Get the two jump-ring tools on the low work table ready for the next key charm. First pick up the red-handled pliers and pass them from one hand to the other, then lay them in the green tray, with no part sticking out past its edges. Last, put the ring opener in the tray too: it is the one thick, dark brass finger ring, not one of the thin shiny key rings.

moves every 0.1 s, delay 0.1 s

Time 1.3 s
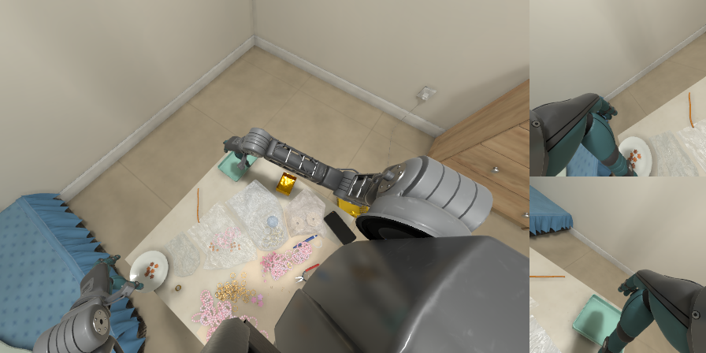C569 R473669334500600499420501560096t515488623i521606624m504606625r487607622e576645293 L401650230501600500580499439096t515512623i521394624m504394625r487393622e455638139

hold
Lm500502500
Li498500500m500519499r500511501
Li496500500m500544485r500542494
Li495500500m502555462r502563467
Lm502541456r503550448
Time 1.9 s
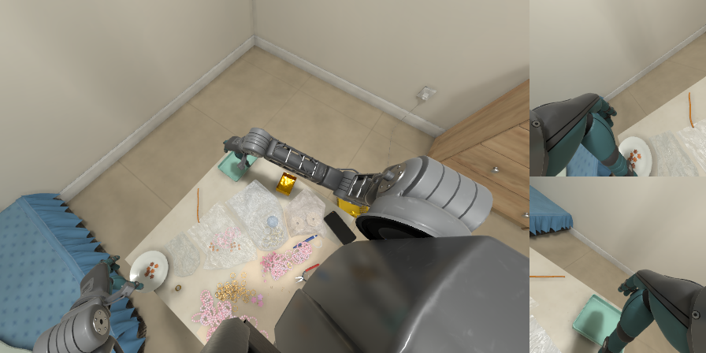C569 R473669334500600499420501560096t515488623i521606624m504606625r487607622e576645293 L401650230501600500580499439086t515512623i518395624m504428617r487423620e455638139

Li498500500m502517469r503523456
Lr501504479
Lm500501494r500501493
Lm500500496r500499496
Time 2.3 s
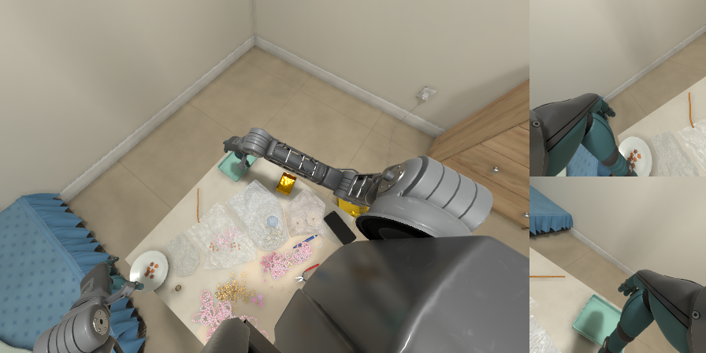C569 R473669334500600499420501560096t515488623i521606624m504606625r487607622e576645293 L401650230501600500580499439072t515512623i516395624m506456578r490461570e455638139

Rm500498500
Ri498500500m500481499r500489501
Ri496500500m500456485r500458494
Ri495500500m502445462r502437467
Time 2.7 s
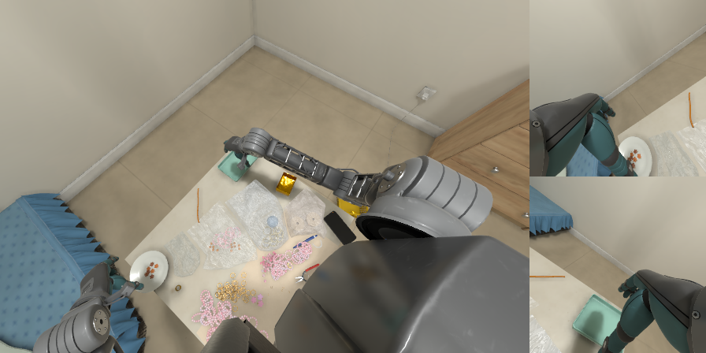C569 R473669334500600499420501560092t515488623i519605624m504584623r487590622e576645293 L401650230501600500580499439072t515512623i515394624m506456575r490459566e455638139

Rm502459456r503450448
Ri498500500m502483469r502478458
Rr501496479
Rm500499494r500499493
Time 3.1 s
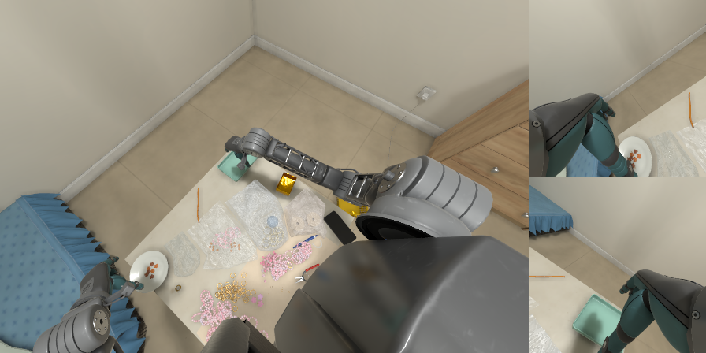C569 R473669334500600499420501560072t515488623i516605624m506544579r490540573e576645293 L401650230501600500580499439072t515512623i515394624m506456575r490459566e455638139

Rt500501500i500499500m500500496r500500495 Lt500499500i500501500
Rt500512501i500489501 L507503500500501500500t500488501i500511501
Rt500514501i500488501r500501498 L518507499500503500500t500488501i500512501
Rt500513499i500485495 L532513498500504500500t500487499i500515495
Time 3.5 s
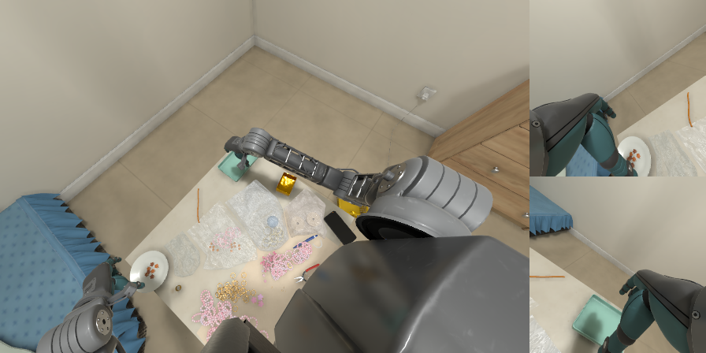C569 R473669334500600499420501560061t515495624i516598625m506544575r490540567e576645293 L403650230501600500579500439061t515505624i515402625m506456575r490459566e456638139

Rt500511493i500486488 L544518497500506500500t500489493i500514487
Rt500513485i500487484 L551520497500507500500t500487486i500514484
Rt501511485i501490488 L553521497500507500500t501489484i501511488
Rt501511489i501490494 L552521497500507500500t501489489i501510495
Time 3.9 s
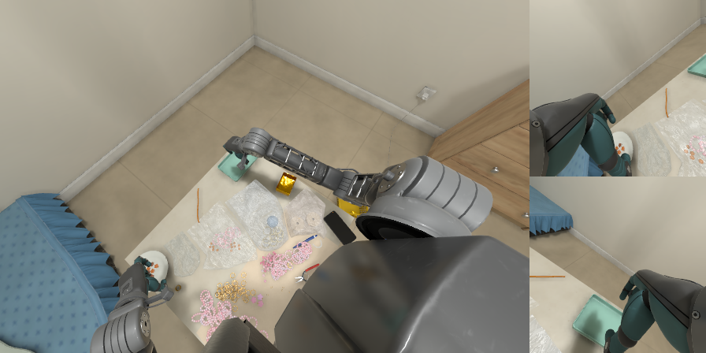C569 R473669334500600499420501560034t516513614i516579611m506544575r490540566e576645293 L422658228500600500573500432034t516488614i516422610m506456575r490459566e465638131

Rt501510495i501490498 L551521497500508500500t501488495i501509499
Ri501495500 L552521497500508500500i501505500
Rt500503499i500496500 L552521496500507500500t500497500i500504500
L552521497500507499500i500503500
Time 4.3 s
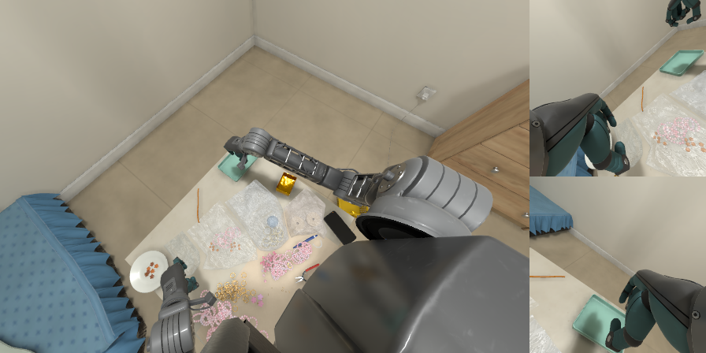C569 R473669334500600499420501560018t517523606i517569608m506544575r490540566e576645293 L444667227500600500565500424017t517476607i517431608m506456575r490459566e478636122

Ri500498500 L552521497500507499500t500501500i500502500
Rt500503500 L552521497500508500500t501497500
Rt501503500i500499500 L552521497500508500500t500499499i500502499
Rt500499500 L552521497500507500500t500497498i501504498m500500498r500500498
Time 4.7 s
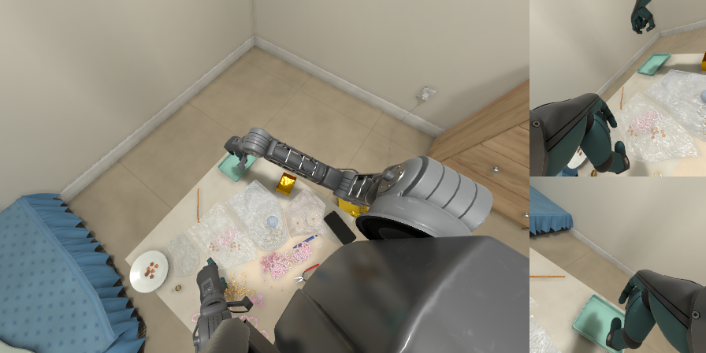C569 R473669334500600499420501560016t516525606i517567608m506544575r490540566e576645293 L467676226500600500556500417016t517475607i517433608m506456575r490459566e489632116

Rt501502500i501496499m500500498r500500499 L552520497500507500500t500499499i500502499m500500499r500500499
Rt500501501i500499500m500500499r500500499 L552521496500507500500t500496499i500503499m500500498r500500498
Rt500503500i500498499 L551521495500508499500t500499501i499498501m500500501r500500501e517491494
Rt500501500i499501500m500500501r500500501 L551522494500508499500e515492495
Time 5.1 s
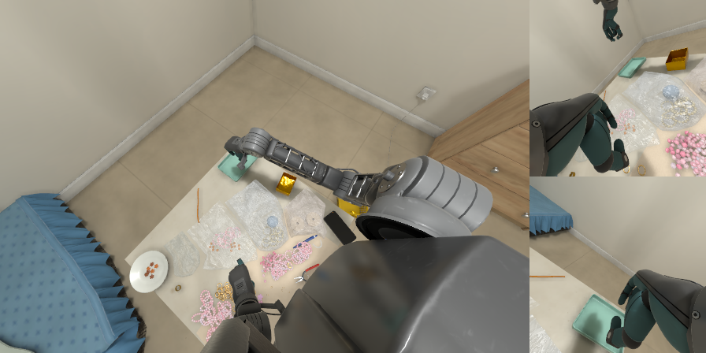C569 R473669334500600499420501560013t517526607i518565608m506544573r490540565e576645293 L489684224500600500548500412011t517472605i518436607m506456573r490459565e500628112

Ri500501500r500500501 L551522493500507500500e516492496
L551522491500507500500i500499500e518492497
L551522490500508500500e517492497
L550523488500508499500e516492498
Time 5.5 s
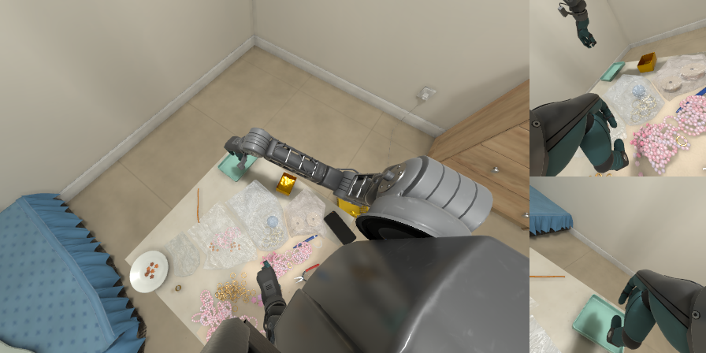C569 R473669334500600499420501560013t517527606i518566607m506544574r490540566e576645293 L511694221500600500538500407013t517473606i517433608m506456574r490459566e507625110

L549523487500507499500e516493500
L549523486500507500500e515494501
L549523485500507500500
L548523484500507500500
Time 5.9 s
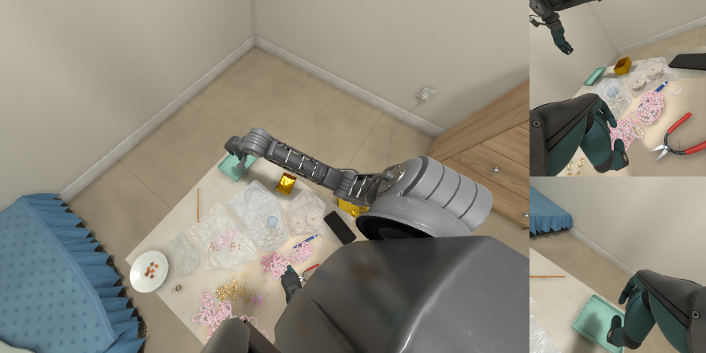C569 R473669334500600499420501560013t517527606i518566607m506544574r490540566e576645293 L532704215500600500527500404013t517473606i517433608m506456574r490459566e514622110

L547523484500507500500
L540519486500506500500
L530514490500505499500
L517508494500503499500
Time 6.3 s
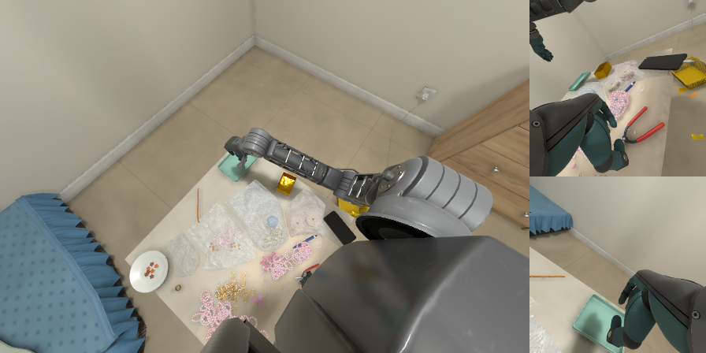C569 R473670334500600499420501560013t517527606i518566607m506544574r490540566e576645293 L550712209500600500518500402013t517473606i517433608m506456574r490459566e520620112

L506504498
hold
hold
L500501500
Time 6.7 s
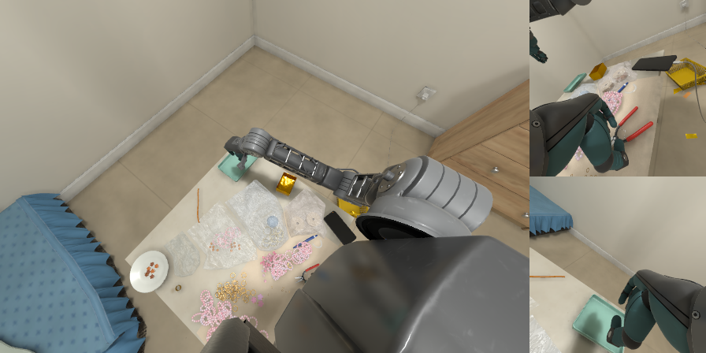C569 R473670334500600499420501560013t517527606i518566607m506544574r490540566e576645293 L553714208500600500516500401013t517473606i517433608m506456574r490459566e522620113

L501510503
L503519506
L504523507500499500500
L504523506
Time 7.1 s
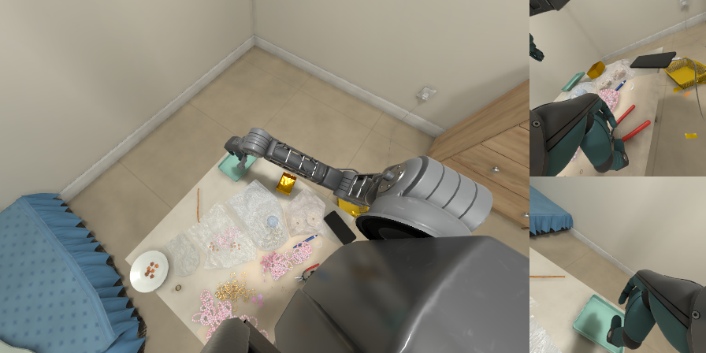C569 R473670334500600499420501560013t517527606i518566607m506544574r490540566e576645293 L554720210500600500517500401013t517473606i517433608m506456574r490459566e523624117

L502520503
L501517501
L500514500
L500512500
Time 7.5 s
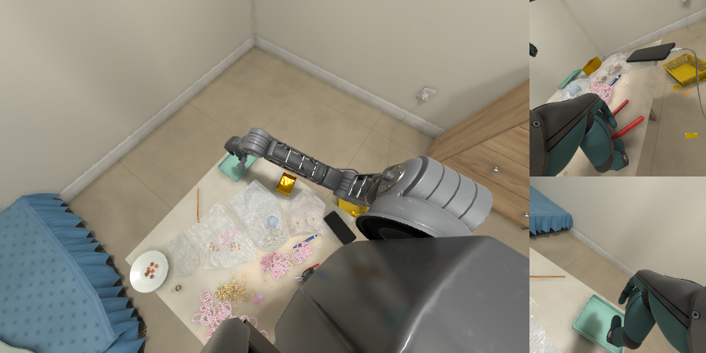C569 R473670334500600499420501560013t517527606i518566607m506544574r490540566e576645293 L555728211500600500517500402013t517473606i517433608m506456574r490459566e523627122

L500507500
L500504499
Lt501501501
Li500500502
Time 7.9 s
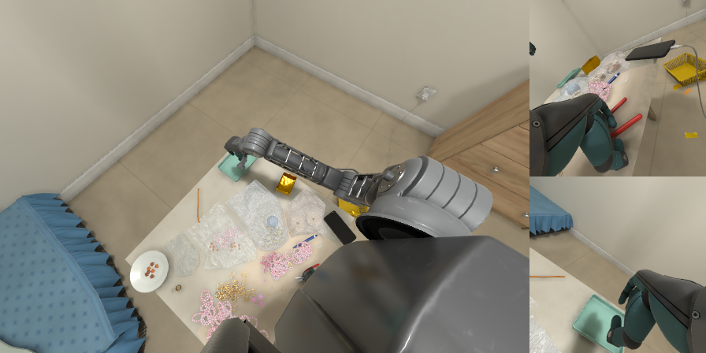C569 R473670334500600499420501560013t517527606i518566607m506544574r490540566e576645293 L555729211500600500517500402012t517472606i518434606m506456574r490459566e523628123

hold
L500504499
Lt501496501i500504502
Li500504501
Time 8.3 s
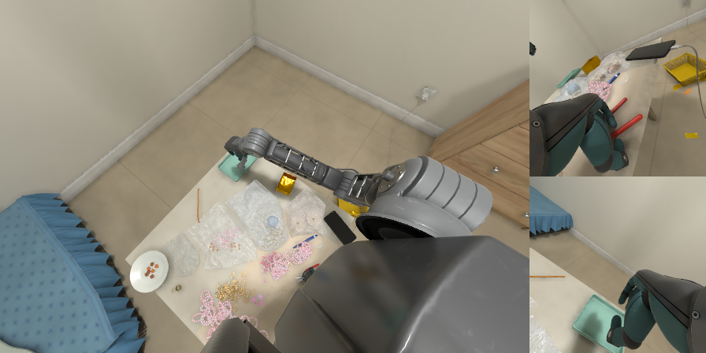C569 R473670334500600499420501560013t517527606i518566607m506544574r490540566e576645293 L555729212500600500518500402012t517473606i518434607m506456574r490459566e523628122

Li500504501
Lt501497501i500498501
hold
Lt500498500
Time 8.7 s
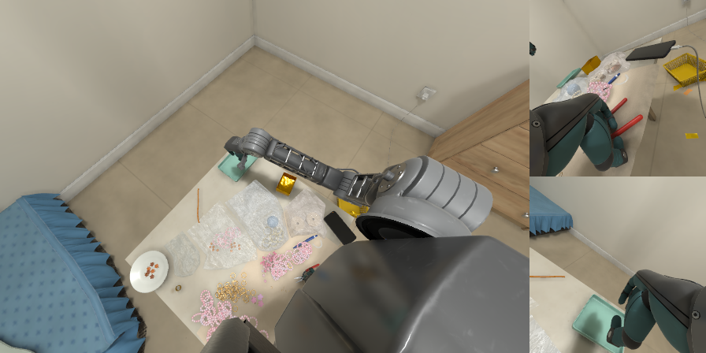C569 R473670334500600499420501560013t517527606i518566607m506544574r490540566e576645293 L555729212500600500518500402007t517468606i518436607m506456574r490459566e523628122

Lt500501500i500502500
Lt501497498i501506498m500500498r500500498
Lt501493497i501510497m500500497r500500497
Lt501491497i501510497m500500497
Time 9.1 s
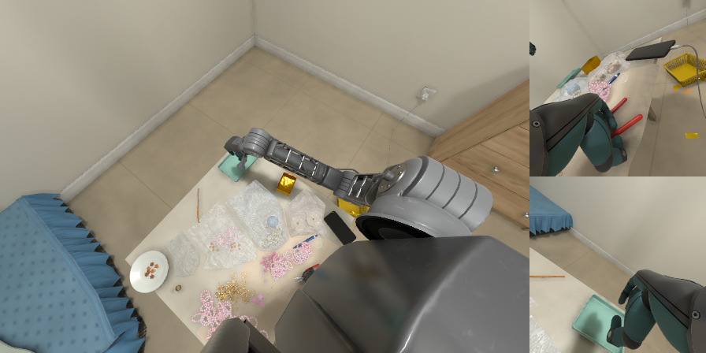C569 R473670334500600499420501560013t517527606i518566607m506544574r490540566e576645293 L555729212500600500518500402004t517467605i518438605m506457573r490459565e523628122

L500502498t501493498m500500497r500500497
L501498498t501495498i501506499m500500497r500500497
L501494497t501495498m500500497
L500490498t500494498i501507498m500500497r500500497
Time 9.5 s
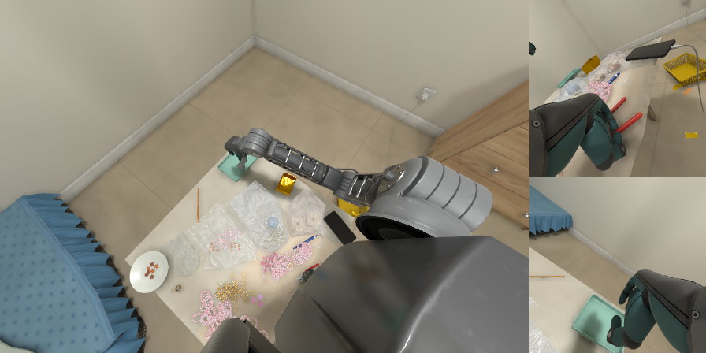C569 R473669334500600499420501560013t517527606i518566607m506544574r490540566e576645293 L555729211500600500517500402000t518462604i519443605m506457569r490459561e523628122

L500488500t500492497i501508497m500500497
L498481502500499500500t501492497m500500497r500499497
L494473504501498500500i502509495m500500497
L484467508503496501500t501492496i502510495m500499498r500499498
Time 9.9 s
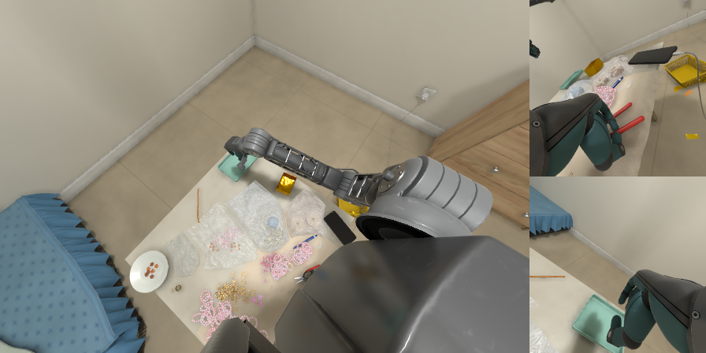C569 R473669334500600499420501560013t517527606i518566607m506544574r490540566e576645293 L554722212500600500518500402000t517461605i519443607m506456565r490459558e524625120

L473464513505494501500t501491496
L465465518506492501500m500499499r499499499e492495489
L461469521506491501500
L457476523506491501500
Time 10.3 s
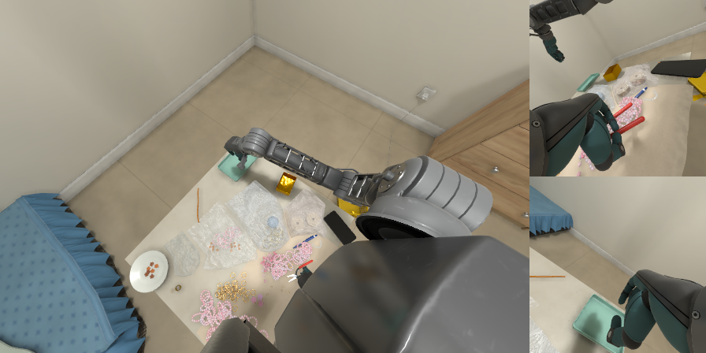C569 R473669334500600499420501560013t517527606i518566607m506544574r490540566e576645293 L543707218499600507528507404000t517461605i519443608m506455563r490458556e522621114

R500500499 L455482524506491501500
R496501492 L453487525506491502500
R491502484499499499500 L452491526506492502500
R486503473498498498500 L452493526506492501500e489516511
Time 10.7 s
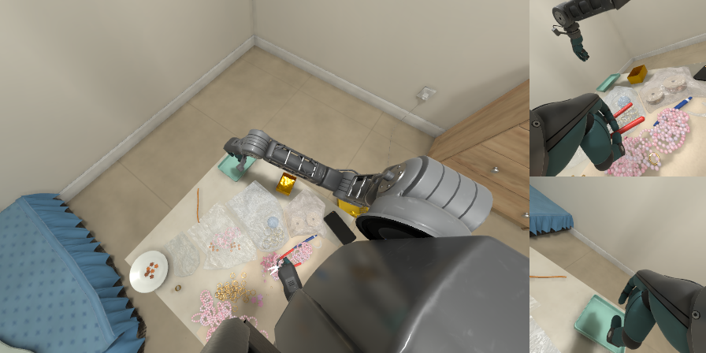C569 R472670332501600499420501560013t517527606i518566607m506544574r490540566e575645293 L523700228496599515540515410000t517461605i519443608m506455563r489457556e519623114

R482504465497497498500 L451493526506492501500e488517513
R480504460497497498500 L451493525506491501500e490516515
R480504460497498498500 L452494525506491501500e491516516
R480505459497498498500 L453494526506492501500e490517518
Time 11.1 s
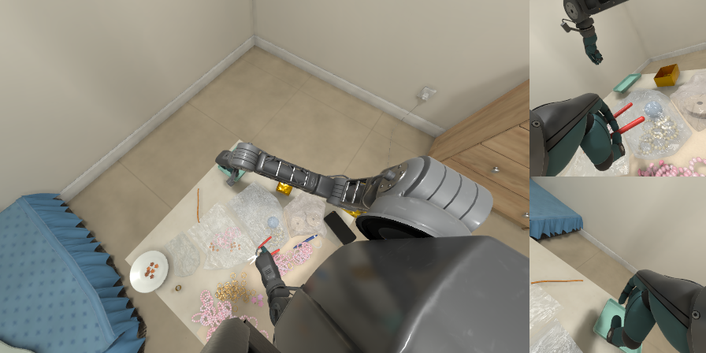C569 R465671317504600495418506557013t517527606i518566607m506544574r490540566e569647289 L502697240492597523550523417000t517461605i519443608m506455563r489457556e514630120

R480505460497497498500 L452494526506492501500e490517520
R481504464498497499500e486500500 L452493525506491501500e490516521
R484504469498498499500e489498506 L453493525506491501500
R488505474e491497507 L453493526506492501500
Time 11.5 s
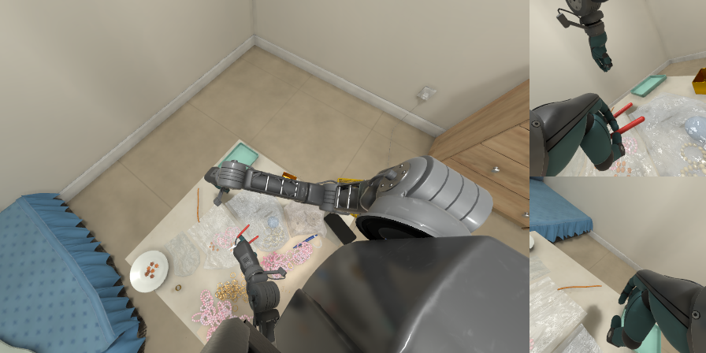C569 R457673300506600492416509554013t517527606i518566607m506544574r490540566e562648285 L482695251488595530560531426000t517461605i519443608m506455563r489457556e510637128

R488505475e490498505 L453493526506492501500
R487505475e490499501 L453494525505492502500
R488505475e489499501 L455494524505492502500e477514525
R490504479e491498505 L464495519505493501500e476511519
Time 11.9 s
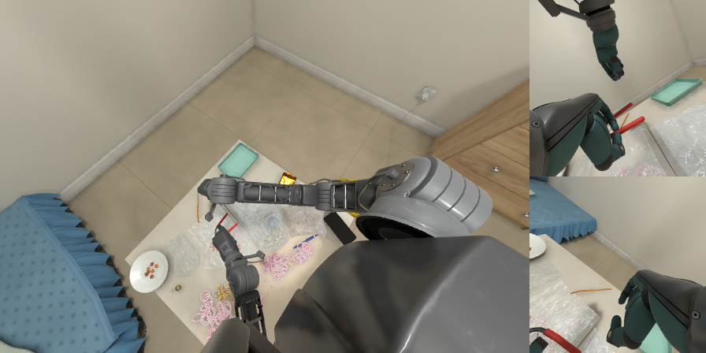C569 R451676288507599491416510554013t517527606i518566607m506544574r490540566e556647287 L459692263481591536568538438000t517461605i519443608m506455563r489457556e501645142

R492504485e493498503 L475497513503495500500
R496502491e496499500 L488498507
hold
hold
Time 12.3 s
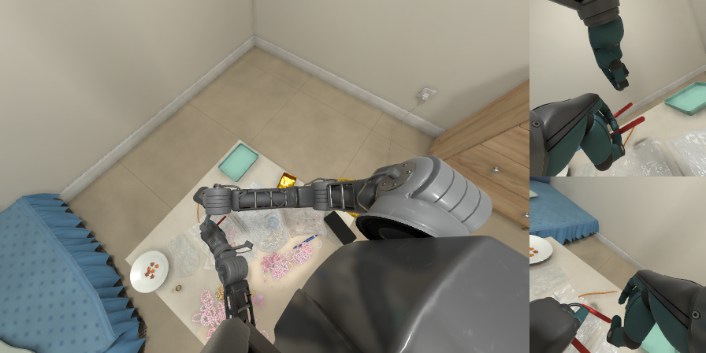C569 R449677284507599491416510554013t517527606i518566607m506544574r490540566e554647287 L452691267480590538571540442000t517461605i519443608m506455563r489457556e497647145

hold
R499506496501499503500
R499512492502499506500
R500516490503498506500
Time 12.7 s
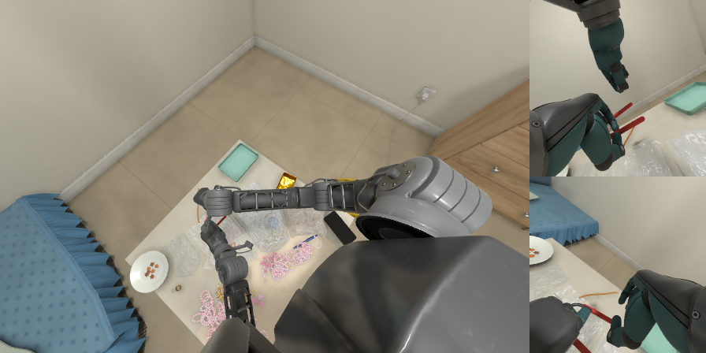C569 R449678283504600492416508553013t517527606i518566607m506544574r490540566e555647287 L452691267480590538571540442000t517461605i519443608m506455563r489457556e498647145

R500516490503498506500
R499514494
R499513497
R499512499
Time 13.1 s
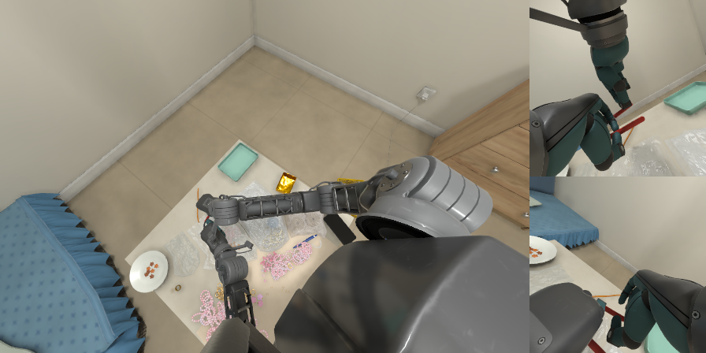C569 R449685280498600495414500552013t517527606i518566607m506544574r490540566e560648285 L452691267480590538571540442000t517461605i519443608m506455563r489457556e497647145

R499512499
hold
hold
R500500500
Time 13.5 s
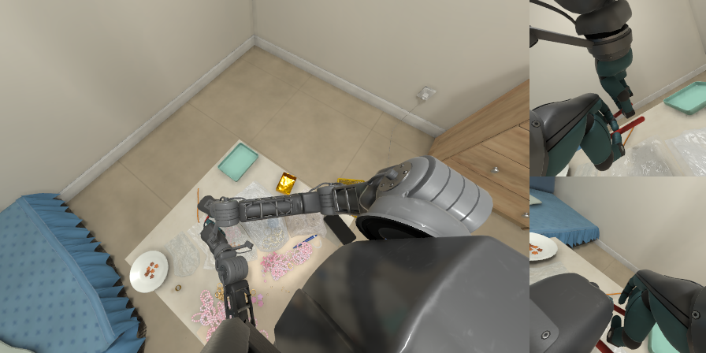C569 R448689279498600495414500552013t517527606i518566607m506544574r490540566e560648284 L452691267480590538571540442000t517461605i519443608m506455563r489457556e497647145

hold
Rt500505500i500495500
hold
hold
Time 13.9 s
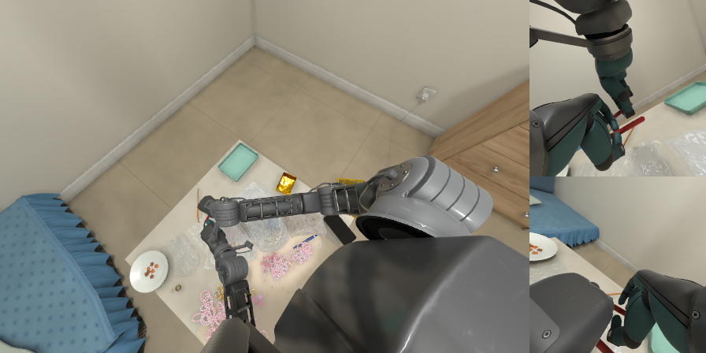C569 R448689279497600495414500552010t517529606i518564608m506544574r490540566e560648284 L452691267480590538571540442000t517461605i519443608m506455563r489457556e497647145

Ri500495500
Rt500501500
Rt500502500i500495500
Rt500503500i500495500
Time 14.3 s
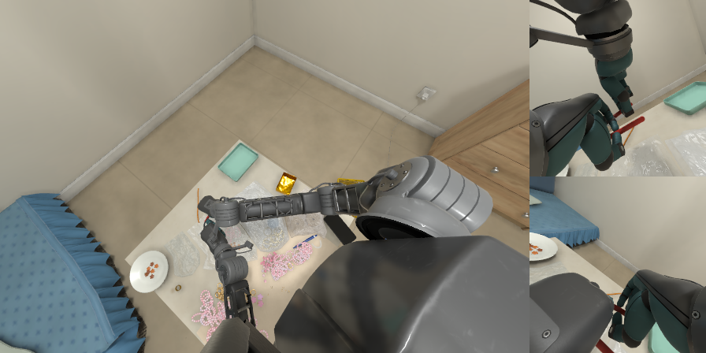C569 R449689279498600495414500552004t517533606i518559608m506544574r490540566e560648284 L452691267480590538571540442000t517461605i519443608m506455563r489457556e497647145

Rt501503500i501495500
Rt500503500i500500499
Rt500501500
Rt500502498i501495498m500500499r500500499
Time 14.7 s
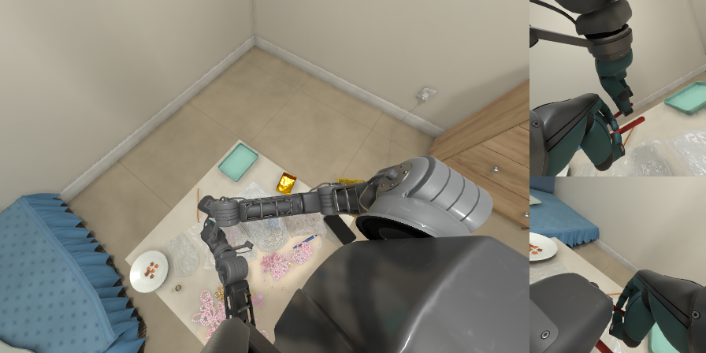C569 R448689279498600495414500552000t517536607i519557608m506544574r490540566e560648284 L452691267480590538571540442000t517461605i519443608m506455563r489457556e497647145

Rt501506496i502490496m500500497r500500497
Rt501509494i502488494
Rm500500497r500500497
Rt501510495i501489494m500500497r500500497
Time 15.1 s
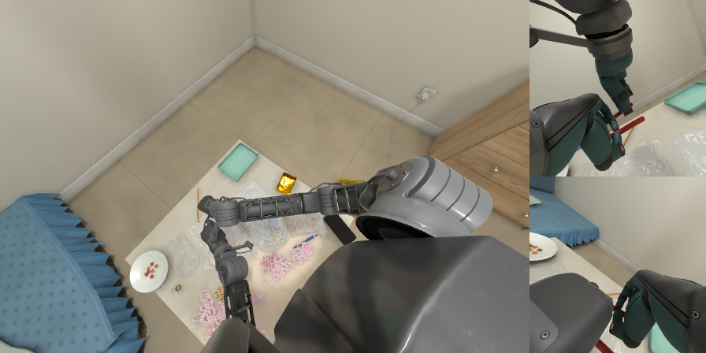C569 R448689279497600495414500552000t518536606i520555608m506544571r490540564e560648284 L452691267480590538571540442000t517462605i519444608m506455563r489457556e497647145

Rm500500497
Rm500500497r500500497
Rm500500497 Lt501493497i501507496
Ri498489492m500500497r500501497 Lt500498499i500503499
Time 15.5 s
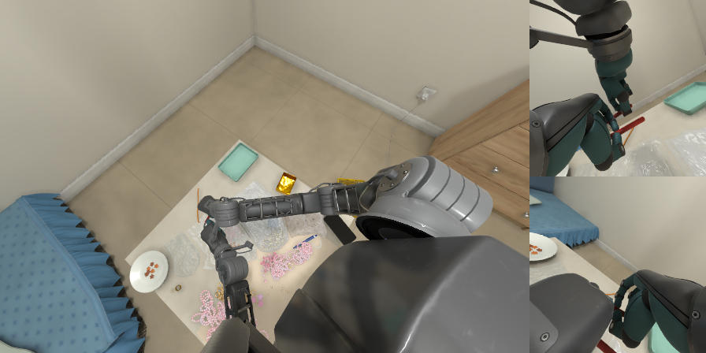C569 R448689279497600495414500552000t519536606i523554609m506544568r490540560e560648284 L452691267480590538571540442000t517462605i519444608m506455563r489457556e498647145

Lt500501500i500499500
Rm500500497r500501498 Lt500503500i500497500
Lt500505501i500495500
Rt502510495m500501498r500501498 Lt500508501i499491500m500501505r500501504
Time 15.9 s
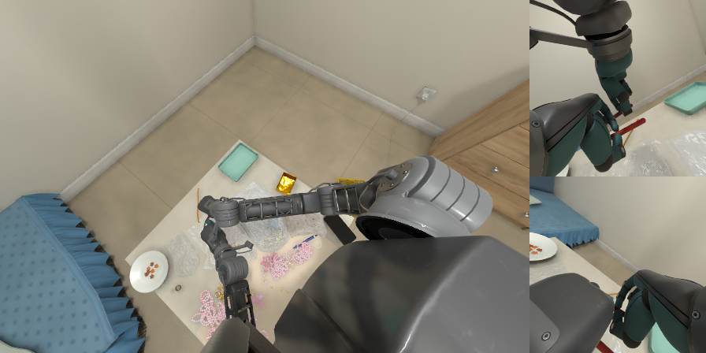C569 R448689279498600495414500552000t518536606i521554608m506544564r490542557e560648284 L452691267480590538571540442001t517465606i519442608m506455563r489457556e498647145

Lt500509501i499493500m500502507r500501505
Li499496500m500501509r500501505
L500499499t500501500m500500506r501501505
L498494492m500499504r501501505
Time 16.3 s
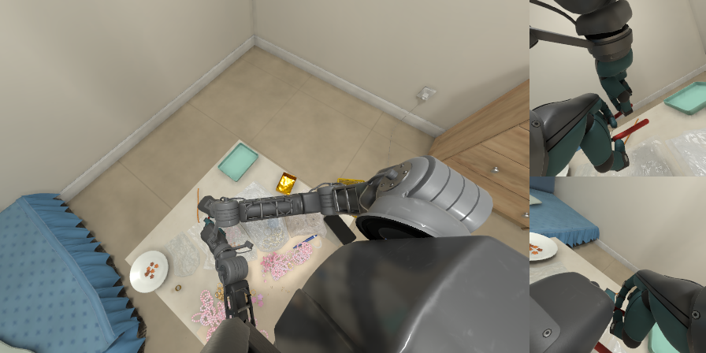C569 R449689279498600495414500552000t517536606i521554608m506545563r490542556e560648284 L452691267480590538571540442013t517474607i517434608m506457571r489459561e497647145

L494490484
L487494475498500499500
R500500501 L480502468496500498500m500500501
R502499512500502501500 L474509464494500497500
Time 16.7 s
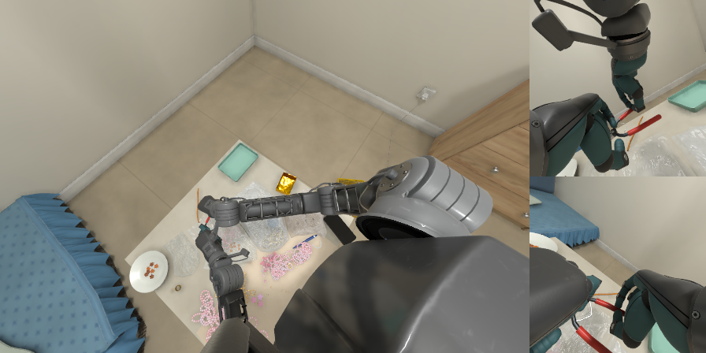C569 R449689279498600495414500552000t517536606i521554608m506545563r490542556e560648284 L448688259481591536571538441012t517472607i517434608m506456574r490460566e495645140

R505499525499503501500 L470514461493500496500
R510500539499505500500 L470516460492500496500e467485472
R513500550499507500500 L470515460492500496500e467483473
R514500555499507501500 L469515460493499496500e470481476
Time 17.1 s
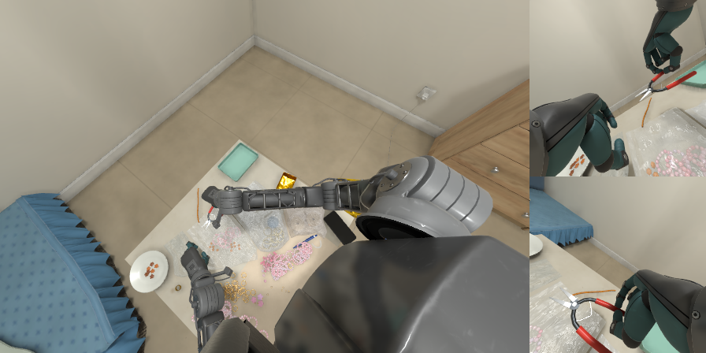C569 R451689292497600495417500556000t518536606i521554608m506545563r490542556e563647288 L437694242486595526573528437012t517472607i517434608m506456574r490460566e484640128

R514501555499507502500 L469516460493499496500
R515502555499507501500 L470517460493500496500
R515503554499507501500e511492520 L470518460493500496500
R513504555499508501500e509491519 L470519460492500496500
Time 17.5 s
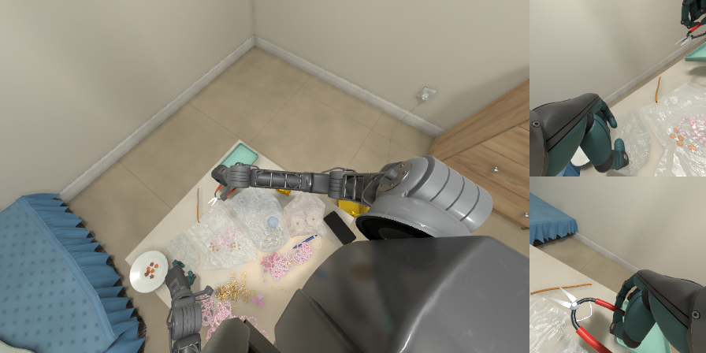C569 R457689315494600493424500565000t518536606i521554608m506545563r490542556e569644296 L424701224492598516574517435012t517472607i517434608m506456574r490460566e471631118

R514505555499508501500 L470520461492500496500
R513507554499507501500 L471520462492500496500
R514509554499507501500t504510495r500501500 L473520464492500496500
R514510553499507501500 L478517472494500497500
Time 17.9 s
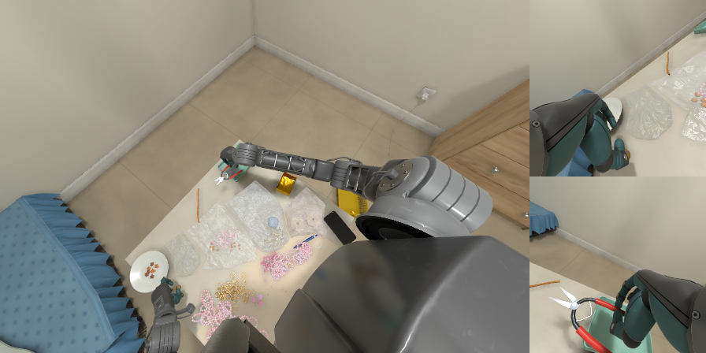C569 R463692338492599492431500573000t518536606i521554608m506545563r490542556e572641303 L412710207498600505575505434012t517472607i517434608m506456574r490460566e461623113

R514510553499507501500 L485512481496500498500
R514511553500507501500 L494506491
R513511551500507501500 L499502497
R510509539499506501500
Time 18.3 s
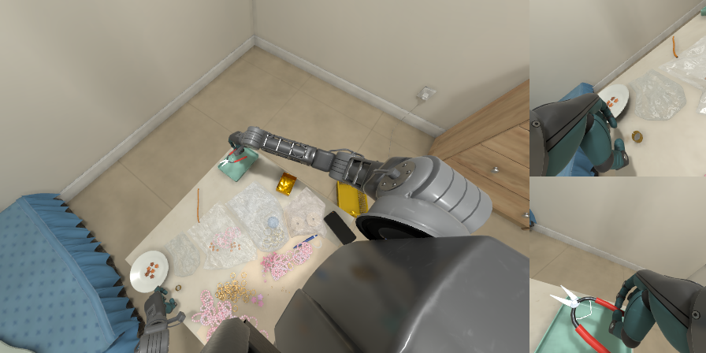C569 R469697361490599492439500579000t519536606i521554608m506545563r490543556e571638309 L406714200500600500575500434012t517472607i517434608m506456574r490460566e455619112

R507506527500504501500 L500500500
R503503514
R501501504500501500500
hold
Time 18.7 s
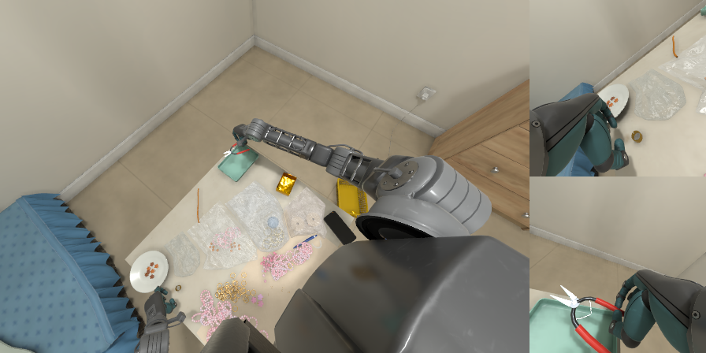C569 R471699371488599492443500582000t519536606i521554608m506545563r490543556e569636312 L406714200500600500575500434012t517472607i517434608m506456574r490460566e455619112

hold
R500511499 L502506503t499506500i499494500
R501523498500501500500 L503513506
R501531497500502500500 L504518509
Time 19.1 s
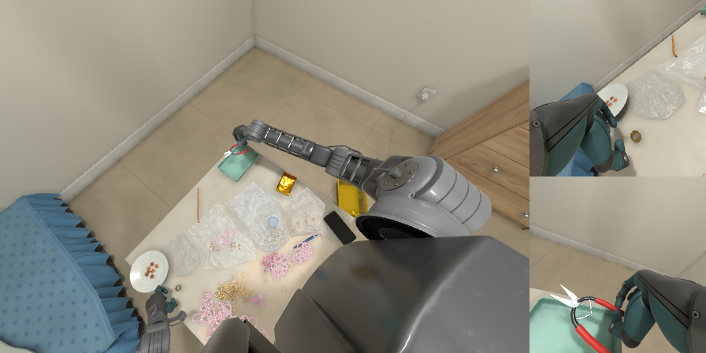C569 R471702371488599492444500583000t519536606i521554608m506545563r490543556e568636311 L407716201500600500575500434017t517475607i517431608m506456574r490460566e456620113

R501533497500502500500 L504519509
R500534497500502500500 L503517506
R500534497500502500500 L502514504
R500532497500502500500 L501512502
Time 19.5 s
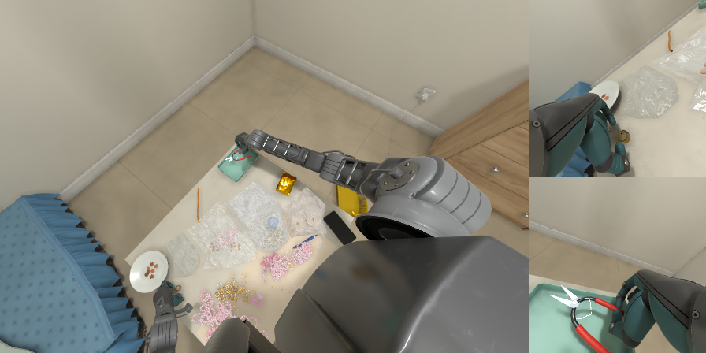C569 R471716370488599492446500584000t519536606i521554608m506545563r490543556e564639308 L408724204500600500575500434021t516478607i517428608m506456574r490460566e459626117

R500528498 L500512500
R500521500 L500511500
R499516501 L500509501
R500509501i500488492 L500505500
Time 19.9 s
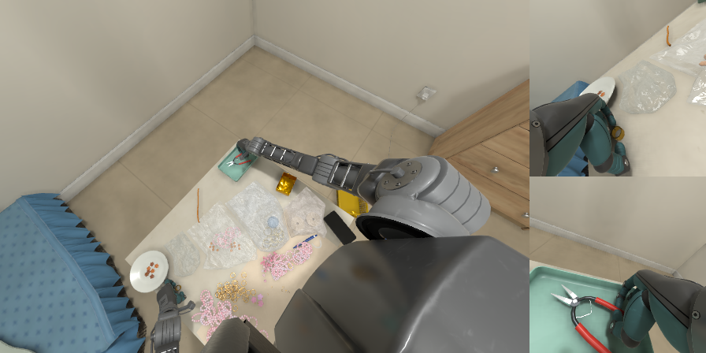C569 R471727369488599493447500585000t519536606i521554608m506545563r490543556e557640306 L409728204500600500575500434021t516478607i517428608m506456574r490460566e460629120

hold
R501501500 L500501499
Rt503509496i501489492
Rt502507497i501492494 Lt501495500i501505500
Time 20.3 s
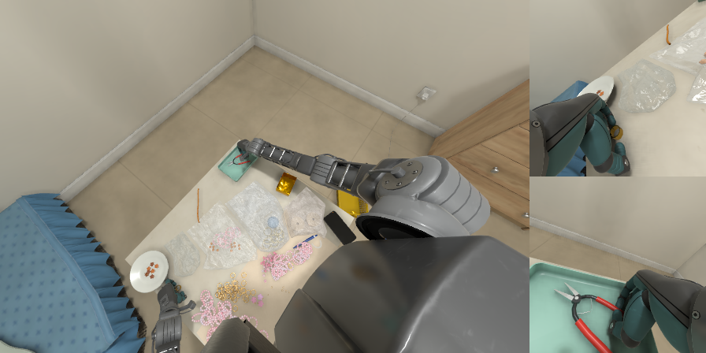C569 R471728369488599493447500585000t519536606i520554608m506545563r490543556e555640306 L409729204500600500575500434021t516478607i517428608m506456574r490460566e460630121

R501500500t501502499i500497498
R500499500t500499500i500501500 Li501505500
Rt500496501i500503500 Li500505500
Rt500495501i500505500 Li500505500
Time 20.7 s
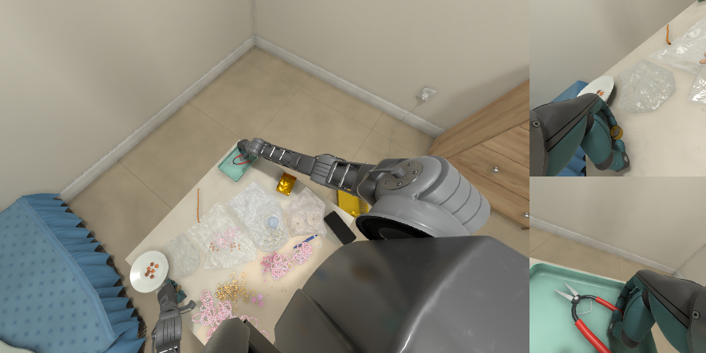C569 R471728370488599493447500585000t519535606i520555608m506545563r490543556e556640306 L409729204500600500575500434014t517474607i518434607m506456574r490460566e460630121

Rt499492499i499512500m500499505r500498504 Lt500498500i500505501
R500498500t498495501i498509500m500498507r500497506 Lt500497500i500505501
R500489500t498498500m500498508r500498508 Lt500496500i500505500
R501480500m500500506r500499506e515499504 L500500500t500499499i500501499
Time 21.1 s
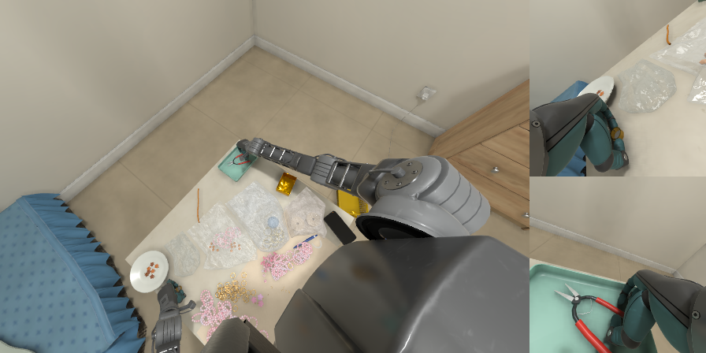C569 R471728369488599493448500585011t518528607i518566608m506543568r490541560e556640306 L408729204500600500575500434009t517472607i518439608m506456574r490460566e460630121

R501471500501498499500m500501504r500500504e520498507 L501496499t501497498i501503498m500500498r500500498
R501464500501496498500 L501490500t501494497i501505497m500500497r500500497
R500455499502493498500m500500502r500500501 L500484500500502500500m500500497e491489492
R501450497502490498500m500500501 L499478501500504500500t500494498i501508497m500500497r500500497e486483490
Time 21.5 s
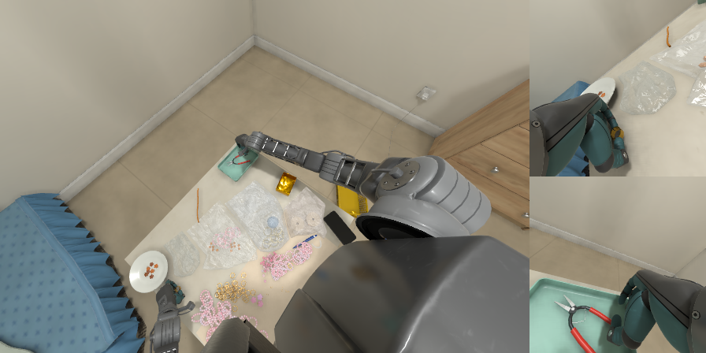C569 R471714369490599494444500583012t517528607i518566608m506544573r490540565e563639308 L409726204500600500575500434008t518470606i518438608m506456572r490459564e460629120

R507453487502489497500 L497468504500508500500m500500497r500500497e478475487
R513458476503489497500 L496459508500512500500m500500497
R518467466503489497500 L493458514500515500500m500500497r500500497
R520474461502490497500 L490463520500516500500
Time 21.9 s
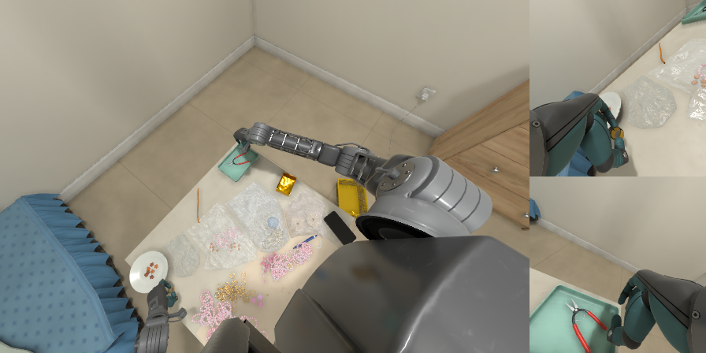C569 R476693360495600498430498572011t517528607i518566608m506543574r490540566e580634313 L407710207500600500563500422008t518470607i518439608m506456568r490459560e448615114

R522479460501491497500 L484474531500516500500m500500497r500499497
R522482462502492497500 L480484540500515499500
R518487470502493498500 L478493546500514499500m500500497
R511491479501495499500 L477498547500513500500m500499498r499499499
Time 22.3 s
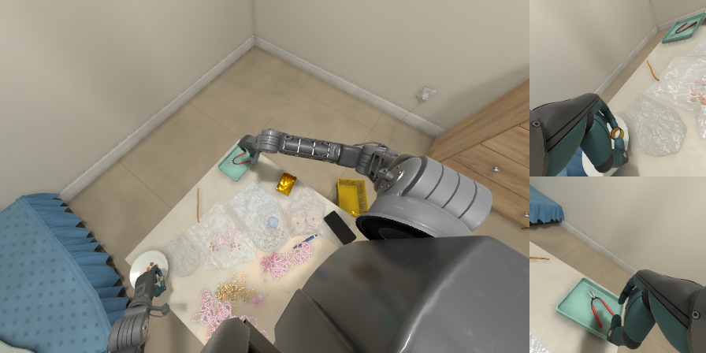C569 R485685344499600500422499562011t517528607i518566608m506543574r490540566e594630311 L399702223500600500544500410008t518470607i518438609m506456565r490459557e435613124

R505496489 L477501547500513500500
L478502544500512500500
L483501534500510500500
L489501523500507500500
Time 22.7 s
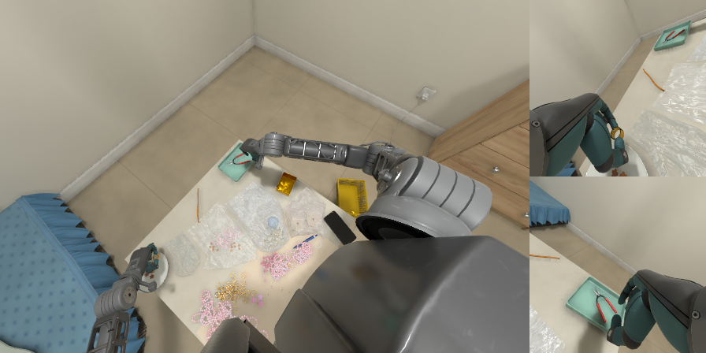C569 R487684341500600501421499561011t517528607i518566608m506543574r490540566e596629311 L390703241500600500528500404008t518470607i518438609m506455563r489458556e428618142

L495501511
L499501502500501501500
L500500499
hold
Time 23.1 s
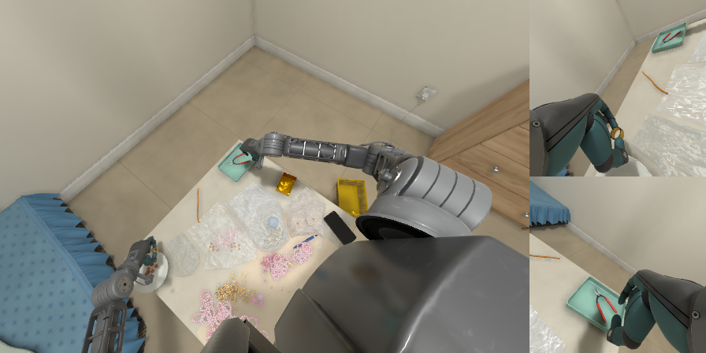C569 R487684341500600500421500561011t517528607i518566608m506543574r490540566e596629311 L389703243500600500525500403008t518470607i518438609m506455563r489458556e428618145

R500500500
B500500495
B500500485
B500500474
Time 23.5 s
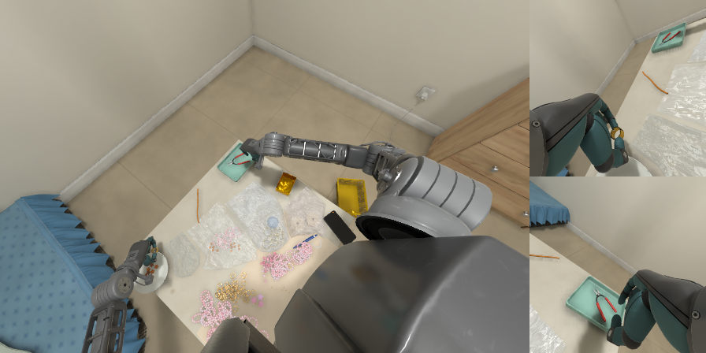C569 R487684341500600500421500561011t517528607i518566608m506543574r490540566e595629311 L389703243500600500525500403008t518470607i518438609m506455563r489458556e428618145

B500500464
B500500455
B500500446
B500500438
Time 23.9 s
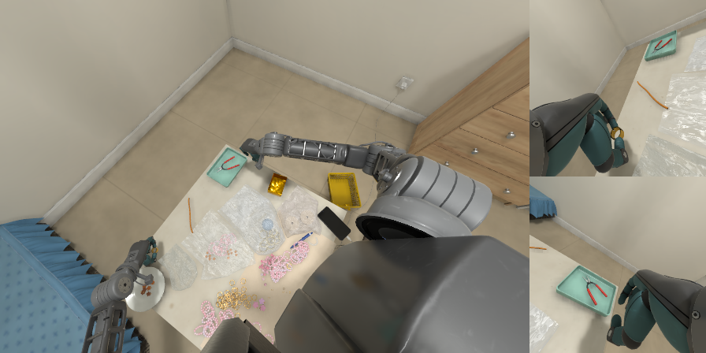C569 R487684341500600500421500561011t517528607i518566608m506543574r490540566e596629311 L389703243500600500525500403008t518470607i518438609m506455563r489458556e428618145

B500500431
B500500426
B500500423
B500500420
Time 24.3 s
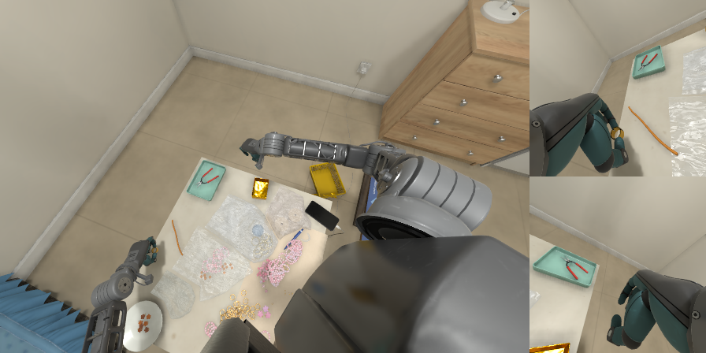C569 R487684341499600500421499561011t517528607i518566608m506543574r490540566e593629313 L389703244500600500525500403008t518470607i518438609m506455563r489458556e430618142

B500500419
B500500419
B500500421
B500500425
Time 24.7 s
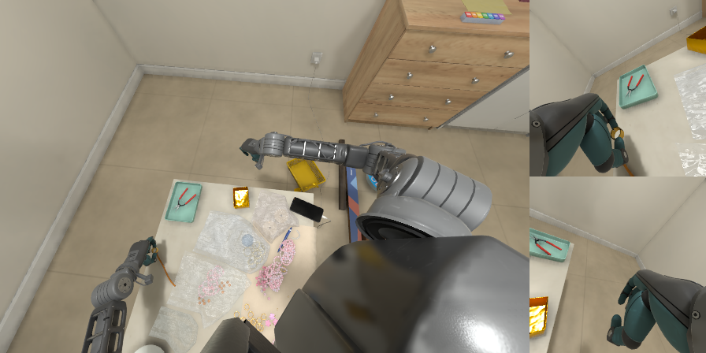C569 R487684341499600500421499561011t517528607i518566608m506543574r490540566e593629313 L389703244500600500525500403008t518470607i518438609m506455563r489458556e430618142

B500500430
B500500435
B500500442
L500500500 B500500451
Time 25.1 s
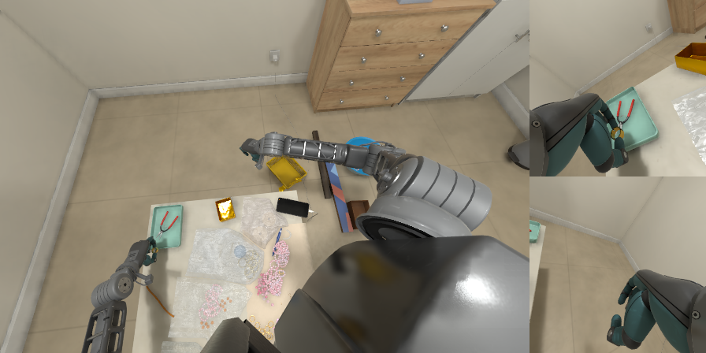C569 R487684341499600500421499561011t517528607i518566608m506543574r490540566e594629312 L389703243500600500525500403008t518470607i518438609m506455563r489458556e429618143

B500500460
B500500470
B500500480
B500500491
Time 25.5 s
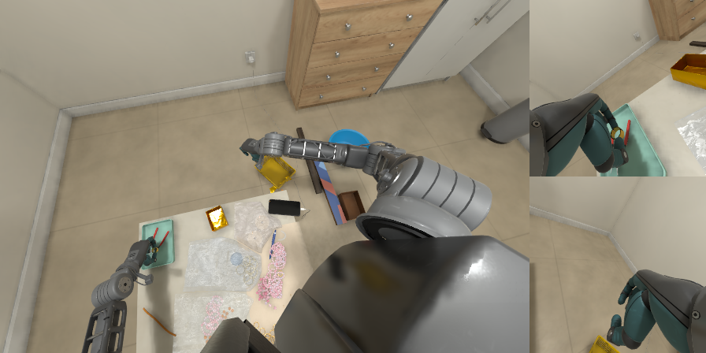C569 R487684341499600500421499561011t517528607i518566608m506543574r490540566e595629311 L389703244500600500525500403008t518470607i518438609m506455563r489458556e428618144

hold
hold
L500512501 B500500500
L501524503
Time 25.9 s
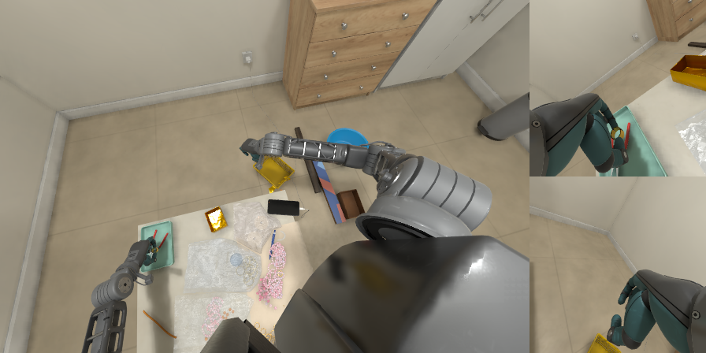C569 R487684341500600500421500561011t517528607i518566608m506543574r490540566e596629311 L389703244500600500525500403008t518470607i518438609m506455563r489458556e428618145

L502534504
L501536504
L501531503
L500523501500500500500
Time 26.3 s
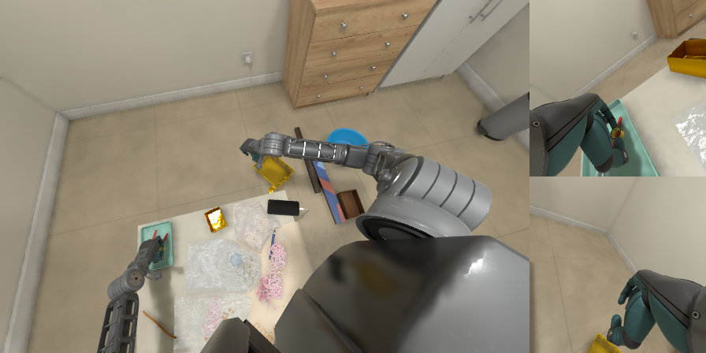C569 R487684341500600500421500561011t517528607i518566608m506543574r490540566e596629311 L389717245500600500525500403008t518470607i518438609m506455563r489458556e430624152

L500518500
L500517500
L500516500
L500514501
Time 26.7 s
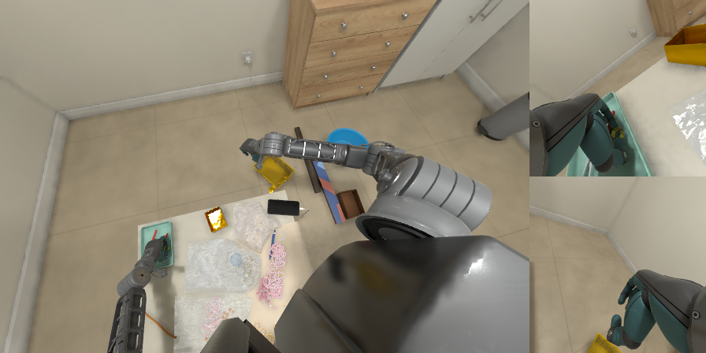C569 R487684341500600500421500561011t517528607i518566608m506543574r490540566e596629311 L389725245500600500525500403008t518470607i518438609m506455563r489458556e432627157

L500508500t499495497i502508495m500500499r500499499
L500503500
hold
hold
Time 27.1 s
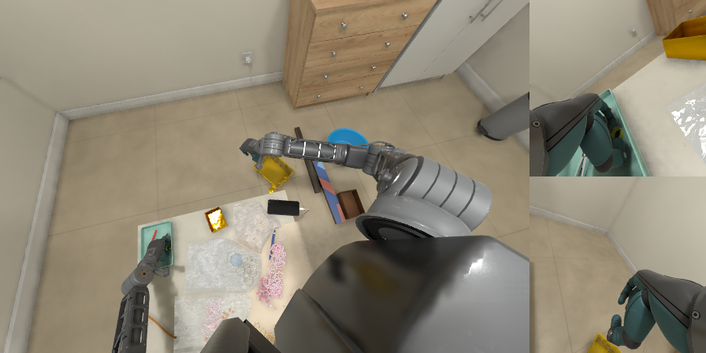C569 R487684341500600500421500561011t517528607i518566608m506543574r490540566e596629311 L389728245500600500525500403008t517470607i518438608m506455562r489457555e434629160

Lt500496498i501506497
Lt500499499i500502499
Lt500501500i500499500
Lt500504501i500497500
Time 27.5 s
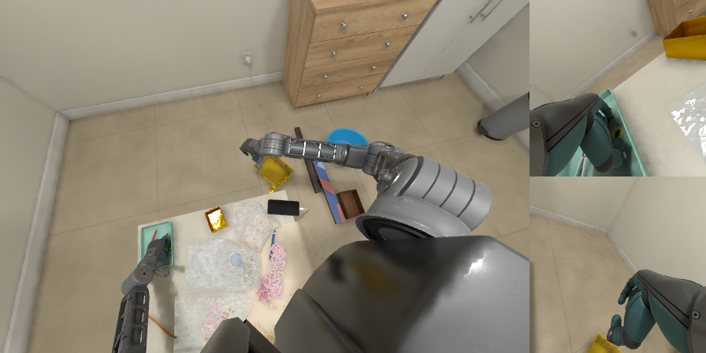C569 R487684341500600500421500561011t517528607i518566608m506543574r490540566e596629311 L389728245500600500525500403009t517470607i518438608m506455562r489457555e434629160

Lt500506501i500495500
L500500500t499508500i498491499m500501505r500502504
Lt499508501i498493500m500501506r501503506
Lt499506500i499496500m500500506r501503507
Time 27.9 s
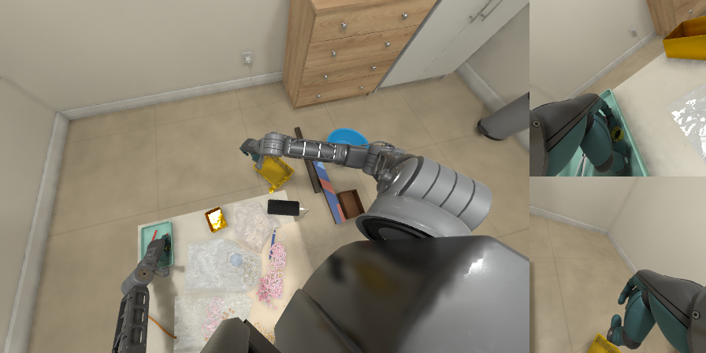C569 R487684341500600500421500561011t517528607i518566608m506543574r490540566e596629311 L389728245500600500525500403019t517477607i517430607m506456565r489458558e434629160

L500499500t500503499m500500506r500501506
L500491500i500501500m500500506r500500504
L500481500t500497499r500500503
L499472499
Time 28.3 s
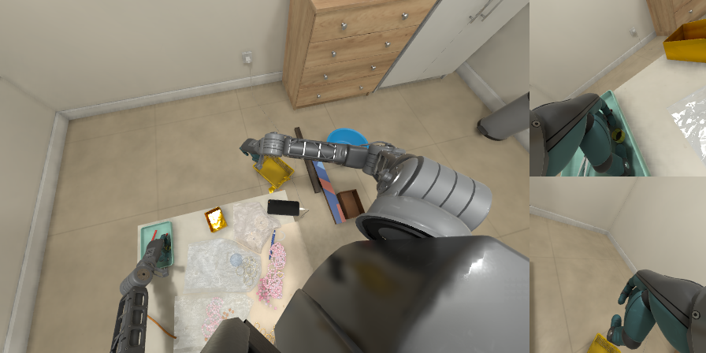C569 R487684341500600500421500561011t517528607i518566608m506543574r490540566e596629311 L389726245500600500525500403024t517481606i517429608m506456573r490460565e433628159

L500466499t500497500r500500501
L503458499
L507454496
L516457487e494479466
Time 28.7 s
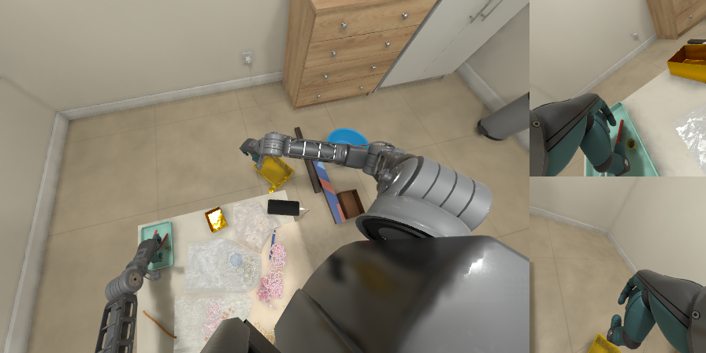C569 R487684341500600500421500561011t517528607i518566608m506543574r490540566e596629311 L390710245500600500525500403020t516478606i517429608m506456574r490460566e430623150

L526466479
L535476473
L539483471
L539485471
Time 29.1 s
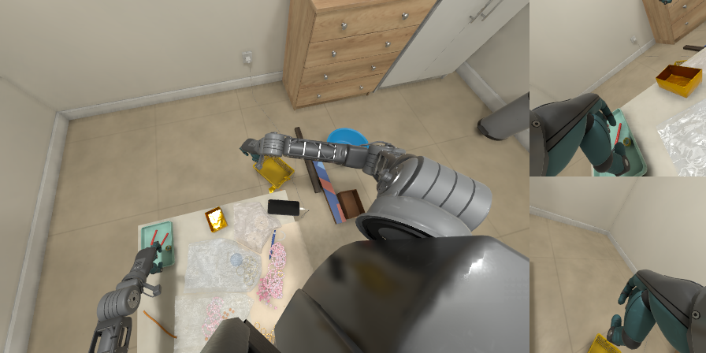C569 R487684341500600500421500561011t517528607i518566608m506543574r490540566e596629311 L402696236499600500525500403020t516478606i517429608m506456574r490460566e430615134

L536487473
L528490478
L520493485
L510496493
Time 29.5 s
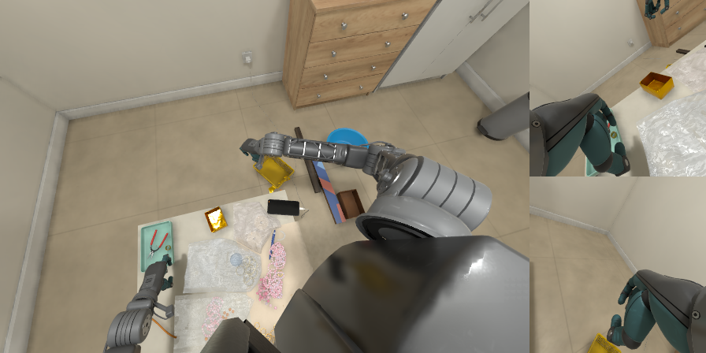C569 R487685341500600500421500561011t517528607i518566608m506543574r490540566e596629311 L415691225500600500525500403020t516478606i517429608m506456574r490460566e433607121

hold
hold
hold
hold
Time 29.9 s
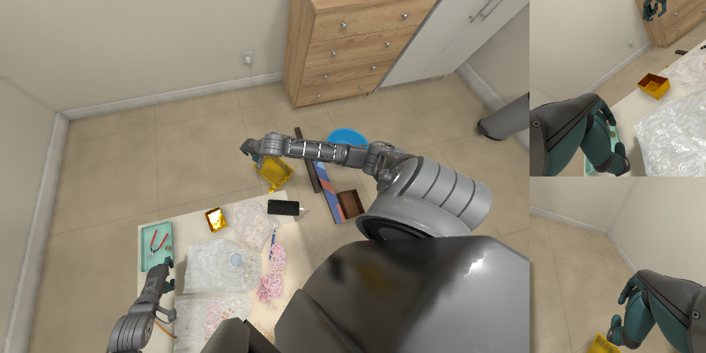C569 R487684341500600500421500561011t517528607i518566608m506543574r490540566e596629311 L417691224500600500525500403020t516478606i517429608m506456574r490460566e434605119

hold
hold
hold
hold
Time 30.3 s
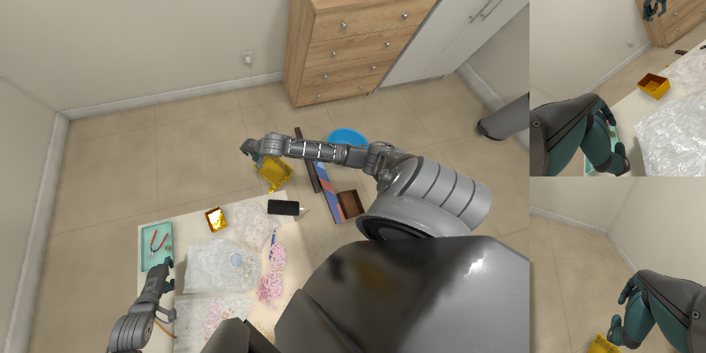C569 R487684341500600500421500561011t517528607i518566608m506543574r490540566e596629311 L417691224500600500525500403020t516478606i517429608m506456574r490460566e434605119

hold
hold
hold
hold
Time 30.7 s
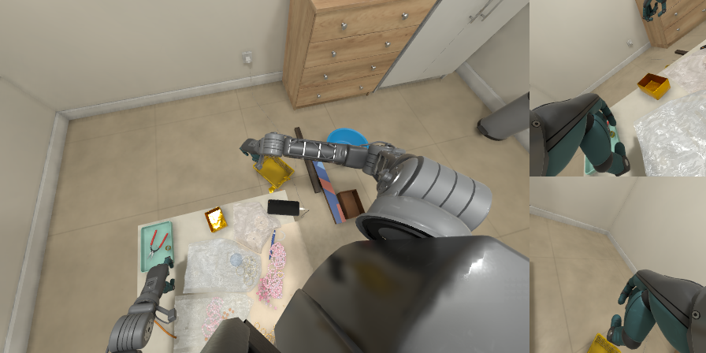C569 R487684341500600500421500561011t517528607i518566608m506543574r490540566e596629311 L417691224500600500525500403020t516478606i517429608m506456574r490460566e434605119

hold
hold
hold
hold
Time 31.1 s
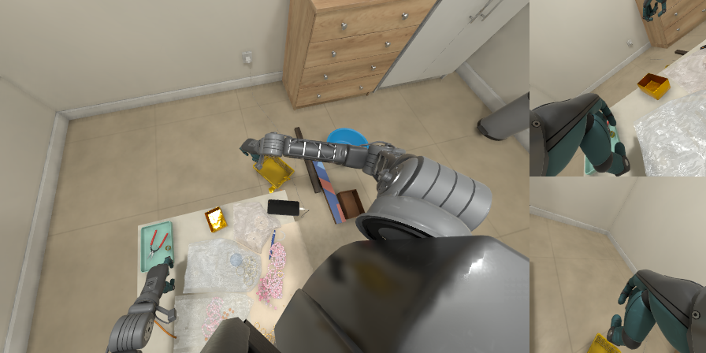C569 R487684341500600500421500561011t517528607i518566608m506543574r490540566e596629311 L417691224500600500525500403020t516478606i517429608m506456574r490460566e434605119

done
